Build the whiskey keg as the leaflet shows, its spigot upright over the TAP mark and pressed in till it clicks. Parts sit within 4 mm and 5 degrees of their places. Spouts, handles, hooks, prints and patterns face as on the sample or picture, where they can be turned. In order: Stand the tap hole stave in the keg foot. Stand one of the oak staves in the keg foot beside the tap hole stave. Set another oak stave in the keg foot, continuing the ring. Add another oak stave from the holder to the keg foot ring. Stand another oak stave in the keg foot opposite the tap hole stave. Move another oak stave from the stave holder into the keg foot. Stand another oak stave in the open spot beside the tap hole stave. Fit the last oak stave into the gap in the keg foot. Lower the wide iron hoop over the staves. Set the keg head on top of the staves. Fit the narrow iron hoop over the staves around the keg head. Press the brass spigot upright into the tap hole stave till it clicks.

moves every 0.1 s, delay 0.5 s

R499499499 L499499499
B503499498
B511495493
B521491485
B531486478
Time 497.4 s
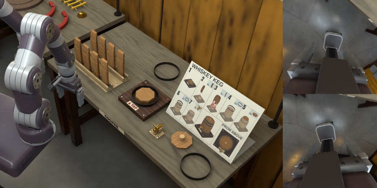C546 R431792530500600501588500452094e421675496 L382791575500600500588500452094e356677544

B541482472
B548478467
B554475462
B557473459
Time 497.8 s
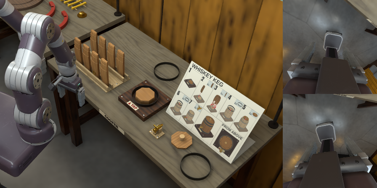C546 R435791530501600501586500450094e425675497 L387791577501600500586499450094e361677547

B559472458
B558473459
L500499498 B556474461
B553476463
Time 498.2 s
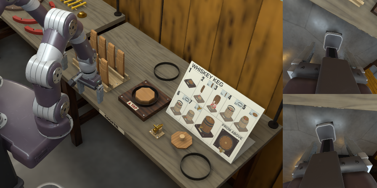C546 R459792537500600501581500441094e445675504 L416791588500600499581499442094e386677560

B547479467
R498499498 B540482472
B530486478
B520491485
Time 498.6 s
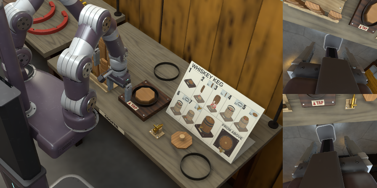C546 R490792540500600501573500432094e471675509 L454791596500600499573500432094e420677572

B510496493
hold
hold
hold
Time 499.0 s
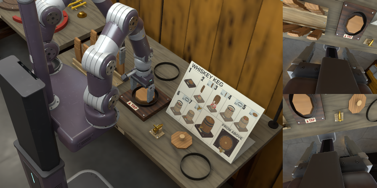C546 R510792540500600501567500426094e486674511 L478791599500600499567500426094e440677577

hold
hold
hold
hold
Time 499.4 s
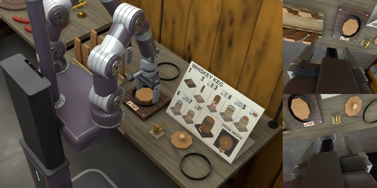C546 R513792539500600501566500425094e492674511 L483791599500600500566500425094e447677579

hold
R504498495 L493499503500506500460
R513496491 L488500508500514500460
R522494486 L482501514500522500460
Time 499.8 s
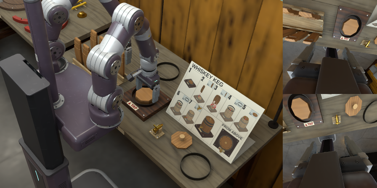C546 R514792540500600500566500425094e492675511 L483791600500600499566500425094e448677579

R528493481 L476501517500529500474
R533491477500499499500 L473501518500532500500
R536490475 L472501519501533500500
R535490476 L471501520501534501500
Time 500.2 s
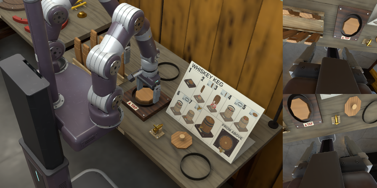C546 R516791538500600501566500425094e493674510 L481791601500600499558499419058e447677580

R531492478 L471501520501534501500
R523494484 L472501521501534500500
R515496489 L471501521501534500500
R506498494 L471502520501534501500
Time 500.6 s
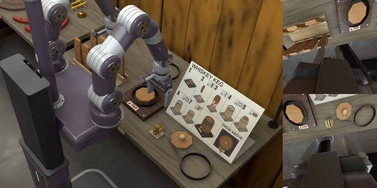C546 R528788530500600501566501425094e497674506 L472792609501600499522499402032e443676584

L472504519501533501500
L475514517500529501500
L480525514500523500500
L489530508501513500500
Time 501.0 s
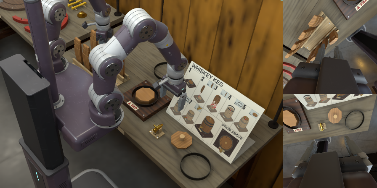C546 R540785521500600501566501425094e502673501 L461793618501600499471500404032e437676589

L496530502
L499525499501501501500
L500518499
L500509499
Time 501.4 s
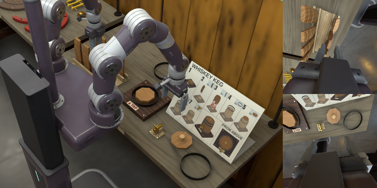C546 R541785520501600501567500425094e502673501 L449799627501600499428500430032e432681598

hold
hold
L499499499
L499499499
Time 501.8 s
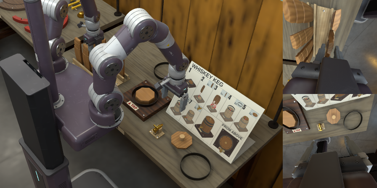C546 R541785521501600501567500425094e502673501 L448810628500600499426499433032e434687604

hold
R499499499 L499499499
L499498498
hold
L499499499
R499499499
hold
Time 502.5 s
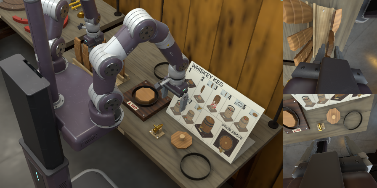C546 R541785521501600501567500425094e502673501 L448811628500600500426500433032e435689605

L500499500500500499468
hold
L499499499500500500500
R500499499
L500495499
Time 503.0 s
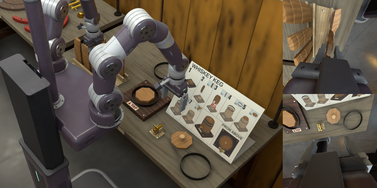C546 R541785521501600501567500425094e502673500 L448811628500600500426500433032e435688605

L501487498
L502475498
L503463500
L513460504500498499500
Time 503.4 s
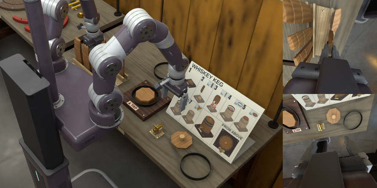C546 R541785521501600501567500425094e502673500 L448811628500600500426500433014e435688605

L529468508500495499500
L542480503500494500500
L546492488500496500500
L544498474
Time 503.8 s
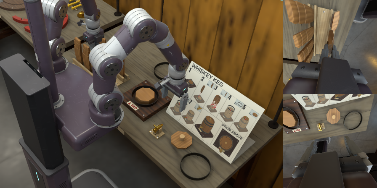C546 R541785521501600500567500425094e502673500 L449801628500600500426500433014e433682599

L539499463500501499500
L535499457500502499500
L533499455500502499500
L532499455499502499500
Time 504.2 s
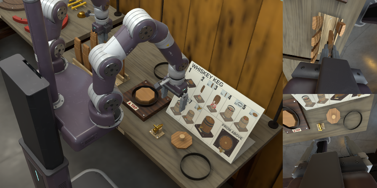C546 R541785521501600500566500425094e502673500 L465792627500600500431500428014e439679593

L531499455499502499500
L531499455499502499500
L532499455499502499500
L530501457499502500500
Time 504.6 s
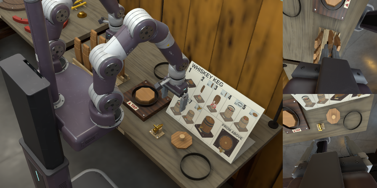C546 R541785520501600500567500425094e502673500 L481792610500600501429501429014e447678584

L526504460499502500500
L520507468
L512510480
L505509491500501499500
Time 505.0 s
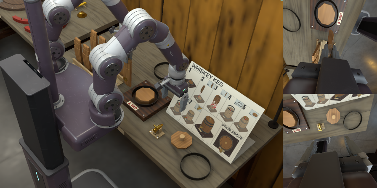C546 R541785520501600500567500425094e502673500 L494792590500600500427500431014e454679574

L500504497
L499500499
hold
hold
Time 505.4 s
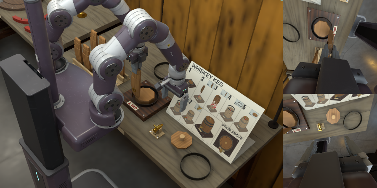C546 R541785520501600501567500425094e502673500 L502794577500600500426500433014e459682568

L497503501499500500500
L495507502
L496510501499500500500
L498512500
L499512500
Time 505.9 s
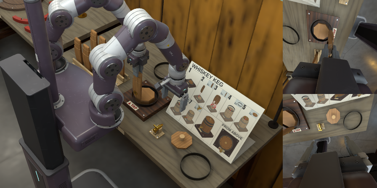C546 R541785520501600501567500425094e502673500 L503796575500600500426500433014e461683567

L498510500499500500500
L498508499
L499506499
L499503499500500501500
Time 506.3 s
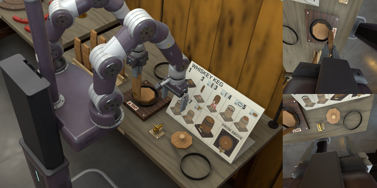C546 R541785520501600501567500425094e502673500 L502800576500600499426499433014e463686568

hold
hold
hold
hold
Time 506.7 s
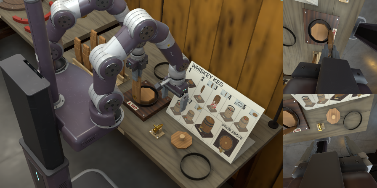C546 R541785520501600501567500425094e502673500 L502804576500600498426499433014e465688569

hold
L497500500
hold
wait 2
L498500500499500501518
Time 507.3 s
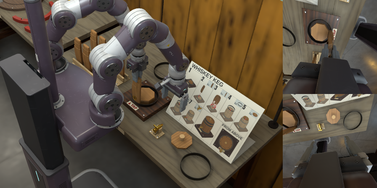C546 R541785520501600501567500425094e502673500 L502805576499600499426499433014e465689569

hold
L499500500500500500500
hold
L499494499
L499486499
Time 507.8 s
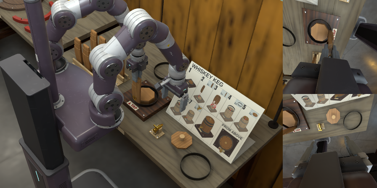C546 R541785520501600501567500425094e502673500 L502805576500600498426499433014e465689569

L496476502
L493466505
L483470513
L469483524
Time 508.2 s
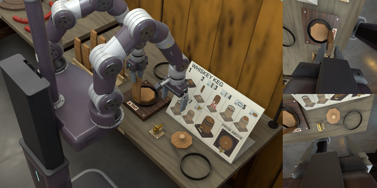C546 R541785520501600501567500425094e502673500 L502805576499600498426498433032e465688569

L460495532
L457500535
L457502535501500500500
L457502534
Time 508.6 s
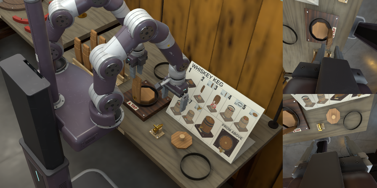C546 R541785520501600501567500425094e502673500 L500794577500600498426499433032e457680569

L456502534
L456503534502500501500
L461510531
L469522524
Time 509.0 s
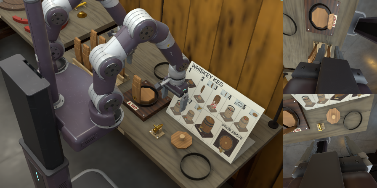C546 R541785520501600501567500425094e502673500 L485792592500600498426499433032e447677577

L480529515
L491531506
L497528501
L499522500
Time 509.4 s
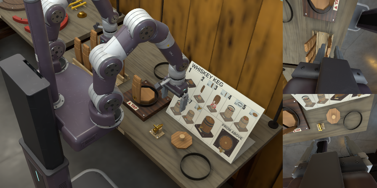C546 R541785520501600501567500425094e502673500 L467793607501600499426500433032e439676585

L499514499
L499505499
hold
hold
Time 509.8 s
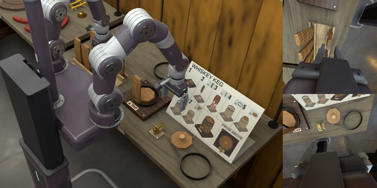C546 R541785521501600501566500425094e502673500 L461806613500600499426499433032e443685594

hold
hold
L500500499
hold
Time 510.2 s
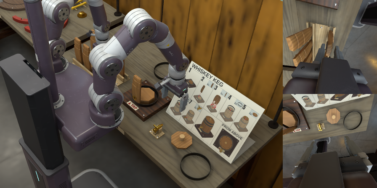C546 R541785520501600501567500425094e502673500 L461811613500600500426500433032e444688596

L500499499
hold
hold
L499499500500500500468
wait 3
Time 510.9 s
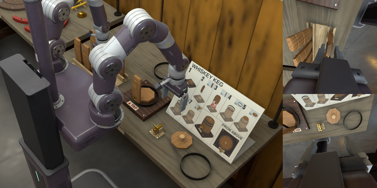C546 R541785520501600501567500425094e502673500 L461811613500600500426500433032e445688595

L499498499
L500491499
L501481499
L502469499500499499500
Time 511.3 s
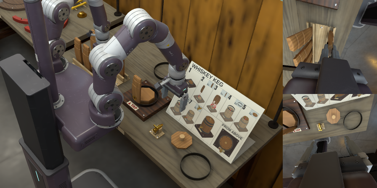C546 R541785520501600501567500425094e502673500 L461811613500600500426500433014e445688595

L505461497500498499500
L519464491500495500500
L535473485500491500500
L545485481500488500500
L549495478499487500500
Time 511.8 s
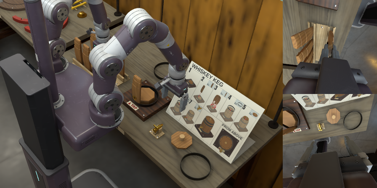C546 R541785521501600500567500425094e502673500 L461805613500600500426500433014e443685593

L549499477499486499500
L548500476500486499500
L548499477500487499500
L549499477500487499500
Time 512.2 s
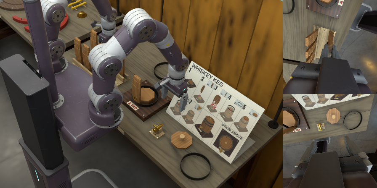C546 R541785520501600500566500425094e502673501 L474792607500600500435500424014e443677582

L549499478500487499500
L548500476500486499500
L542500470499483499500
L532500463499482498500
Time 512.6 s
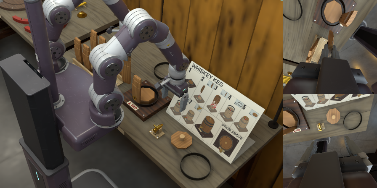C546 R541785520501600500567500425094e502673500 L495792596499600500451500413014e454681577

L511502461500482499500
L493505464500485499500
L487508475499490499500
L490510487499494500500
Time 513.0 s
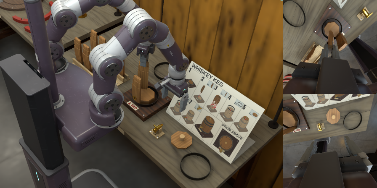C546 R541785520501600500567500425094e502673500 L513792587499600500468500405014e463686573

L495507495
hold
hold
hold
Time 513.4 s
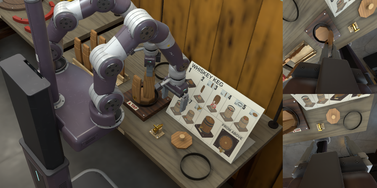C546 R541785520501600501567500425094e502673500 L516794570501600500493500400014e466687564

hold
hold
L498499500
L498499501
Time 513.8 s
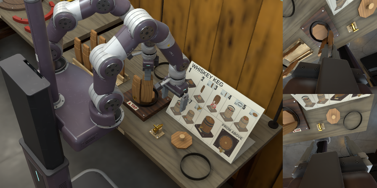C546 R542785520501600501567500425094e502673500 L515796569500600499495499400014e467688564

hold
hold
hold
L495502501
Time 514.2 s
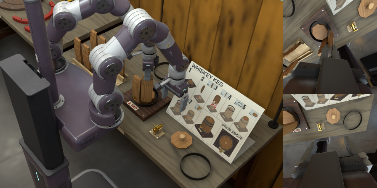C546 R541785520501600501567500425094e502673500 L515796569500600499495499400014e467688564

L493505503
L494509503
L497512501499501500500
L498513500
L498512500
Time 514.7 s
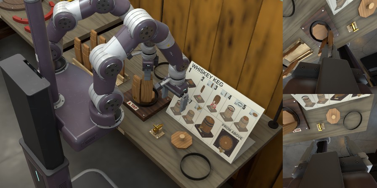C546 R541785520501600501567500425094e502673500 L514796569500600499495499400014e467688564

L499510500
L499507500
L498503500
hold
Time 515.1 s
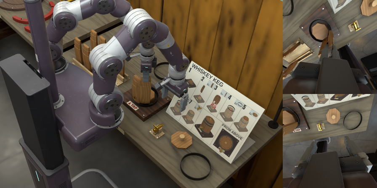C546 R541785520501600501567500425094e502673500 L513801570500600499494499400014e468690565

hold
L499500499499500500518
hold
hold
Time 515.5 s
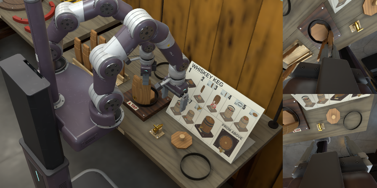C546 R541785520501600501567500425094e502673500 L513805570500600499494499400014e470693565

hold
L498497500
L498490500
L498481501
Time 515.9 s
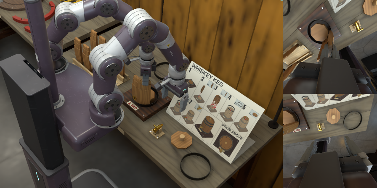C546 R541785520501600501567500425094e502673500 L513806570500600499494499400033e470693565

L496471505500501500500
L492466511500504500500
L484476525500510500500
L476489539500515500500
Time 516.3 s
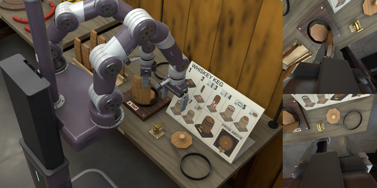C546 R541785520501600501567500425094e502673500 L513805570500600498494498400032e469692565

L473497547501517501500
L472501548501518501500
L471502548501518500500
L471501548501518500500
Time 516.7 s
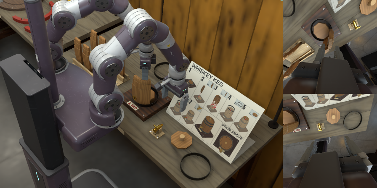C546 R541785520501600501567500425094e502673500 L511793574501600498490498401032e462684568

L472501547502518500500
L472502547502518500500
L471502548501519501500
L473504547501518501500
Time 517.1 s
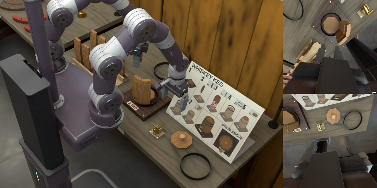C546 R541785520501600501567500425094e502673500 L500792594500600498464498407032e456682578

L477515539502515500500
L483526528502511500500
L490531514501506500500
L496530504
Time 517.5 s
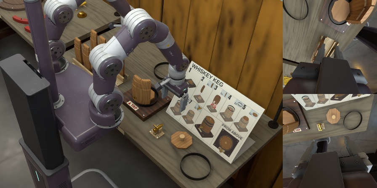C546 R541785520501600501567500425094e502673500 L489793615501600499441499419032e451684589

L499525500
L500519499
L500510499
hold
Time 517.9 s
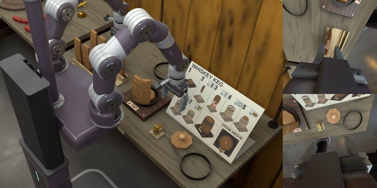C546 R541785521501600501567500425094e502673500 L482799630500600499427500432032e450688597

hold
hold
hold
hold
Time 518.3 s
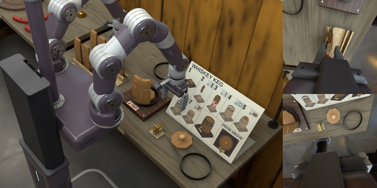C546 R541785520501600501567500425094e502673500 L481810631500600500425500433032e452696602

hold
L500499499
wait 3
L499499499500500500468
hold
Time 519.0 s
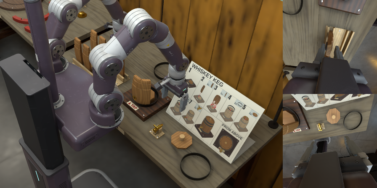C546 R541785520501600501567500425094e502673500 L481811631500600500426500433032e453696602

hold
hold
L500495500
L500488500
L500477500500499500500
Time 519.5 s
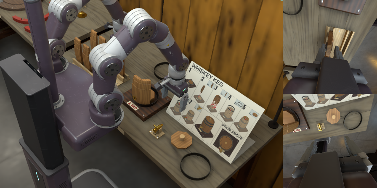C546 R541785520501600501567500425094e502673500 L481811631500600500426500433016e453696602

L501465499
L508462493500494500500
L519467482500484500500
L528477473500476500500
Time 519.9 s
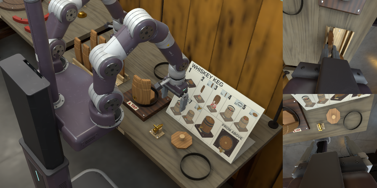C546 R541785521501600501567500425094e502673500 L481810631500600500426500433014e453696601

L534488467500471500500
L537496465500469500500
L537499464499469499500
L536499464499468499500
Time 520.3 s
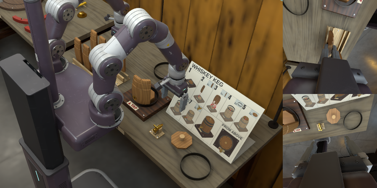C546 R541785520501600500566500425094e502673500 L486794627500600500434500425014e450686594

L536499464500468499500
L536499464500469499500
L536500464500469499500
L534500463499468499500
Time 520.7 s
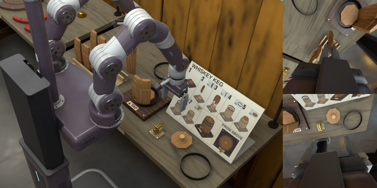C546 R541785520501600500567500425094e502673500 L501792612500600500473500404014e457686586

L529500460499469499500
L522501460500472499500
L513504462500476499500
L506507470500482499500
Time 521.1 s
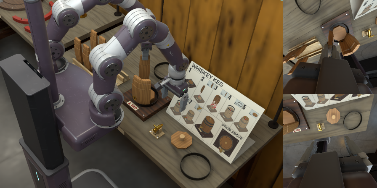C546 R541785520501600500567500425094e502673500 L514791598499600500515500401014e463688579

R498499500 L501510482499489499500
L499509492499495500500
hold
L499500499
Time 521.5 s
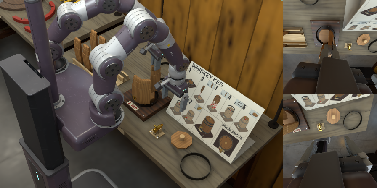C546 R541785520501600501567500425094e502673500 L526793579500600500559500419014e471692568

hold
hold
hold
L498498501
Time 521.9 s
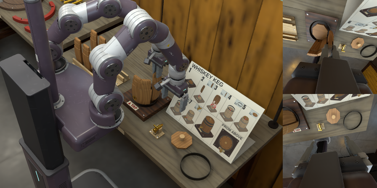C546 R541785520501600501567500425094e502673500 L526796574500600500567500426014e472694566

hold
L498499501
hold
L498499500
hold
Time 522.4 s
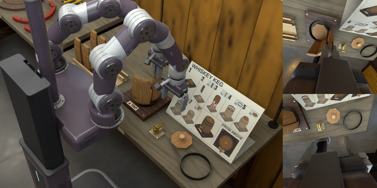C546 R541785520501600501567500425094e502673500 L526796573500600500567500426014e473694566

L498499500
L495501500500500499500
L492504500
L493508500499500499500
L495512499
L497513499
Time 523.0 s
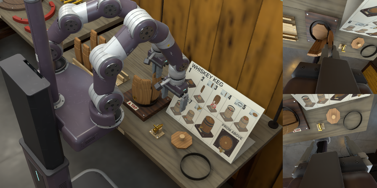C546 R541785520501600501567500425094e502673500 L526796574500600500567500426014e473694566

L499512500500500499500
L499510500
L498508500
hold
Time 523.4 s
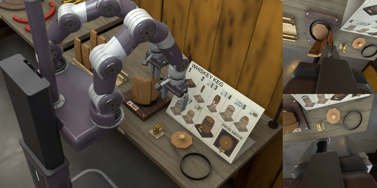C546 R541785520501600501567500425094e502673500 L524798574501600499567499426014e472694567

hold
hold
L499499500499500500518
hold
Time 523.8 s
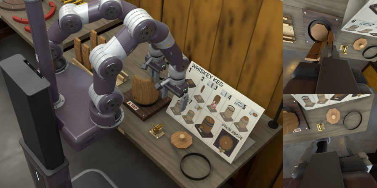C546 R541785520501600501567500425094e502673500 L524805574501600499567498426014e474698567

hold
hold
L499498500
L499491500
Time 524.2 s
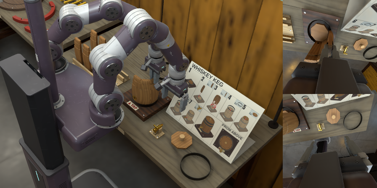C546 R541785520501600501567500425094e502673500 L523805574501600499567498426015e474698567

L498482500
L495471503500502499500
L490465509500506500500
L480474522500514500500
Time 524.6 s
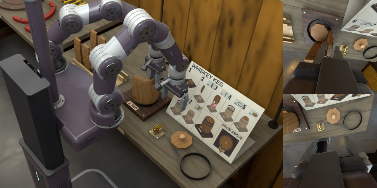C546 R541785520501600501567500425094e502673500 L524805574501600498567498426032e474698567

L471489534501522500500
L466497541501526501500
L464500542501527501500
L464501542501527501500
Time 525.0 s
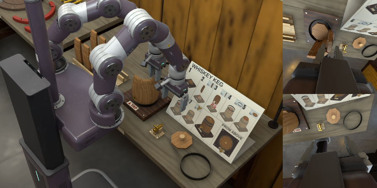C546 R541785520501600501567500425094e502673500 L523798574502600498566497425032e471693567

L464501541501527501500
L463501541501527501500
L463501542501527500500
L464502542501527501500
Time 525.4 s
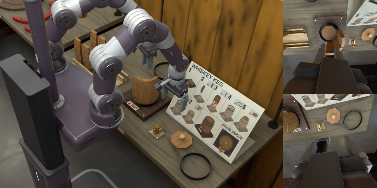C546 R541785520501600501567500425094e502673500 L511791590501600498537498407032e461685576

L464501542501527501500
L464501542501527500500
L464501542501527500500
L464502541502527501500
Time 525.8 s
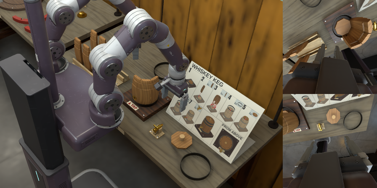C546 R541785520501600501567500425094e502673500 L497792609501600498497498400032e454684586

L465504540502526501500
L472514533501522500500
L480526523501516500500
L488531513501508500500
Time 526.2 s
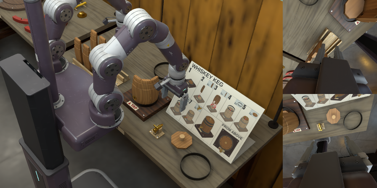C546 R541785520501600501567500425094e502673500 L482793627501600498458499409032e446685595

L496530504
L499525499
L500518499
L499509499
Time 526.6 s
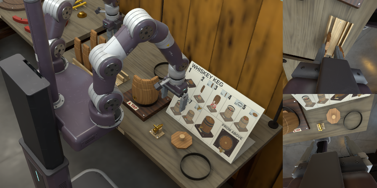C546 R541785520501600501567500425094e502673500 L470797643501600499429500430032e442690605

hold
hold
L500499499
hold
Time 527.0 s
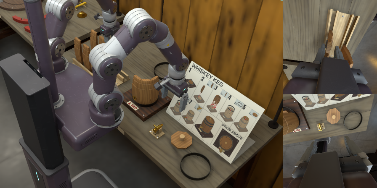C546 R541785521501600501567500425094e502673500 L468808645501600499426500433032e444696609

hold
L500499499
L501499498
hold
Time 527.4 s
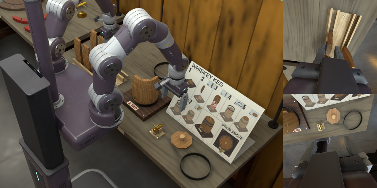C546 R541785520501600501567500425094e502673500 L468811645501600500426500433032e444698610

hold
hold
L499499500500500500468
hold
hold
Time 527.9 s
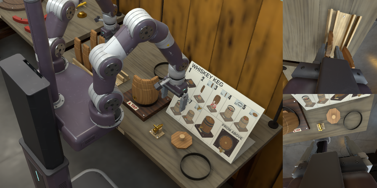C546 R541785521501600501567500425094e502673500 L469811645501600500426500433032e444698610

hold
L500495499
L500487500501501501500
L500475500501500501500
L502462498500498500500
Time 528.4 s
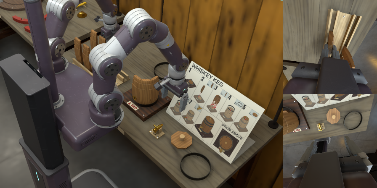C546 R541785520501600501567500425094e502673500 L469811645501600500426500433014e444698610

L509460491500490500500
L520468480500478500500
L529480473500470500500
L532490471500467500500
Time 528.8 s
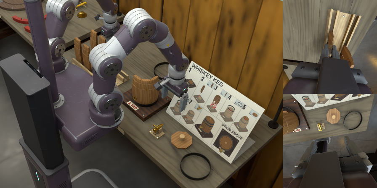C546 R541785521501600500567500425094e502673500 L469807645500600500426500433014e444696609

L532497470499466499500
L532499470499466499500
L531500470500466500500
L531499470500466500500
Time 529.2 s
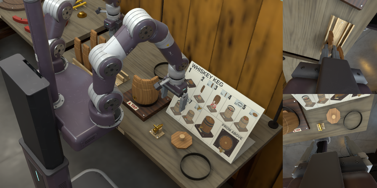C546 R541785520501600500566500425094e502673500 L475793640500600501443500418014e443687601

L532499470500466499500
L532499470500466499500
L531500470500466499500
L531500470500466499500
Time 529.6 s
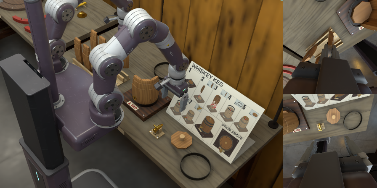C546 R541785521501600500567500425094e502673500 L490792625499600500496500400014e452686592

L531499471500466499500
L531499470500466499500
L531499470500466499500
L531499471500466499500
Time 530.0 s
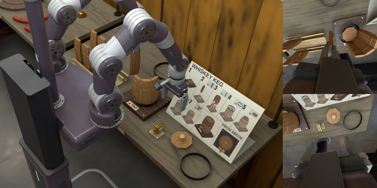C546 R541785520501600500567500425094e502673500 L504792612499600501546501411014e459688585

L530501472500467499500
L528504474500470498500
L522507479500476498500
L513510486499485499500
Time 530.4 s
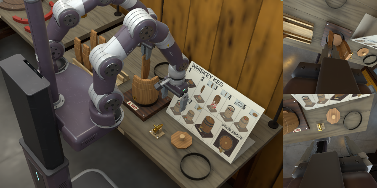C546 R541785520501600500567500425094e502673500 L517792598499600501584501446014e466691579

L506508494499492499500
L501503498
hold
hold
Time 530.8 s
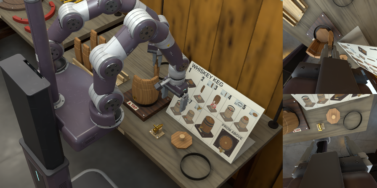C546 R541785520501600501567500425094e502673500 L528793588499600500599501484014e472695574

hold
hold
hold
L498499501
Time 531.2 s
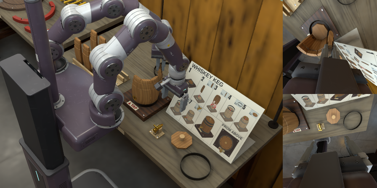C546 R541785520501600501567500425094e502673500 L530796585500600500600500494014e475699572

hold
L498499501
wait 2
L496501497
L494504495501500499500
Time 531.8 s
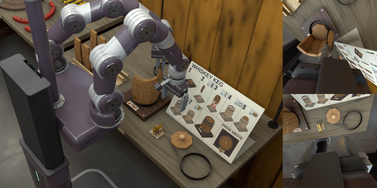C546 R541785520501600501567500425094e502673500 L530796585500600500600500494014e475699573

L494509495
L496512498
L498512500
L499512500
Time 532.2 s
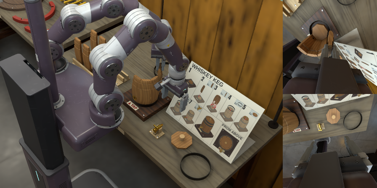C546 R541785520501600501567500425094e502673500 L530797585500600500600500494014e474698572

L499510500500500499500
L498507500
L498504500
hold
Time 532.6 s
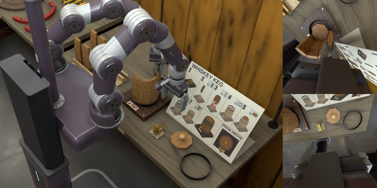C546 R541785520501600501567500425094e502673500 L529801584501600500600499494014e475699572

hold
L499500500500500499518
hold
hold
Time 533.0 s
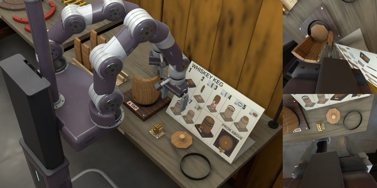C546 R541785520501600501567500425094e502673500 L529805584501600500600499494014e476702572

hold
L498497500
L498490500
L498482500
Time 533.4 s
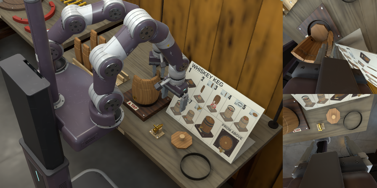C546 R541785520501600501567500425094e502673500 L529806584502600500600498494032e476702572

L496472502500502500500
L489467505500507501500
L476474513500517501500
L462487520500526501500
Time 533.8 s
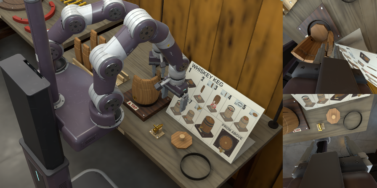C546 R541785520501600501567500425094e502673500 L528805584502600500600498494032e476702572

L454495525500530501500
Re500501500 L453499526500532501500e478482515
L452501526500533501500
L453501525500532501500
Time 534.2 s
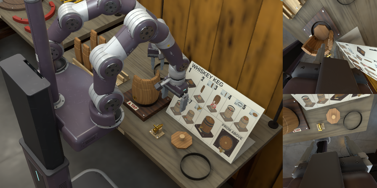C546 R541785520501600501567500425094e502673500 L524792587502600500598498482032e469692573

L452501525500533501500
L452501525500533501500
L452501526500532501500
L453501526501532501500
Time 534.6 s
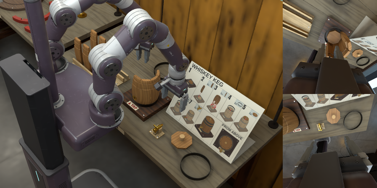C546 R541785520501600501567500425094e502673500 L505791599502600500579498439032e459684579

L453501526501533501500
L453501526501533501500
L452501526501533501500
L452500526501533501500
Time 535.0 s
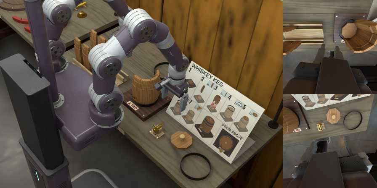C546 R541785520501600501567500425094e502673500 L485792611502600498541498409032e449680585

L452501525501533502500
L453501525501532501500
L453502526501533501500
L455504525501531501500
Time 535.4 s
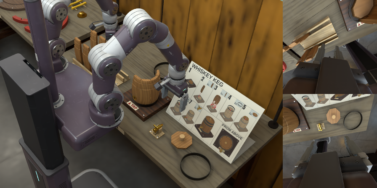C546 R541785520501600501567500425094e502673500 L468792621501600499499499400032e441679590

L463515519501525501500
L474527513501518501500
L486531507501510501500
L496529502
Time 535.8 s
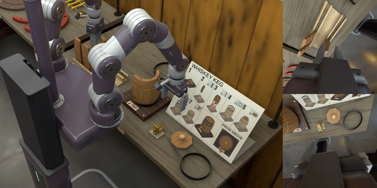C546 R541785520501600501567500425094e502673500 L446793635501600499447500415032e429679598

L499524499
L500517499
L499508498
L499502498
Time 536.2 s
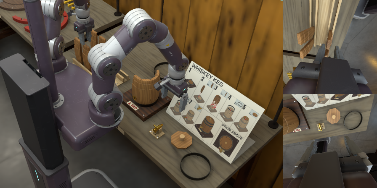C546 R541785521501600501566500425094e502673500 L435803642500600500425500433032e424686607

hold
hold
hold
hold
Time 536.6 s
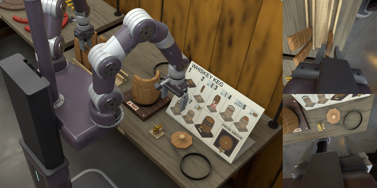C546 R541785521501600501567500425094e502673500 L435811642500600500425500433032e426691611

L500499499
hold
hold
L500499499500500500468
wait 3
L500495499
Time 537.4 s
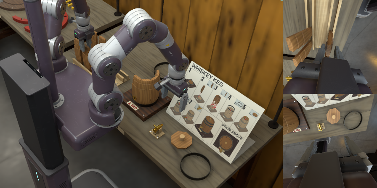C546 R541785521501600500567500425094e502673500 L435811642500600500425500433032e426691611

L501486500
L502474500500499499500
L503463498500497499500
L511461494500489500500
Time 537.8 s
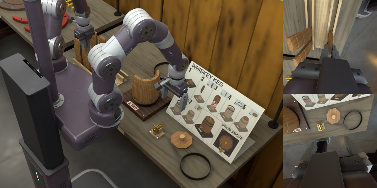C546 R541785521501600500567500425094e502673500 L435811642500600500425500433014e426691611

L523469488500477500500
L532480485500469500500
L534491484499467500500
L534496484500466499500
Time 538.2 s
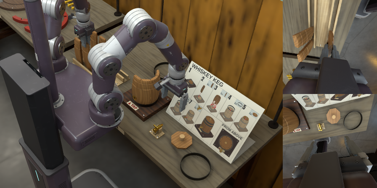C546 R541785521501600500567500425094e502673500 L436801642500600500427500432014e424684606

L534498484500466499500
L534499483500466499500
L534499483500466499500
L535499483500466499500
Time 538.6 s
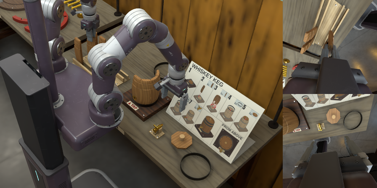C546 R541785520501600500566500425094e502673500 L448792636499600500460500408014e430679598

L535500483500465499500
L534500484500466499500
L534499484499466499500
L534499483499465499500
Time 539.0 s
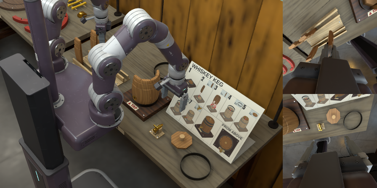C546 R541785521501600500567500425094e502673500 L461792629500600500503500400014e435679595

L535499483500465499500
L535499483500466499500
L534500483500466499500
L533500484500466500500
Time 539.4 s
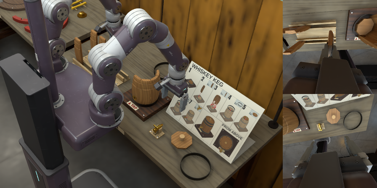C546 R541785520501600500567500425094e502673500 L477792621500600500557500418014e445680590

L534499484500466499500
L534499484500466499500
L533499484500466499500
L534499484500466499500
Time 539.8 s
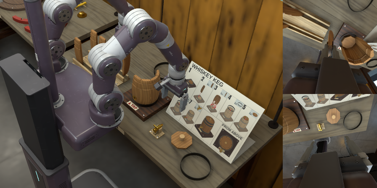C546 R541785520501600500567500425094e502673500 L492792613500600500590500457014e453683586

L534500484500466499500
L533501484500467499500
L530504485500469499500
L525507488500475499500
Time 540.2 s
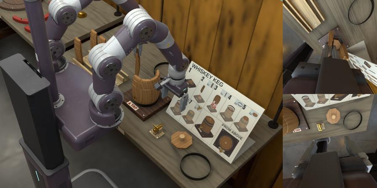C546 R541785520501600501567500425094e502673500 L507792606499600500600501508014e461687583

L515510492500484499500
L507508496500491499500
hold
hold
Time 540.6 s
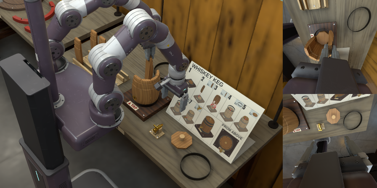C546 R541785520501600501567500425094e502673500 L521793599499600500584501554014e469693579

hold
hold
hold
L498499501
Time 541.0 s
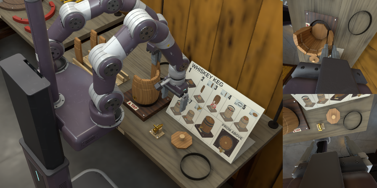C546 R541785520501600501567500425094e502673500 L526796597500600500574500567014e472697579

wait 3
L498502496
L497505493
L497509494501501499500
L498512496
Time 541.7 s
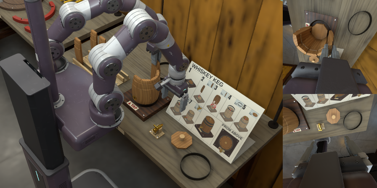C546 R541785520501600501567500425094e502673500 L526796597500600499574500567014e472697579

L498513498
L499512500
L499510501
L499507500501500499500
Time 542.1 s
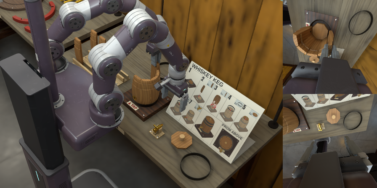C546 R541785520501600501567500425094e502673500 L525797595500600500574500567014e472697578

L498504500
hold
hold
hold
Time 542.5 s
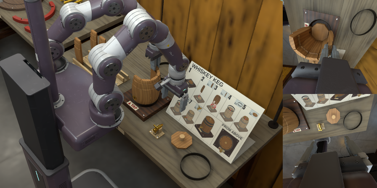C546 R541785520501600501567500425094e502673500 L525803594501600500575499566014e474700578

L499500500500500500518
hold
hold
hold
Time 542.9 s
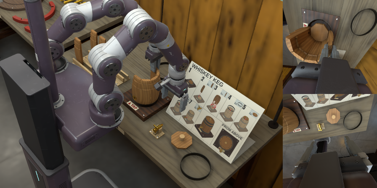C546 R541785520501600501567500425094e502673500 L525806594502600501575498566014e474701578

L499497500
L499490500
L498481501
L494470504
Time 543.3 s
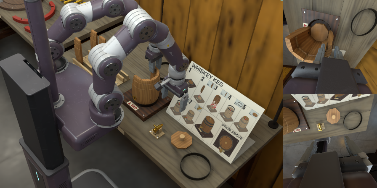C546 R541785520501600501567500425094e502673500 L525806595501600500575499566032e474702578

L488465509
L475475520
L463489531
L458497536
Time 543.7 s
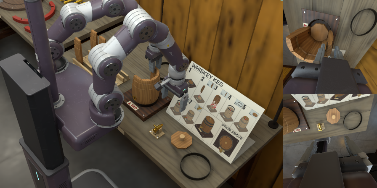C546 R541785520501600501567500425094e502673500 L525804595502600501575498566032e474701578

L457500537
L457501537500499501500
L456501536
L456501536500500501500
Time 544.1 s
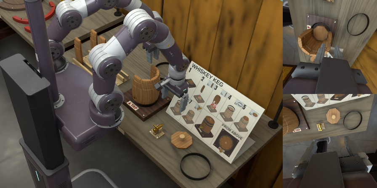C546 R541785520501600501567500425094e502673500 L520792599502600501575498566032e467692579

L456501537
L456501537
L457501537
L457501536
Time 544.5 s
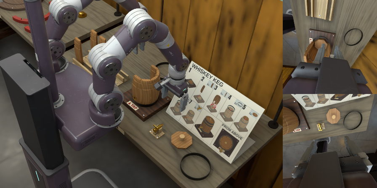C546 R541785520501600501567500425094e502673500 L503792616502600500574498567032e458687588

L457501536
L456501537500500501500
L458503535
L464513530
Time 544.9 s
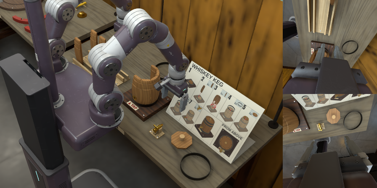C546 R541785520501600501567500425094e502673500 L485792633502600500574499567032e448686597

L472524523501500501500
L484530513
L495531504
L500527499
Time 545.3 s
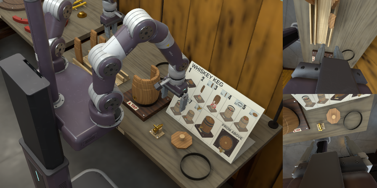C546 R541785520501600501567500425094e502673500 L465793651502600499574499567032e437689608

L500519499
L499509499
hold
L500499499
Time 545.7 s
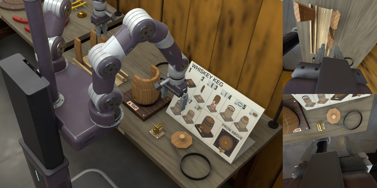C546 R541785521501600501566500425094e502673500 L455804660501600499574500567032e435698616

hold
hold
hold
L500499499
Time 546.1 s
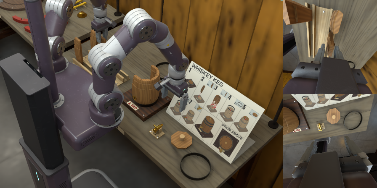C546 R541785521501600501567500425094e502673500 L455811660501600500574500567032e436701617

hold
L500499498
hold
L500499499
hold
L500499499500500500468
hold
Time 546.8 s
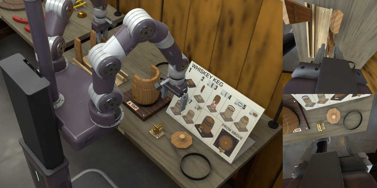C546 R541785521501600500567500425094e502673500 L456811660501600500574500567032e436701617

hold
hold
L500494500
L500486501
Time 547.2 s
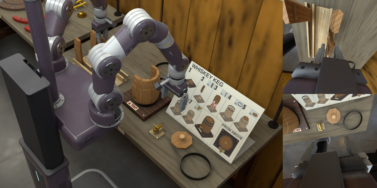C546 R541785521501600500567500425094e502673500 L456811660501600500574500567018e436701617

L501474500500501500500
L502463498500503500500
L509460491500510500500
L520468480500522500500
L527479473500530500500
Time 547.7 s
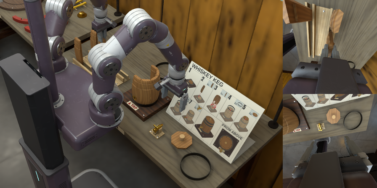C546 R541785521501600500567500425094e502673500 L456810660500600500574500567014e436701617

L530490471500533500500
L530497471499534500500
L529499471499534500500
L529499470500534500500
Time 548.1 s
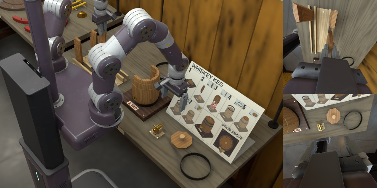C546 R541785521501600500566500425094e502673500 L459795658501600500582500558014e436690609

L529499470500534500500
L529500470499535500500
L530499471499534500500
L530499472500533500500
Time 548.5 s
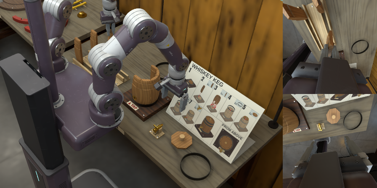C546 R541785520501600500567500425094e502673500 L472792645500600500599500512014e443687602

L529499472500534499500
L529499471499534499500
L529499471499534500500
L529499471500534500500
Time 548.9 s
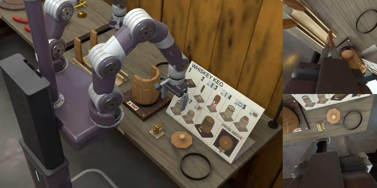C546 R541785520501600500567500425094e502673500 L482792634500600500594500467014e448686597

L529499471500533499500
L528501472500532499500
L526504475500530500500
L521507480500525500500
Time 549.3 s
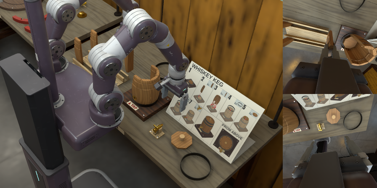C546 R541785520501600500567500425094e502673500 L495792621500600500566500425014e454686590

L513509487499515499500
L505508493499507499500
L500503498500503500500
hold
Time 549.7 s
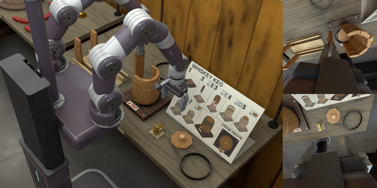C546 R541785520501600501567500425094e502673500 L508792608500600500521500402014e461688584

hold
L499499500
hold
hold
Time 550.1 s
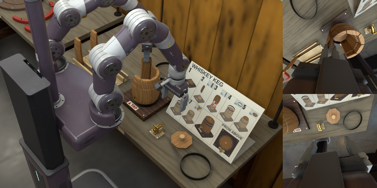C546 R541785520501600501567500425094e502673500 L514796601500600499495499400014e466692581

L498499500
hold
L498499500
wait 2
L500502497500500499500
L501506494
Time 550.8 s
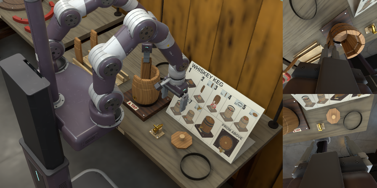C546 R541785520501600501567500425094e502673500 L514796601500600500494500400014e466692581

L501510495501500499500
L500512498
L499513499
L498512500
L498509500501500500500
L499507500
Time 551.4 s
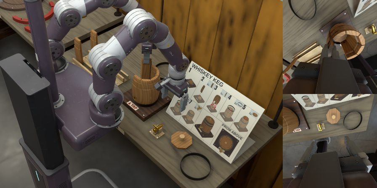C546 R541785520501600501567500425094e502673500 L515798600500600500494500400014e467694581

L499504500
hold
hold
L499500501501500499518
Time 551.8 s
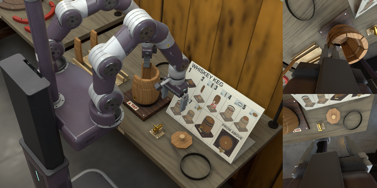C546 R541785520501600501567500425094e502673500 L515804600501600500494501400014e469696581

hold
hold
hold
L499495499
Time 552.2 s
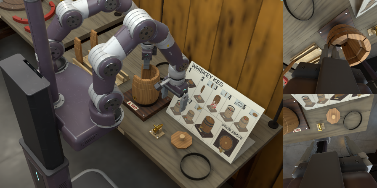C546 R541785520501600501567500425094e502673500 L515806600500600501494501400014e469698581

L499487499
L497477500500498500500
L493468503500496500500
L483469509500489500500
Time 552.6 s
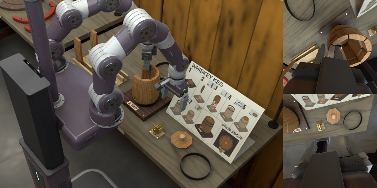C546 R541785520501600501567500425094e502673500 L515806600501600502494502400032e469697581

L469480517499479501500
L458492522499471501500
L454498525499468500500
L454500526500468500500
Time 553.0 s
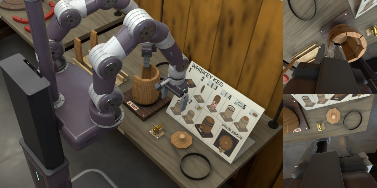C546 R541785520501600501567500425094e502673500 L514797600501600502497502400032e466691580

L453500525500468501500
L453501525500467501500
L453501525500467500500
L454501525500467500500
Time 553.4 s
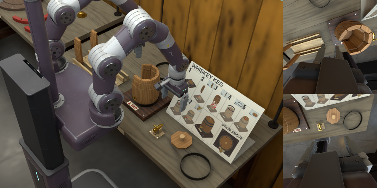C546 R541785520501600501567500425094e502673500 L501792608501600501530501405032e458686583

L453501525500467501500
L453501525500468501500
L454500526500468501500
L454501525500467501500
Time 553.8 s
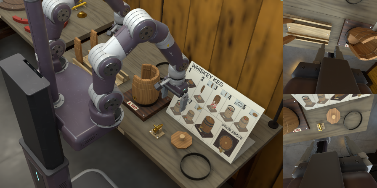C546 R541785520501600501567500425094e502673500 L481792620500600500571500430032e448682589

L453501525500467500500
L453501525501467500500
L453500526501467501500
L454501526500468501500
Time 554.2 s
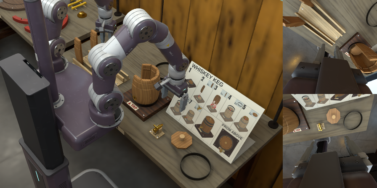C546 R541785520501600501567500425094e502673500 L460792634500600500597499478032e435681597

L454502525500467501500
L460510521501471501500
L470522516501479501500
L481529509501488500500
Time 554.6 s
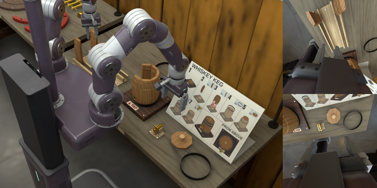C546 R541785521501600501567500425094e502673500 L443793644501600499598499521032e428681602

L492530504501495500500
L498527500
L500520499
L500512499
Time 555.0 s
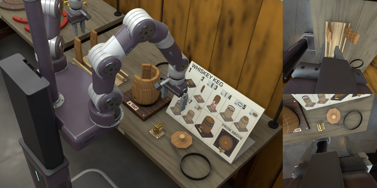C546 R541785521501600501567500425094e502673500 L425796655501600499579500561032e418685609

hold
hold
L500499498
hold
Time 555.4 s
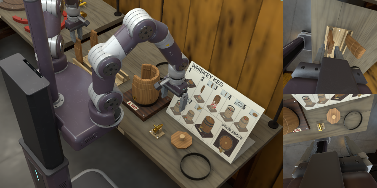C546 R541785521501600500567500425094e502673500 L422809657501600499574500567032e416694616

L500500499500500500468
hold
L499499499
hold
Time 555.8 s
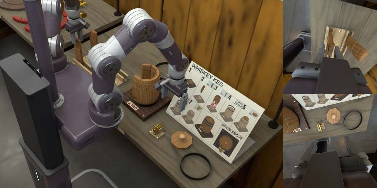C546 R541785521501600500567500425094e502673500 L422811657501600500574499567032e417696617

L500494499
L501487499500500501500
L502476499
L503464498
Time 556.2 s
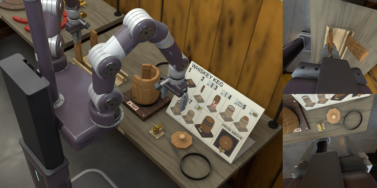C546 R541785521501600500567500425094e502673500 L422811657501600500574500567014e417696617

L510460491500503500500
L522466479500507500500
L533478470500510500500
L539490466500511500500
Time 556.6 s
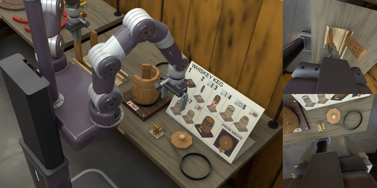C546 R541785521501600500567500425094e502673500 L422806657500600500574500567014e417693615

L541497464499511500500
L540499465499512499500
L539499465499512499500
L540499464499512499500
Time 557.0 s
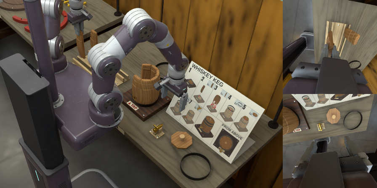C546 R541785521501600500566500425094e502673500 L429793651500600500579500562014e419684607

L540499464499512499500
L540499464500512499500
L541500464500511499500
L541500464499511499500
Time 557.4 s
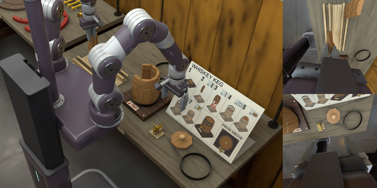C546 R541785521501600500567500425094e502673500 L446792636499600500588500547014e427679598

L540499465499512499500
L539499464499512500500
L540499464499512500500
Re500501500 L541500464499512499500e524503485
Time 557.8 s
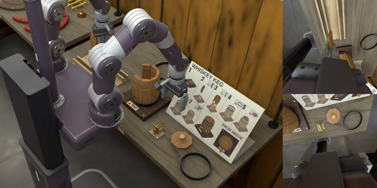C546 R541785520501600500567500425094e502673500 L463792620500600501595500531014e436677590

L538501466499511499500
L534504469500510499500
L526507476500508499500
L516510485499505499500
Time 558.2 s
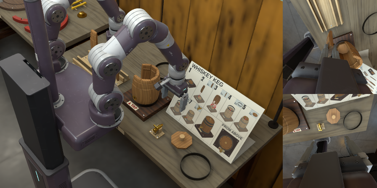C546 R541785520501600500567500425094e502673500 L482792602499600500599501512014e447678580

L508509493
L502504498500501499500
hold
hold
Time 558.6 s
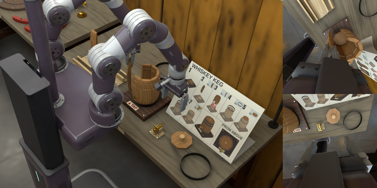C546 R541785520501600501567500425094e502674500 L496794589499600501600501497014e456681574

hold
L500503497500500501500
L502507495
L501510496499500501500
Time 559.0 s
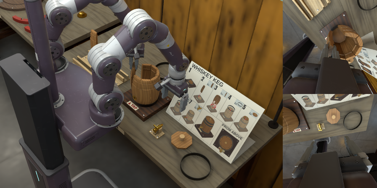C546 R541785520501600501567500425094e502674500 L498796587500600500600500495014e458683574

L499513498
L499512500500500500500
L499511500
L499509499
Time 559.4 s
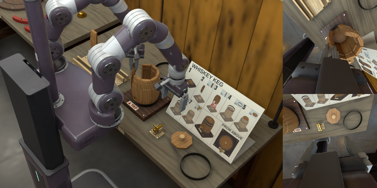C546 R541785520501600501566500425094e502674500 L499798586499600500600501495014e460684573

L498507499500500501500
L498504500
hold
hold
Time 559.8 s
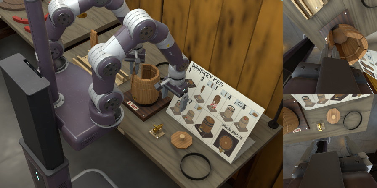C546 R541785520501600501567500425094e502674500 L499804586498600499600502495014e463688574

L498500499500500500518
hold
hold
hold
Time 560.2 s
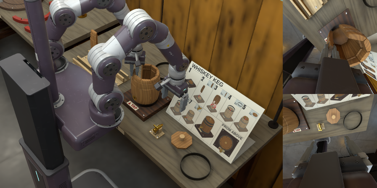C546 R541785520501600501567500425094e502674500 L499806586498600499600502495014e464689575

L499497500
L499490500
L499481501
L496471505500499500500
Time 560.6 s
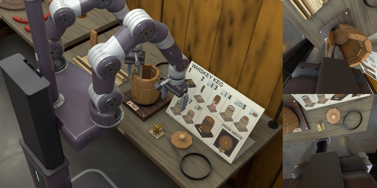C546 R541785520501600501567500425094e502674500 L499806586498600499600502495032e464690575

L491466511500497500500
L481475524500494500500
L473488537500490500500
L469497545500488500500
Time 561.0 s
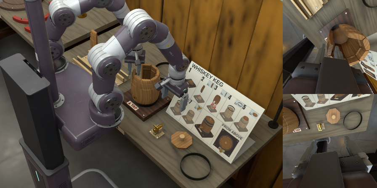C546 R541785520501600501567500425094e502674500 L499802586498600499600502495032e462687574

L468501546500488501500
L467501546501488501500
L467500544501488500500
L467500544501488500500
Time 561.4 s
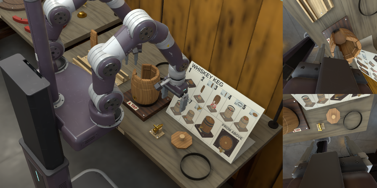C546 R541785520501600501567500425094e502674500 L492792596499600499600501504032e453680578

L467501545501488500500
L468501546501488500500
L468501546501488501500
L468501545501488501500
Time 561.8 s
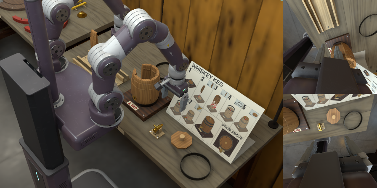C546 R541785520501600501567500425094e502674500 L480792616499600498598501521032e446680588

L468501545501488500500
L467501544501489500500
L467501545502488500500
L467502546502488500500
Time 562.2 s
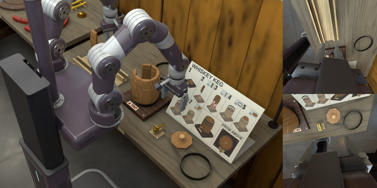C546 R541785520501600501567500425094e502674500 L467792637499600498592501539032e440683599

L469504544501488501500
L474514536501490501500
L481525527501493500500
L489530515501496500500
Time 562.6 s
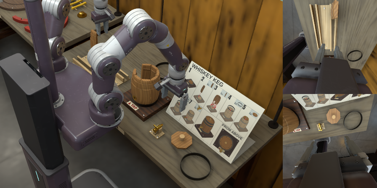C546 R541785520501600501567500425094e502674500 L455793654500600498585501552032e435687608

L496531504
L500525499
L501518499
L500510499
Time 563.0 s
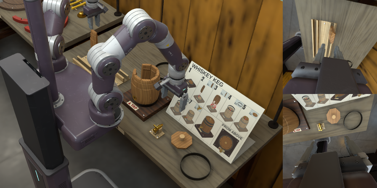C546 R541785521501600501567500425094e502674500 L444797672500600498576501565032e429696619

hold
hold
hold
hold
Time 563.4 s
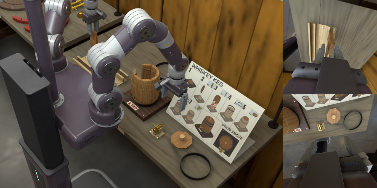C546 R541785521501600501567500425094e502673500 L443810675500600499574501567032e428707625

hold
L500498498
hold
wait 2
L500499499500500500468
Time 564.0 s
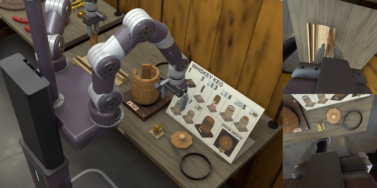C546 R541785521501600500567500425094e502674500 L443811675500600499574501567032e428707625

hold
hold
hold
L501494499
L502486500501500500500
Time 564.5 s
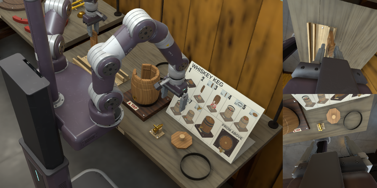C546 R541785521501600500567500425094e502674500 L443811674500600499574501567032e428707625

L502474499501501500500
L503461497501502499500
L510459488501507499500
L521467474500515500500
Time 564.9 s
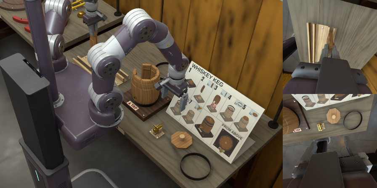C546 R541785521501600500567500425094e502674500 L443811674500600499574501567014e428707625

L530480463499522500500
L534491458499525500500
L535497456500526500500
L536499456500526500500
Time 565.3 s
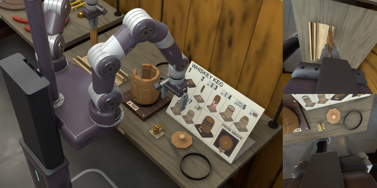C546 R541785521501600500567500425094e502674500 L444799674501600501576499565014e428700621

L535499456499526500500
L535499457499526500500
L535499457499527500500
L535500456499527500500
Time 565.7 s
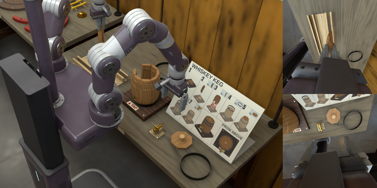C546 R541785521501600500566500425094e502674500 L457792658500600501593499537014e433689611

L535499455499527500500
L535499456499526499500
L535499456499526499500
L535499456500526500500
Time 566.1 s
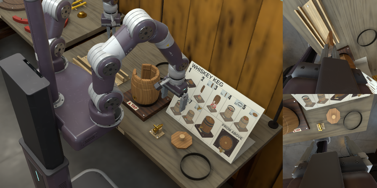C546 R541785520501600500567500425094e502674500 L471792639500600501600500498014e441685601

L533501459500525500500
L530504463499523500500
L523507472499517499500
L514510482499511499500
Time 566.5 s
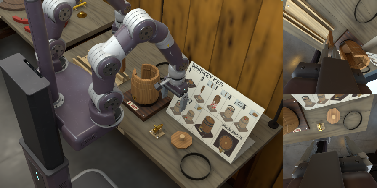C546 R541785520501600500567500425094e502674500 L486792620500600500592500460014e449683591

L506509490499506499500
hold
L499500499
hold
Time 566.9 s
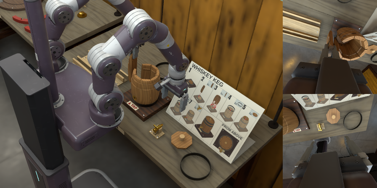C546 R541785520501600501567500425094e502674500 L500793602500600501571501429014e458685581

hold
hold
hold
L499499501
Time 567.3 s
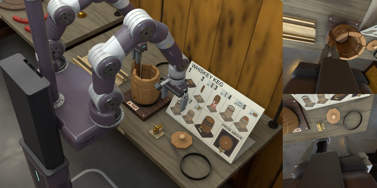C546 R541785520501600501567500425094e502674500 L502796599500600500567499426014e460686580

hold
L498499500
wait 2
L502501495501500501500
L505503492
L505507492
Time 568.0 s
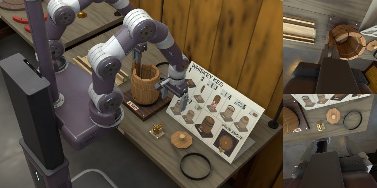C546 R541785520501600501567500425094e502674500 L502796600500600500567499426014e460686580

L503510494
L501512496501500500500
L500514499
L499513500
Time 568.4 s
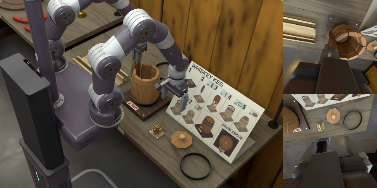C546 R541785520501600501566500425094e502674500 L503797598499600500567501426014e461687579

L498510500500500501500
hold
hold
L498500500
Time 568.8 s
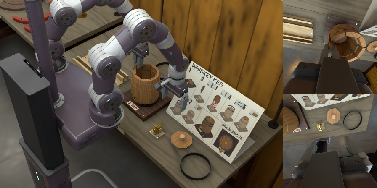C546 R541785520501600501567500425094e502674500 L504802596499600501567502426014e464691579

hold
L498500500501500500518
hold
hold
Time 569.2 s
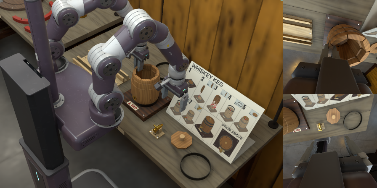C546 R541785520501600501567500425094e502674500 L504806596498600501567502426014e465693580

hold
L499498500
L499492500
L499485500
L499476500
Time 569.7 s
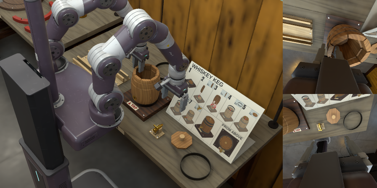C546 R541785520501600501567500425094e502674500 L504806596498600502567502426032e465693579

L499469499
L499466500
L499467500
L499475500
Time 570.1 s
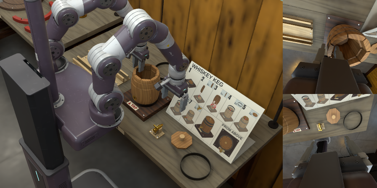C546 R541785520501600501567500425094e502674500 L504805596498600502567502426032e465692579

L498484500
L499491500
hold
hold
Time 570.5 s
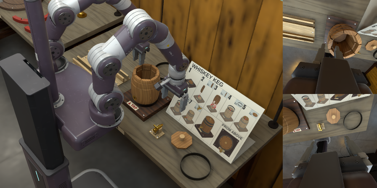C546 R541785520501600501567500425094e502674500 L504792596499600502567502426032e460685577

hold
B501503498
B504510491
B509520481
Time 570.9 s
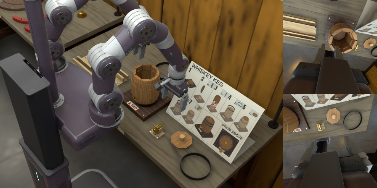C546 R541785520501600501567500425094e502674500 L504784596498600502567502426032e457681576

B514531471
B519541463
B523548457
B525553452
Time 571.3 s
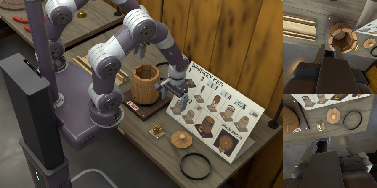C546 R541785520501600501566500425094e501674501 L505784596498600502566503425032e457681577

B527556448
B528558445
L499500500 B527556447
B526554450
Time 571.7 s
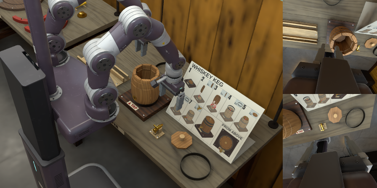C546 R537785525501600501559500419094e495673512 L508784605499600502559503419032e459681592

B524550454
B521544459
B517535467
B512526476
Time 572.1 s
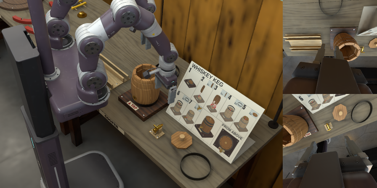C546 R532785534501600500547500412094e489674524 L514784616499600502547502412032e463681608

B507516486
hold
hold
hold
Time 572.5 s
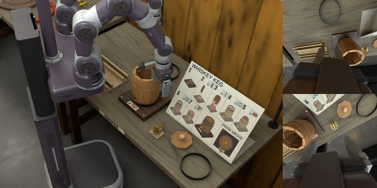C546 R528785544501600500534500406094e484674539 L522785628499600502534502406032e470681626

hold
hold
hold
hold
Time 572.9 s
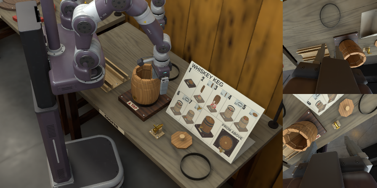C546 R527785547501600500529500404094e483673544 L525785631499600502529502404032e473681632

hold
hold
hold
R502496507500500500460 L500497503500500500468
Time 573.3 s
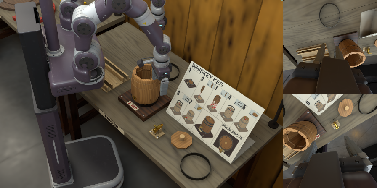C546 R527785546501600500529500404094e483674544 L526784630499600502530502404032e474681632

R506496515500500500460 L502497507
R510504526500501500460 L504507513500501500500
R515514536500501500460 L505519518
R518522542500501500463 L507527520499501500500
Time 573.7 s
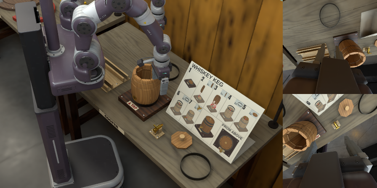C546 R527785546501600500529500404094e483674544 L525785630499600502530502404032e474681632

R518525545 L508530521
R517527547501502499500 L507530521500502499500
R515527546 L506530521500502499500
R514527546501502499500 L506531520500502499500
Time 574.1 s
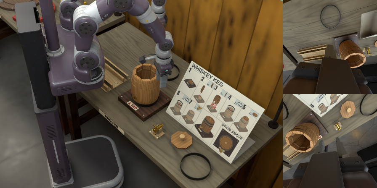C546 R530785552501600500529500404036e486675547 L527785633499600502529502404000e475682633

R513528546501502499500 L507531520500502499500
R512530546501502499500 L507532521500502499500
R511531545501502499500 L508533521500502499500
R510532545 L508533520500502499500
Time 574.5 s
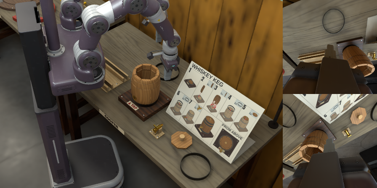C546 R540797574500600499526499403000e500687561 L531800643499600501527501404000e484693640

R508533543501501500500 L507533520
R506536542 L506533520500501499500
R505537540502501499500 L507533519500501499500
R504537534 L507532517500501499500
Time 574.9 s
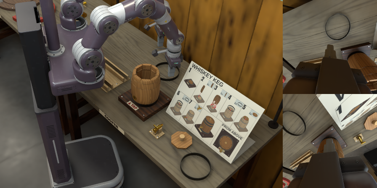C546 R546808591500600499524499403000e505698571 L534812651499600501524501403000e489702644

R503536526501501499500 L505531513
R502530516 L503524507
R501521507 L501516503
R499510501 L499507500
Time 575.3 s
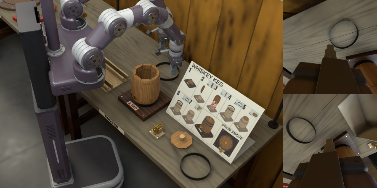C546 R551825612500600499522499402000e511721586 L539829661499600500522500402000e495720652

R499502499 L499501499
L499499499500501500500
hold
hold
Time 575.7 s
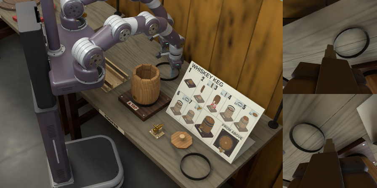C546 R552840623500600500521500402000e511737591 L541842666500600499521500402000e497731655

R497506500 L500506497
R495514501501501500500 L499514496
R495518502 L500517496
R497516502500500499500 L500516496
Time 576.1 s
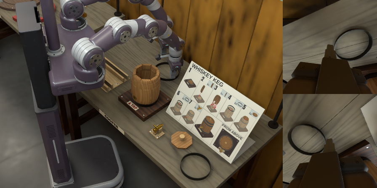C546 R552841623501600500521500402000e511738591 L541843666500600500521500402000e497732655

R497513503 L500513495500499499500
R497508505 L500509493
R497502506 L501503492
R498498506 L501500492
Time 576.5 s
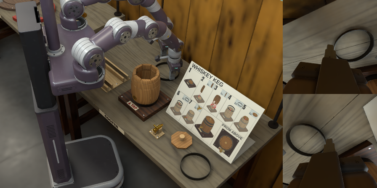C546 R551846623500600501520501402000e511742591 L541847666500600500520500402000e498737654

R498498506501500500500
hold
L501500493499500500500
hold
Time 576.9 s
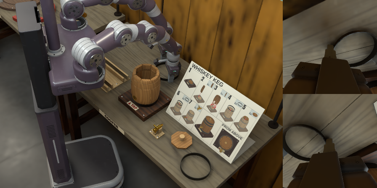C546 R550851625501600500520500402000e510747592 L541853664500600499521499402000e498740653

hold
R498490505 L500491493
R497480504 L499481492
R496467501 L498469488
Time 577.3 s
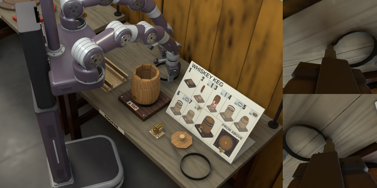C546 R550851625501600499519499402000e510747593 L541853663500600501521501402000e498741653

R494457497 L495459484
R492451493503498500500 L493453480498498500500
R490450490 L491451477498498500500
R490449489502498500500 L491451475498498500500
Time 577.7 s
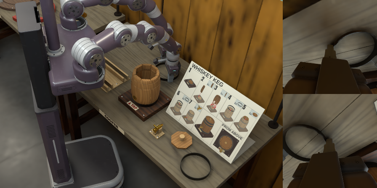C546 R550849625501600499519499402000e510743593 L541851663500600501521501402000e498737652

R490450488 L490452474498498500500
R490451487502498501500 L490452474498498500500
R489452486502497501500 L489453472498497500500
R487454483502497501500 L487455469498497500500
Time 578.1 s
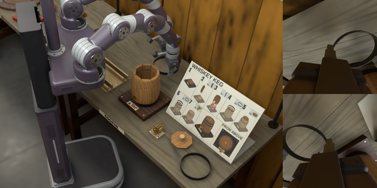C546 R548832621502600499521499402000e508722589 L538834659500600501522501402000e495718649

R486457479502497501500 L486458466497497499500
R483463474502497501500 L484463461497497499500
R481471470502497501500 L482470456498497499500
R479479466502497501500 L480480452498497499500
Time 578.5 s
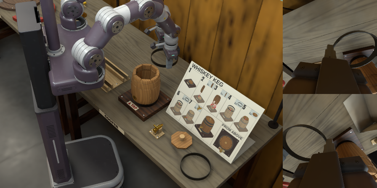C546 R544814614502600499523499403000e504707584 L534816652500600502524502403000e490704644

R478487463502497501500 L480488449497497499500
R477495461 L480494448
R476500461501498502500 L480498448498498499500
R477503463 L481502451
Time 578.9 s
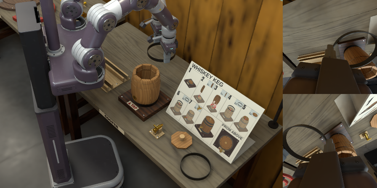C546 R538795600502600499527499404000e495687572 L526797638500600502529502404000e478686634

R479505468501499501500 L484505455497499498500
R483507478 L490506465
R488507488 L496505477497499498500
R493504497 L500502486
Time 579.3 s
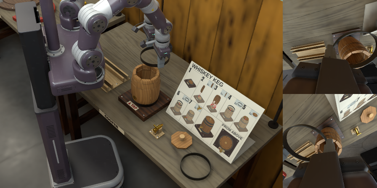C546 R529792582503600500531499405000e488679562 L515794619499600502532502405000e472682624

R495501503
hold
hold
R494502506 L503500494
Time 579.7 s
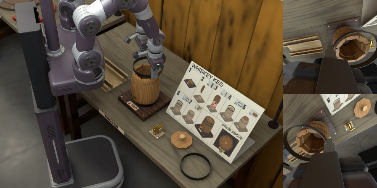C546 R522795568503600499532498405000e486678556 L507797605498600503533503406000e470683617

R494506506 L503503494
R495509506 L504506494
R496511506 L504507494
R496511506 L504506494
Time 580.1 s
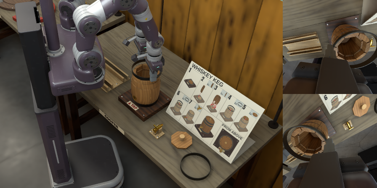C546 R522795567503600499532498405000e486678556 L507798604498600502533503406000e470683617

R495509506 L505504494
R495505505
hold
R496499505503499501500
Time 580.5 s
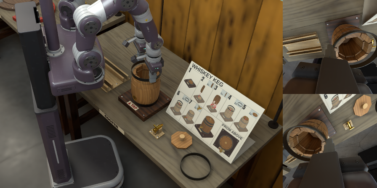C546 R521799567502600498532498405000e489681557 L506801604498600502533503406000e472685616

hold
hold
R497503506 L505502494497500497500
R497507506502500500500 L506506494
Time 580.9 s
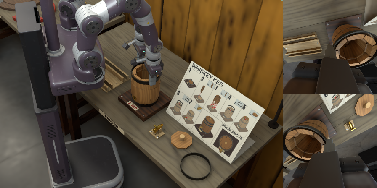C546 R521802567502600498532498405000e490683558 L506803604498600503533503406000e473686616

R497508506 L506507494
R496509506 L505506494498499497500
R496508505 L504506493
R496508505 L505506493
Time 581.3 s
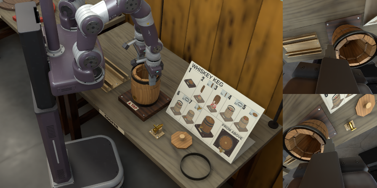C546 R521802567502600499532499405000e491683558 L506803604498600502533503406000e473687616

R496507505 L505505493
R495509505 L505507493
R495510504 L504507493
R494510504 L504506493
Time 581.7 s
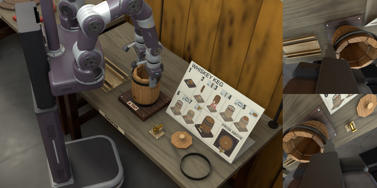C546 R522806568503600500532499405000e493685558 L506807605498600502534503406000e475689615

R493509505 L504506494
R493509505 L504505494
R493509505 L504505494
R493509505 L504505494
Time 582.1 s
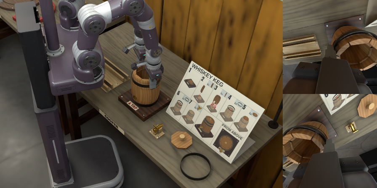C546 R522808568503600500532499405000e495687559 L506810604499600502534503406000e476691615

R493508505 L503505494
R493508504 L504505493
R493509505 L504507494
R492510505 L503508494
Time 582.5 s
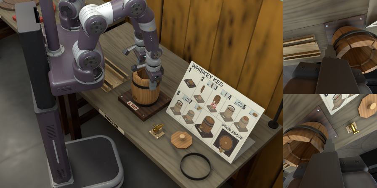C546 R522810568503600500532499405000e496689559 L507812604499600502534502406000e477692614

hold
hold
hold
R495508501 L502506498
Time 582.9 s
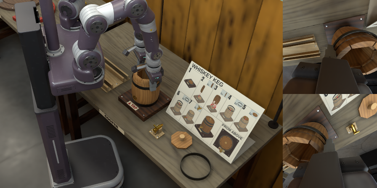C546 R522812568504600500532499405000e497690559 L507813604499600502534502406000e478693614

R496505497 L500503501
R497500494 L499499505
R501493492 L497492509
R502481492 L496480509
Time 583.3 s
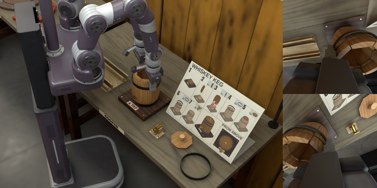C546 R522812567504600500532499405000e497690559 L507813604500600502534502406000e478693614

R500470493 L495470507
R499463495 L495463505
R499462497 L496462504
R500469498 L499470502
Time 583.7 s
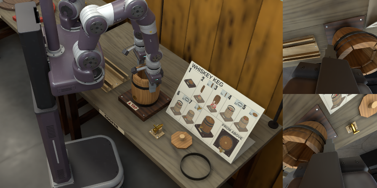C546 R522812565502600501532500405000e497690558 L507813606501600501534500406000e477693615

R500479499 L499480502
R500490499 L500490501
R500497500
hold
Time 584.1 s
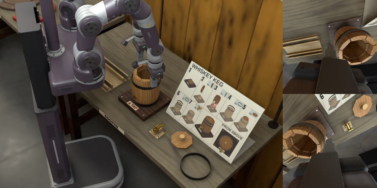C546 R523797563503600502532501405000e488679553 L505797609501600500534500406000e468681620

hold
hold
hold
hold
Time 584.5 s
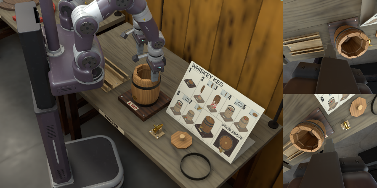C546 R523791562502600501532500405000e484676552 L506792609501600500534500406000e465678621

R498500501 L498500501
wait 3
R502496496500500500540 L498492502
R506495491500500500540 L498485506500501500500
R514506484500500500539 L497487512
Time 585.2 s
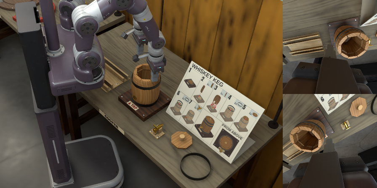C546 R523791562502600501532500405000e484676552 L505792609501600500534500406000e465678621

R521520476 L496491517
R525530471499500500500 L497495520500501500500
R526534470 L497498521
R526535469 L497499522500501500500
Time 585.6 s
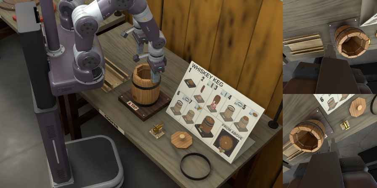C546 R524790561502600501532501405027e484676552 L505790610501600500534500406000e464677622

R526535469 L496498521500502500500
R526535469499500499500 L495498521
R526535469 L495499521501501501500
R526535469 L496500522501501501500
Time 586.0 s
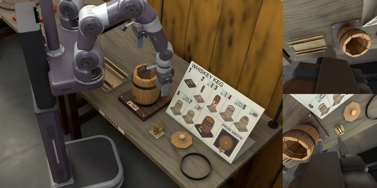C546 R533800550501600501532501405051e494682548 L504786617501600500532499405000e461675626

R526535470 L497500521500501500500
R523535473 L497503519500501500500
R518533478 L496507516
R512526486499500499500 L497510510
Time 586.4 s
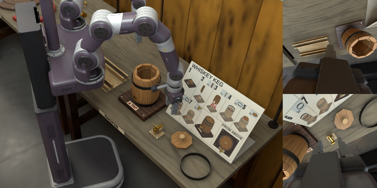C546 R544815536501600501533501405051e508696540 L504786627501600499531499405000e460674630

R505518494 L498510505
R501509498 L498506502
L498502501
R499499500
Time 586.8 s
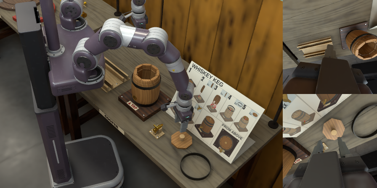C546 R555831524501600501532500405051e517712531 L503787635500600499529499404000e460674635

hold
hold
hold
R500499501
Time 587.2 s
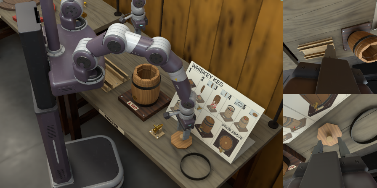C546 R557838521501600500533500405051e520721529 L503791637500600500529500404000e463676636

L500499501
R499498501
hold
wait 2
R499505501
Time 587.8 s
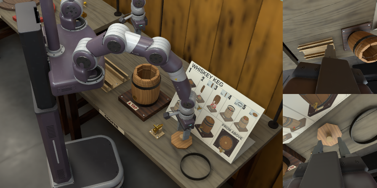C546 R558838521501600500532499405051e520722529 L503791637500600500529500404000e463676636

R498512501500499500500
R498516501
R498517501
R499515501
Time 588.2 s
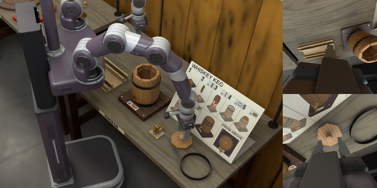C546 R558838521501600500532499405051e520721529 L503791637500600500529500404000e463676636

R499511501
R499506501
hold
hold
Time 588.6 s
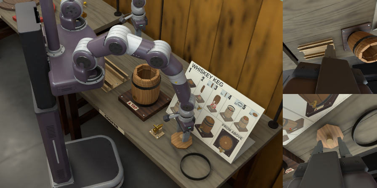C546 R557843521501600500533500406051e521726529 L503791637500600500529500404000e463676636

R499498500
hold
hold
R499499500500500500460
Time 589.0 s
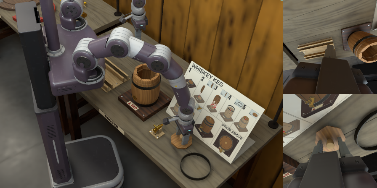C546 R557848521501600500533500406051e522731529 L503791637500600500529500404000e463676636

R499499500500500500460
R499499501499500500463
hold
R498499501500500500500
R498499500
R499494500
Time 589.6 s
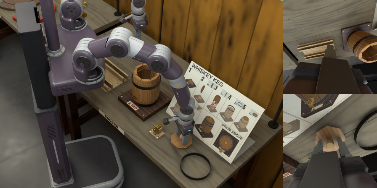C546 R557848521501600500533500406025e522731528 L503791637500600500529500404000e463676636

R499486501
R497476505
R495465510
R492458516
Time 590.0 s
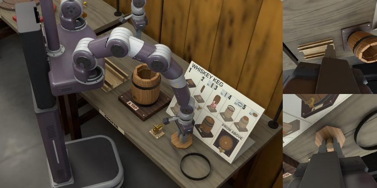C546 R557848521501600500533499406024e522730529 L503791637500600500529500404000e463676636

R488455522
R484455526
R482456528
R480458528
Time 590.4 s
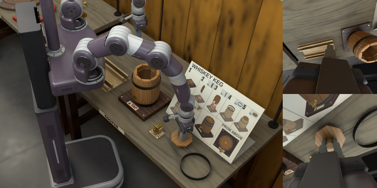C546 R557842522501600500533499406024e521725529 L503791637500600500529500404000e463676636

R479459528
R478460530
R476461531501499501500
R475464533
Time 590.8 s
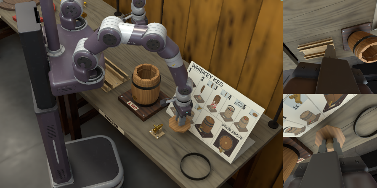C546 R552822532502600499533499406024e513703538 L503791637500600500529500404000e463676636

R473467535
R472472537
R471478539
R469484541
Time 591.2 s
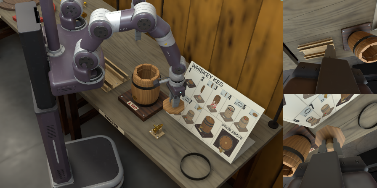C546 R543805545502600499533499406024e502688545 L503791637500600500529500404000e463676636

R468491543501499500500
R469498541
R471503538
R477507530
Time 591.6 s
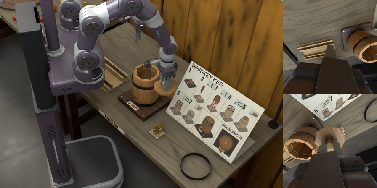C546 R532792561502600500534499406024e489678553 L503791637500600500529500404000e463676636

R485509520
R492506511
R496502504
R498500500
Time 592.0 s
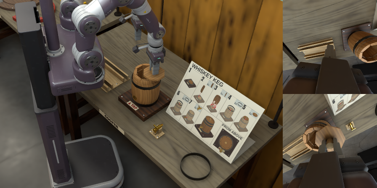C546 R520789579502600500535499406024e482676561 L503791637500600500529500404000e463676636

hold
hold
hold
R500501500499500497500
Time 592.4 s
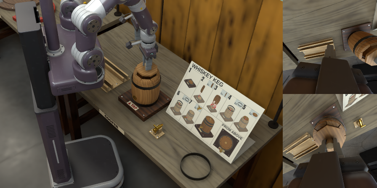C546 R515792587502600500535500406024e482677564 L503791638500600500529500404000e463676636

R500503499499500494500
R499503499500500493500
R499503500500500494500
R499504500
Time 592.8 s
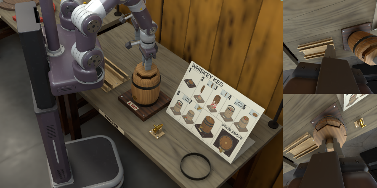C546 R514792587501600501535500406024e482677564 L503791637500600500529500404000e463676636

R499505500
R497503499
R495501499
hold
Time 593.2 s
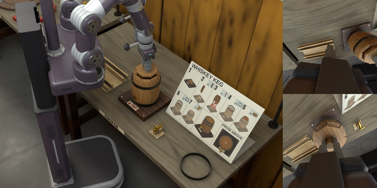C546 R515794587510599499535496406024e480678565 L503791637500600500529500404000e463676636

hold
hold
hold
hold
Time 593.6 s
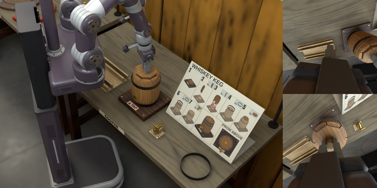C546 R514796587511599499534496406024e480679566 L503791637500600499529500404000e463676636

hold
R498499499
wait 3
R499500500500500501500
R499501500501499503500
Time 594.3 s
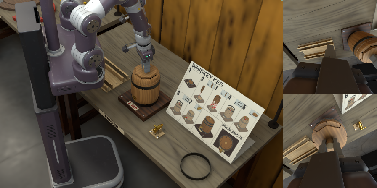C546 R514796587511599499534496406024e480679566 L503791637500600500529500404000e463676636

R499502500501499504500
R500503499500500505500
R500503499500500505500
R499504499500500503500
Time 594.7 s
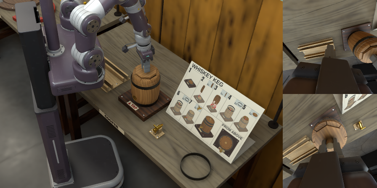C546 R514796587510599499534496406024e480679566 L503791637500600500529500404000e463676636

R499506499500500502500
R500507499
R499506499
R499504499
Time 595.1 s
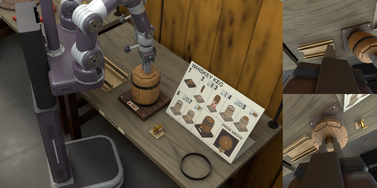C546 R514797586503600500535499406024e484680566 L503791637500600500529500404000e463676636

R499503499
hold
hold
R499500500500500500515
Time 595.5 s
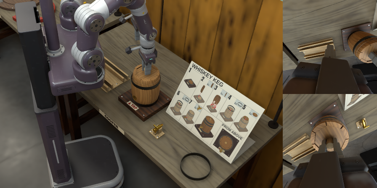C546 R514800586501600500535500406024e486682567 L503791637500600500529500404000e463676636

hold
R499500499
hold
R499498500
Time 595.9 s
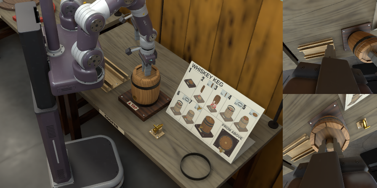C546 R514801586501600501535500406024e487682568 L503791637500600499529499404000e463676636

R499493500
R499487500
R499481499
R499478499
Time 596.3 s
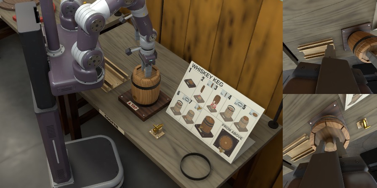C546 R514801586501600501535500406039e487683568 L503791637500600500529500404000e463676636

R499480500
R499486500
R499492500
hold
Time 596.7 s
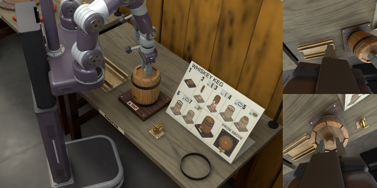C546 R514798586501600501535500406039e485681567 L503791637500600499529499404000e463676636

hold
hold
B500497500
B500490502
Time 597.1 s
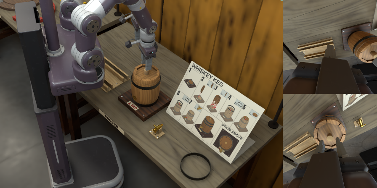C546 R514790586501600501535500406039e481676564 L503791637500600500529500404000e463676636

B500479504
B500468505
B500457507
B500449508
B499443509
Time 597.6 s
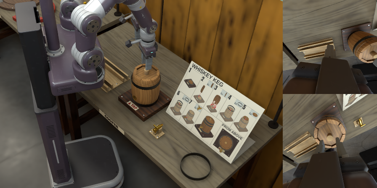C546 R514790586501600500535500406039e481676562 L503791637500600499529499404000e464676634

B499438510
B500435511
B500434511
B500435510
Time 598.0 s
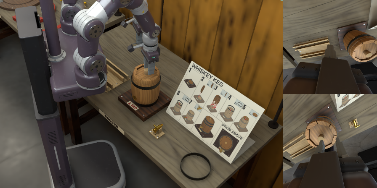C546 R518790573501600500537500407039e487676546 L507791624500600499531499405000e468676618

B500438510
B500443509
B500451508
R498499502 B500459507
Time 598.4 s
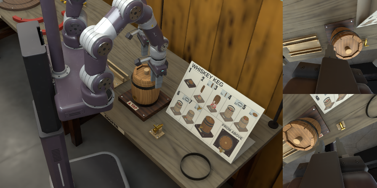C546 R525790552501600500539500408039e493676528 L512791603500600499533499406000e473676599

B500469505
B500479503
B500491502
hold
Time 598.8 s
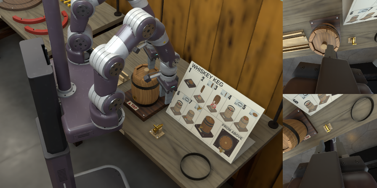C546 R535790529501600501542501409039e503676504 L520791579500600500536500407000e480676575

hold
hold
hold
hold
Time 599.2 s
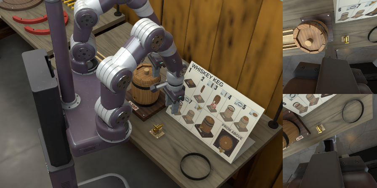C546 R540790516501600501544501410039e508676491 L524791566500600500538500407000e484676562

R502496494500500500461 L503496493
R506495490 L506495489
R511503483500501500500 L511503481
R516514476 L516514472
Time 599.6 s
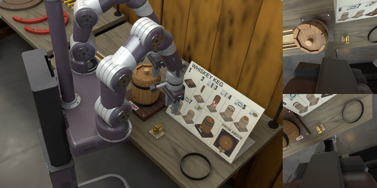C546 R539790518501600500544500410039e508676491 L524791568500600499538499407000e484676562

R521522472500502500500 L521522466500501500500
R523527469 L524527464
R523528468500502499500 L523528464
R521528468 L522528464499501499500
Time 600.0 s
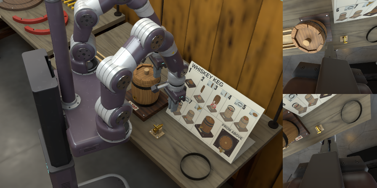C546 R542789514501600501543500410000e510676489 L526790564500600500538500407000e486677559

R521528469499502499500 L522528464
R521528470499503499500 L522529464499501499500
R522529470499503499500 L522529465
R522529470499502499500 L522529465500501499500
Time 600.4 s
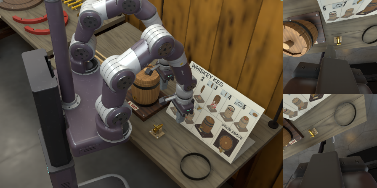C546 R549798503500600501542501409000e518680487 L534799551499600500537500407000e495683554

R521529470500502499500 L522530465500502499500
R521530470500502499500 L522530465
R520530471499502499500 L521530466
R519530472 L521531468
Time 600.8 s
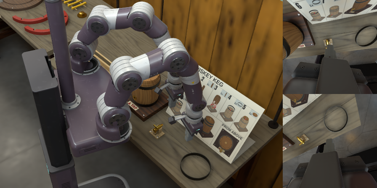C546 R559810490500600501538501408000e530690482 L543811535499600500536500407000e505696544

R517530475499501499500 L518530472499501499500
R514528480 L514528477
R508522488500501499500 L509523486
R504515495 L504517494
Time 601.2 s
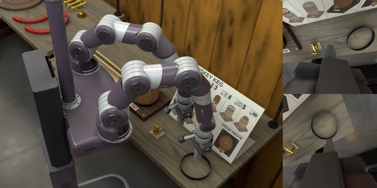C546 R570825474500600501535501406000e543706471 L554826518499600501534501406000e514716531

R501508498 L500508499
R499502500499500499500 L498502500
L499499500
hold
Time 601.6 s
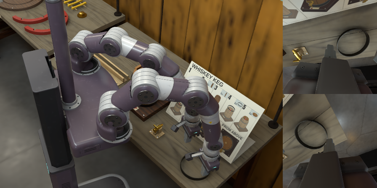C546 R576837465500600500534500406000e548716466 L560838507499600501534501406000e516730526

hold
hold
R500499501
hold
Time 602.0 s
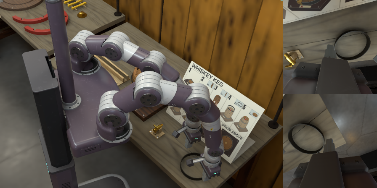C546 R577842463501600500533500406000e549720465 L561843505500600500533500406000e516736525

R499498501
hold
hold
hold
R498507503 L499507499
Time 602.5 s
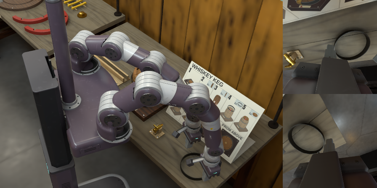C546 R578842463501600500533500406000e550720465 L562843505500600500533500406000e516736525

R497514505 L499515498
R497517505 L498519498
R498517504 L499517498
R497513505 L500512496
R496508506 L500507495
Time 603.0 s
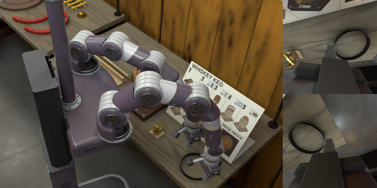C546 R577843464501600500533500406000e550721465 L562844504500600500533500406000e516737525

R496503507 L501501494
R497500507 L501498494
R496499506 L501497494
L502497494498500499500
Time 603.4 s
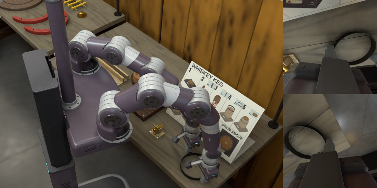C546 R577850465501600500533500406000e551727466 L562851503499600500534500406000e516744525

hold
hold
R495491507 L502489496
R493482510 L500480499
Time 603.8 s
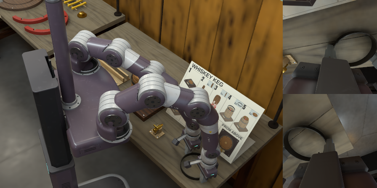C546 R577851467502600499533499406000e551729468 L562852502499600501534501406000e516747524

R488473518 L495470506
R483468526 L490464514
R479467534502499501500 L486463522
R477468539 L484464527498499499500
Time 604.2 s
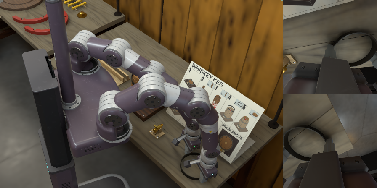C546 R577850467502600499533498406000e551727468 L562851503499600501534502406000e516746524

R475469542502499501500 L482466530
R474471542502498501500 L481468530498499499500
R474472543 L481468531
R475472543502499501500 L481469531498499500500
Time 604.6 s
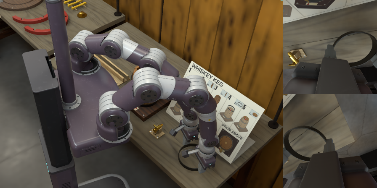C546 R572838476502600499533498406000e547715475 L557839511499600501534501406000e515728528

R475471544502498501500 L480469531498498500500
R475471544 L480470531
R476471545503498500500 L481469531498498499500
R477471544503498500500 L481469531
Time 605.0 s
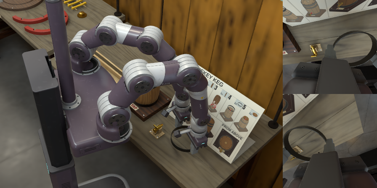C546 R565827490502600499535498406000e541705483 L549828525500600501536501407000e513714535

R477470544503498500500 L481469531498498500500
R476470544503498501500 L480469531499498500500
R476471545503498501500 L480470531
R476472546503498500500 L480472532498498499500
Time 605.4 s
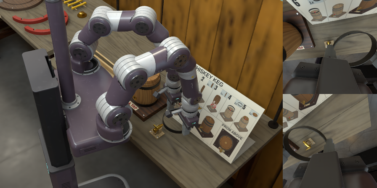C546 R555813509501600498538498407000e528693496 L538814543500600501538501408000e504696548

R476474547504498500500 L479474533
R475477548 L478477534498498500500
R474480550504498501500 L477480535
R473484550 L476485536498499500500
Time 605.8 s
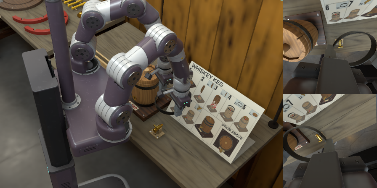C546 R546801526501600497540497408000e517686502 L529802559500600501540501409000e494684558

R472490551504499500500 L475491537498498500500
R471496551504499500500 L473497536
R472503547 L475504533
R475508541505499501500 L478510526498499500500
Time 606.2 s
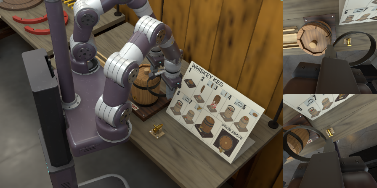C546 R537792544501600497543497410000e509683508 L520792577500600501543501410000e483676566

R482511531 L485513516
R489510520504499500500 L492512505
R494505512 L497507498
R496499508
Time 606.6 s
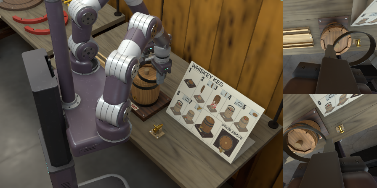C546 R526791562501600497544497410000e504687518 L509791595500600501544500410000e476675575

hold
hold
R497496507504500500500
R498497508 L501501493
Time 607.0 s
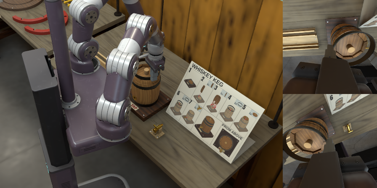C546 R522796569501600497545497411000e503692523 L505796602500600501545500411000e477677580

R499499508504500499500 L502504493498500499500
R500500508 L504507493
R499499508 L503505493498500499500
R499497508
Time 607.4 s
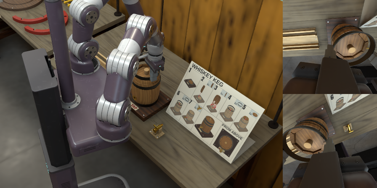C546 R522796569500600498545498411000e503692523 L505796602500600501545501411000e477678580

hold
R497496507504500500500
hold
hold
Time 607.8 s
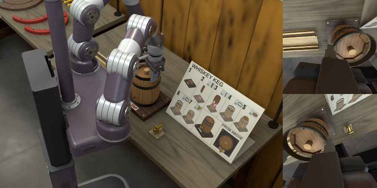C546 R523798570501600498545498411000e503693524 L505798603501600502545501411000e478679581

R497498508 L501502492
R497500508 L501504492
R497502508 L500505492
R497503508 L500507492
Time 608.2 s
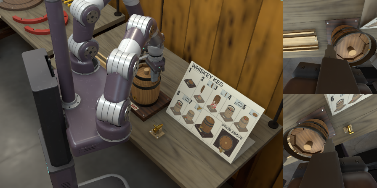C546 R523798570502600498545498411000e503693524 L505798603501600502545501411000e478679581

R497504507 L500508492
R497505507 L500508492
R497507507 L500510491
R497507507 L500511492
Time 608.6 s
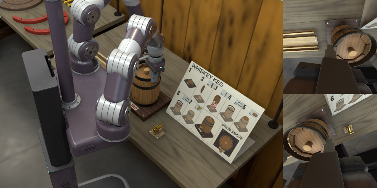C546 R523799570502600498545498411000e503694524 L505800603501600502545501411000e479680582

R497507507 L500510491
R497506507 L500509491
R497505507 L500509492
R496506507 L501508492
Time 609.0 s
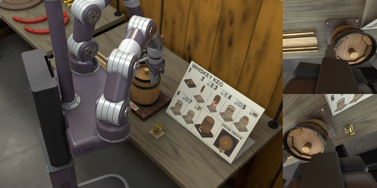C546 R523801570502600499545498411000e503695525 L505802603501600502545501411000e481682583

R496507507 L501509492
R496508507 L500511492
hold
hold
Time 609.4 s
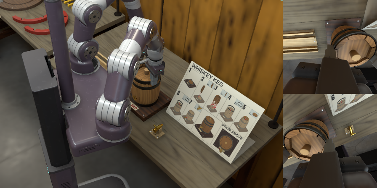C546 R523803570502600499545498411000e504696526 L505804603501600502545501411000e482683584

R499505503 L498509496
R501503500 L496506499
R503498496 L495500503
R504489491 L495489507
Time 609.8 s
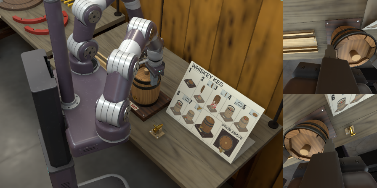C546 R523804570502600500545499411000e504697526 L505805603502600502545501411000e482684585

R503477489 L494477506
R502470490 L494470504
R502473492 L496473502
R502480496 L498480502
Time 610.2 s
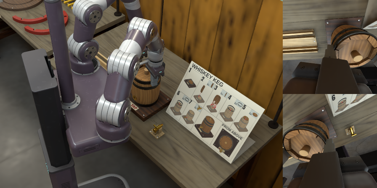C546 R523805570502600501545500411000e504697525 L504806603501600500545500411000e482684585

R501489498 L499490501
L500496500
hold
hold
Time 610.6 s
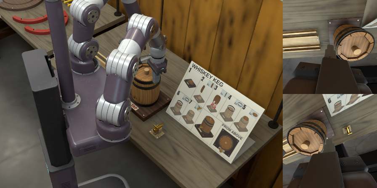C546 R525795566502600502545501411000e504690520 L503796606502600500545499411000e476679584

hold
hold
R500500498 L500500498
R500500497 L500500497
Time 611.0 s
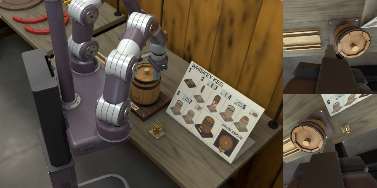C546 R525791566502600501545501411000e503687518 L503792607502600500545499411000e473676582

hold
hold
hold
B497501504
B486503516
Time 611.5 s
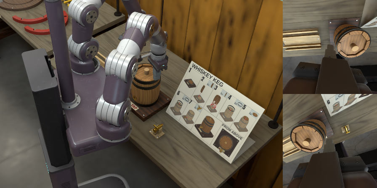C546 R525791565502600502545501411000e503687518 L503793607502600500545499411000e474676582

B472504533
B460505548
B451507559
B445507565
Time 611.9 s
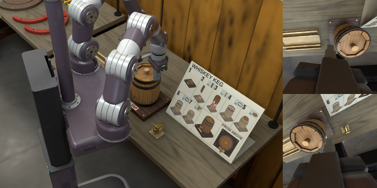C546 R525791565502600502545501411000e503687518 L502793606501600500545499411000e474676582

B445507565
B451506559
B460505548
B472504534
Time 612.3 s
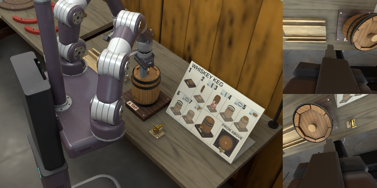C546 R505791570501600502555501416000e491686519 L478793608501600500555499416000e456676580

B486502517
hold
hold
hold
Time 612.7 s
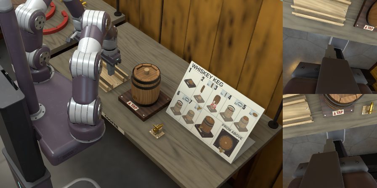C546 R466791572502600502571500429000e461687520 L432792604502600500571499429000e413676572

hold
hold
hold
hold
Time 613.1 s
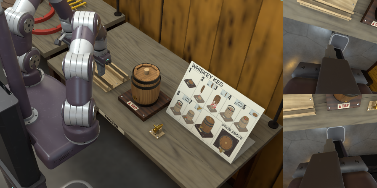C546 R462791572501600502573501431000e457687520 L426793603502600500573499432000e408676570

hold
L501499499
R500499498500500500540
R503502494501500500540
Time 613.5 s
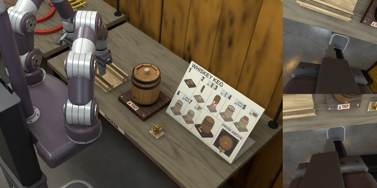C546 R462791572501600502573501431000e457687520 L426793603502600500573499431000e408676570

R509505489503500500530
R517511482505501500500
R525516476508502499500
R531520470510502498500
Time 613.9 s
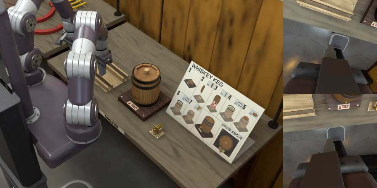C546 R462791572501600502573501431000e457687520 L427793603501600500573499431000e408676570

R534521468511502496500
R534522468511502495500
R533521469510502494500e516511483 Le500500501
R531519472509502494500
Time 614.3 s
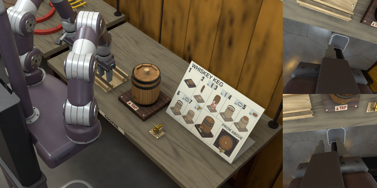C546 R469796565502600509572505430042e461686516 L426793603502600500573499431000e408676570

R529518475507501494500
R529516477506502493500
R524514480505502494500
R519511485504501495500
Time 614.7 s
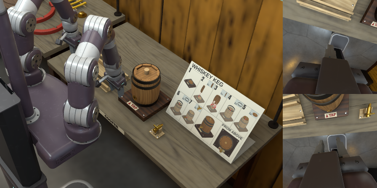C546 R483806552509596525570511430042e468688510 L427793603502600500573499431000e408676570

R515509489502501495500
R513508490501502495500
R512507490502501496500
R511507490502501496500
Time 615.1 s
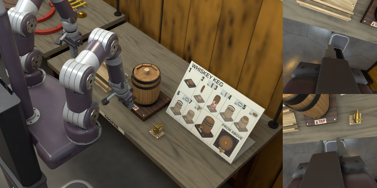C546 R493813543517593532570512429042e471694503 L427792603502600500573499431000e408676570

R512508489502501496500
R522516484503502493500
R533525478504503490500
R535529478503503489500
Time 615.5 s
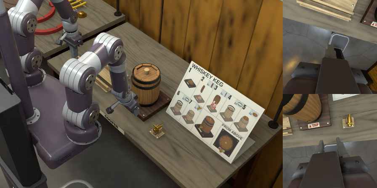C546 R500818538524590536569510429042e476699501 L427793603502600500573499431000e408676570

R532528483502503490500
R523524491501503493500
R513517498
R506508500
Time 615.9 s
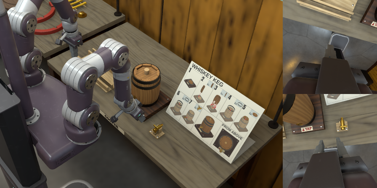C546 R510825531534586538568506427042e483707500 L426793603502600500573499431000e408676570

R502502500500500499500
hold
hold
R499499499
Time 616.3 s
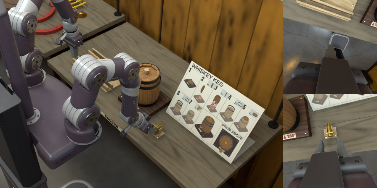C546 R520836526543582538566500425042e490720499 L427793603502600500573499431000e408676570

hold
R500502501
R503506504
R505510506
R506514507
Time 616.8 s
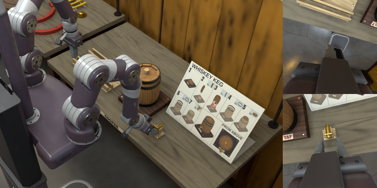C546 R521836526544581538566500425042e491721500 L427793603502600500573499431000e408676570

R506514507
R506511505
R504507503
R501503501
hold
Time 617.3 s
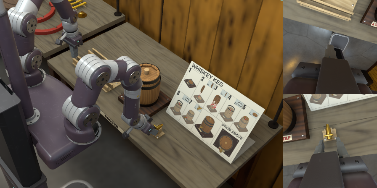C546 R523840529544581538566500425042e492726501 L427793603502600500573499431000e408676570

hold
hold
hold
hold
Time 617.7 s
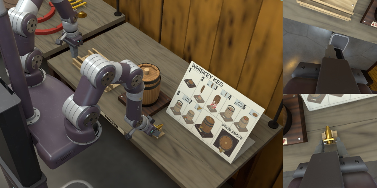C546 R525845531544581538566500425042e493729503 L427793603502600500573499431000e408676570

R500499500
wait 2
R500499499500500500460
R500499499500500500460
R500499499501500500466
hold
R499499500500500500500
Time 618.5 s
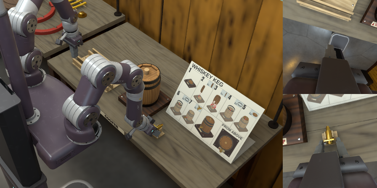C546 R525845531544581538566500425042e493729503 L427793603502600500573499431000e408676570

hold
hold
R499492499
R499484500
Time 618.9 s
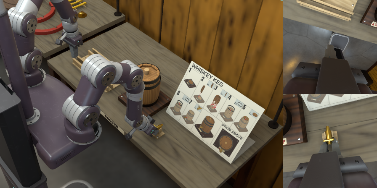C546 R525845531544581539566500425017e493729502 L427793603502600500573499431000e408676570

R494478504
R487476510
R476482519
R466492528
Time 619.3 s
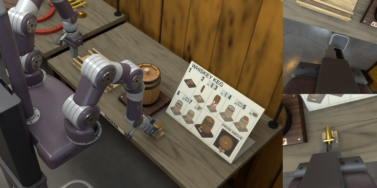C546 R525844531544581538566500425017e493728502 L427793603501600500573499431000e408676570

R462498532
R461499532
R461499532
R461499531
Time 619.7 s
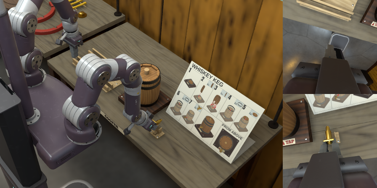C546 R521835535544581539566500425017e487720505 L427793603501600500573499431000e408676570

R464499528
R469499525
R477499519
R485499512
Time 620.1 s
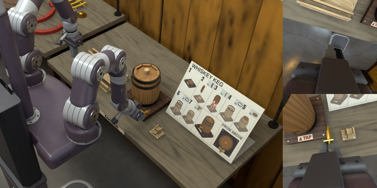C546 R505834549544581538566500425017e473720516 L427793603501600500573499431000e408676570

R493499506
R498499501
hold
R500498498
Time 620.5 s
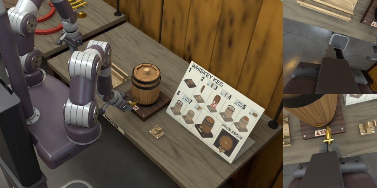C546 R491834562544581539566500425017e462720524 L426793603502600500573499431000e408676570

hold
R504499500
R508500502
R510500505
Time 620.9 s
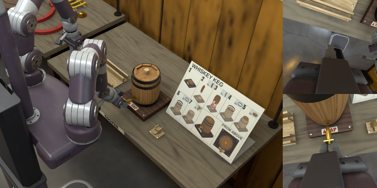C546 R488834565543581539566501425017e460721525 L427793603502600500573499431000e408676570

R509499506
R508499506
R508499506
R508499507
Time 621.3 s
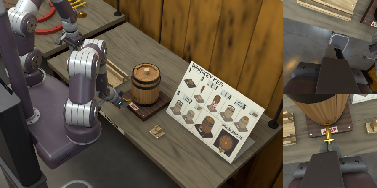C546 R489834565543581539566501425017e462721525 L426793603502600500573499431000e408676570

R508499507
R511498509
R514498512
R514499512
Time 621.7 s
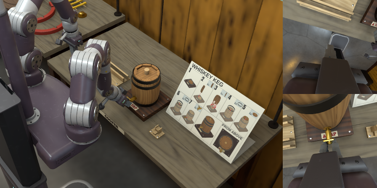C546 R493834567543582539566501425017e464721525 L427793603502600500573499431000e408676570

hold
hold
hold
R508499507
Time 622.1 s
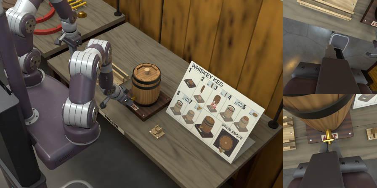C546 R494834569542583538567500426017e466721526 L425792603502600500573499431000e408676570

R504499503
R500499499
R497499496
R497499496501500499500
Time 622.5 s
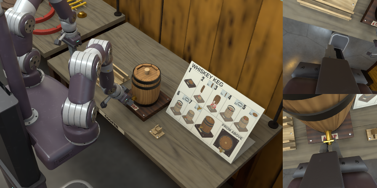C546 R494834569541583538567500426017e466721526 L426792603502600500573499431000e408676570

hold
hold
hold
R499499498
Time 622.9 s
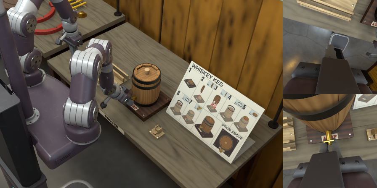C546 R494834569542582538566501425017e465721526 L427793603502600500573499431000e408676570

hold
hold
hold
R500499499
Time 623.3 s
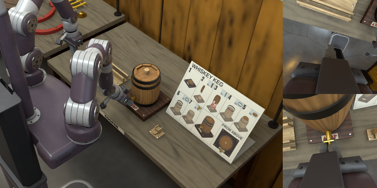C546 R494834569543581539567501426017e465721526 L427793603502600500573499431000e408676570

hold
hold
hold
R500499499500500500540 L500499499500500500540
R500499499500500500540 L500499499500500500540
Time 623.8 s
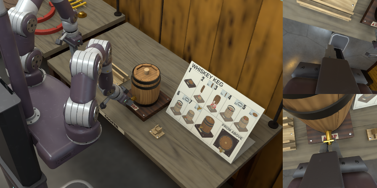C546 R494835569543581539567500425017e465722526 L427793603502600500573499431000e408676570

R500499498500500500540 L500499499500500500540
L500499498500500500532
R500499499
hold
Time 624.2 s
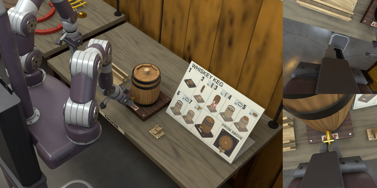C546 R494835569543581539566500425017e465722526 L426793603502600500573499431000e408676570

R498498498
R494495493
R488490487
R483485482
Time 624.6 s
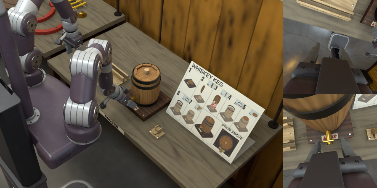C546 R494834569543582539566500425065e465722526 L427793603502600500573499431066e408676570

R480481479
R479480479
R479481480
R484486484
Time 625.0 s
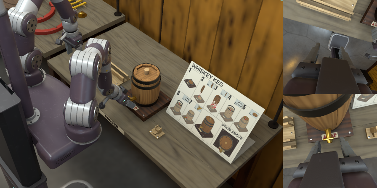C546 R491832566543582539566500425065e463719525 L427793603502600500573499431066e408676570

R490491490
R496495495
hold
hold
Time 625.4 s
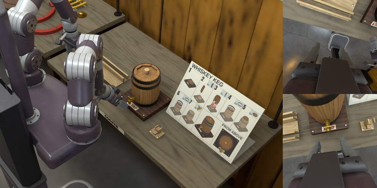C546 R483825559543581539567501425065e458712521 L426793603502600500573499431066e408676570

hold
hold
hold
hold
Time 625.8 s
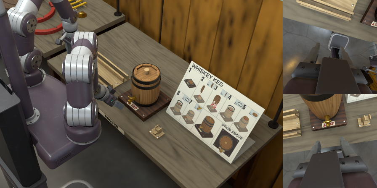C546 R479822556543582539566500425065e454707518 L426793603502600500573499431066e408676570

hold
hold
hold
hold
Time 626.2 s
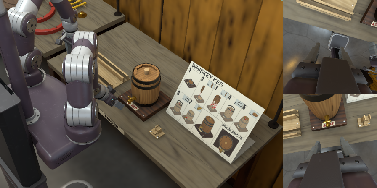C546 R479822556543582539566500425065e454707518 L427793603502600500573499431066e408676570

hold
hold
hold
hold
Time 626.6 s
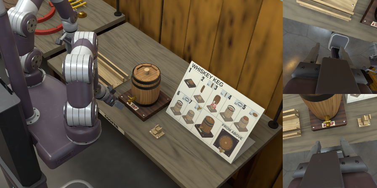C546 R479822556543582539566500425065e454707518 L427793603502600500573499431066e408676570

done
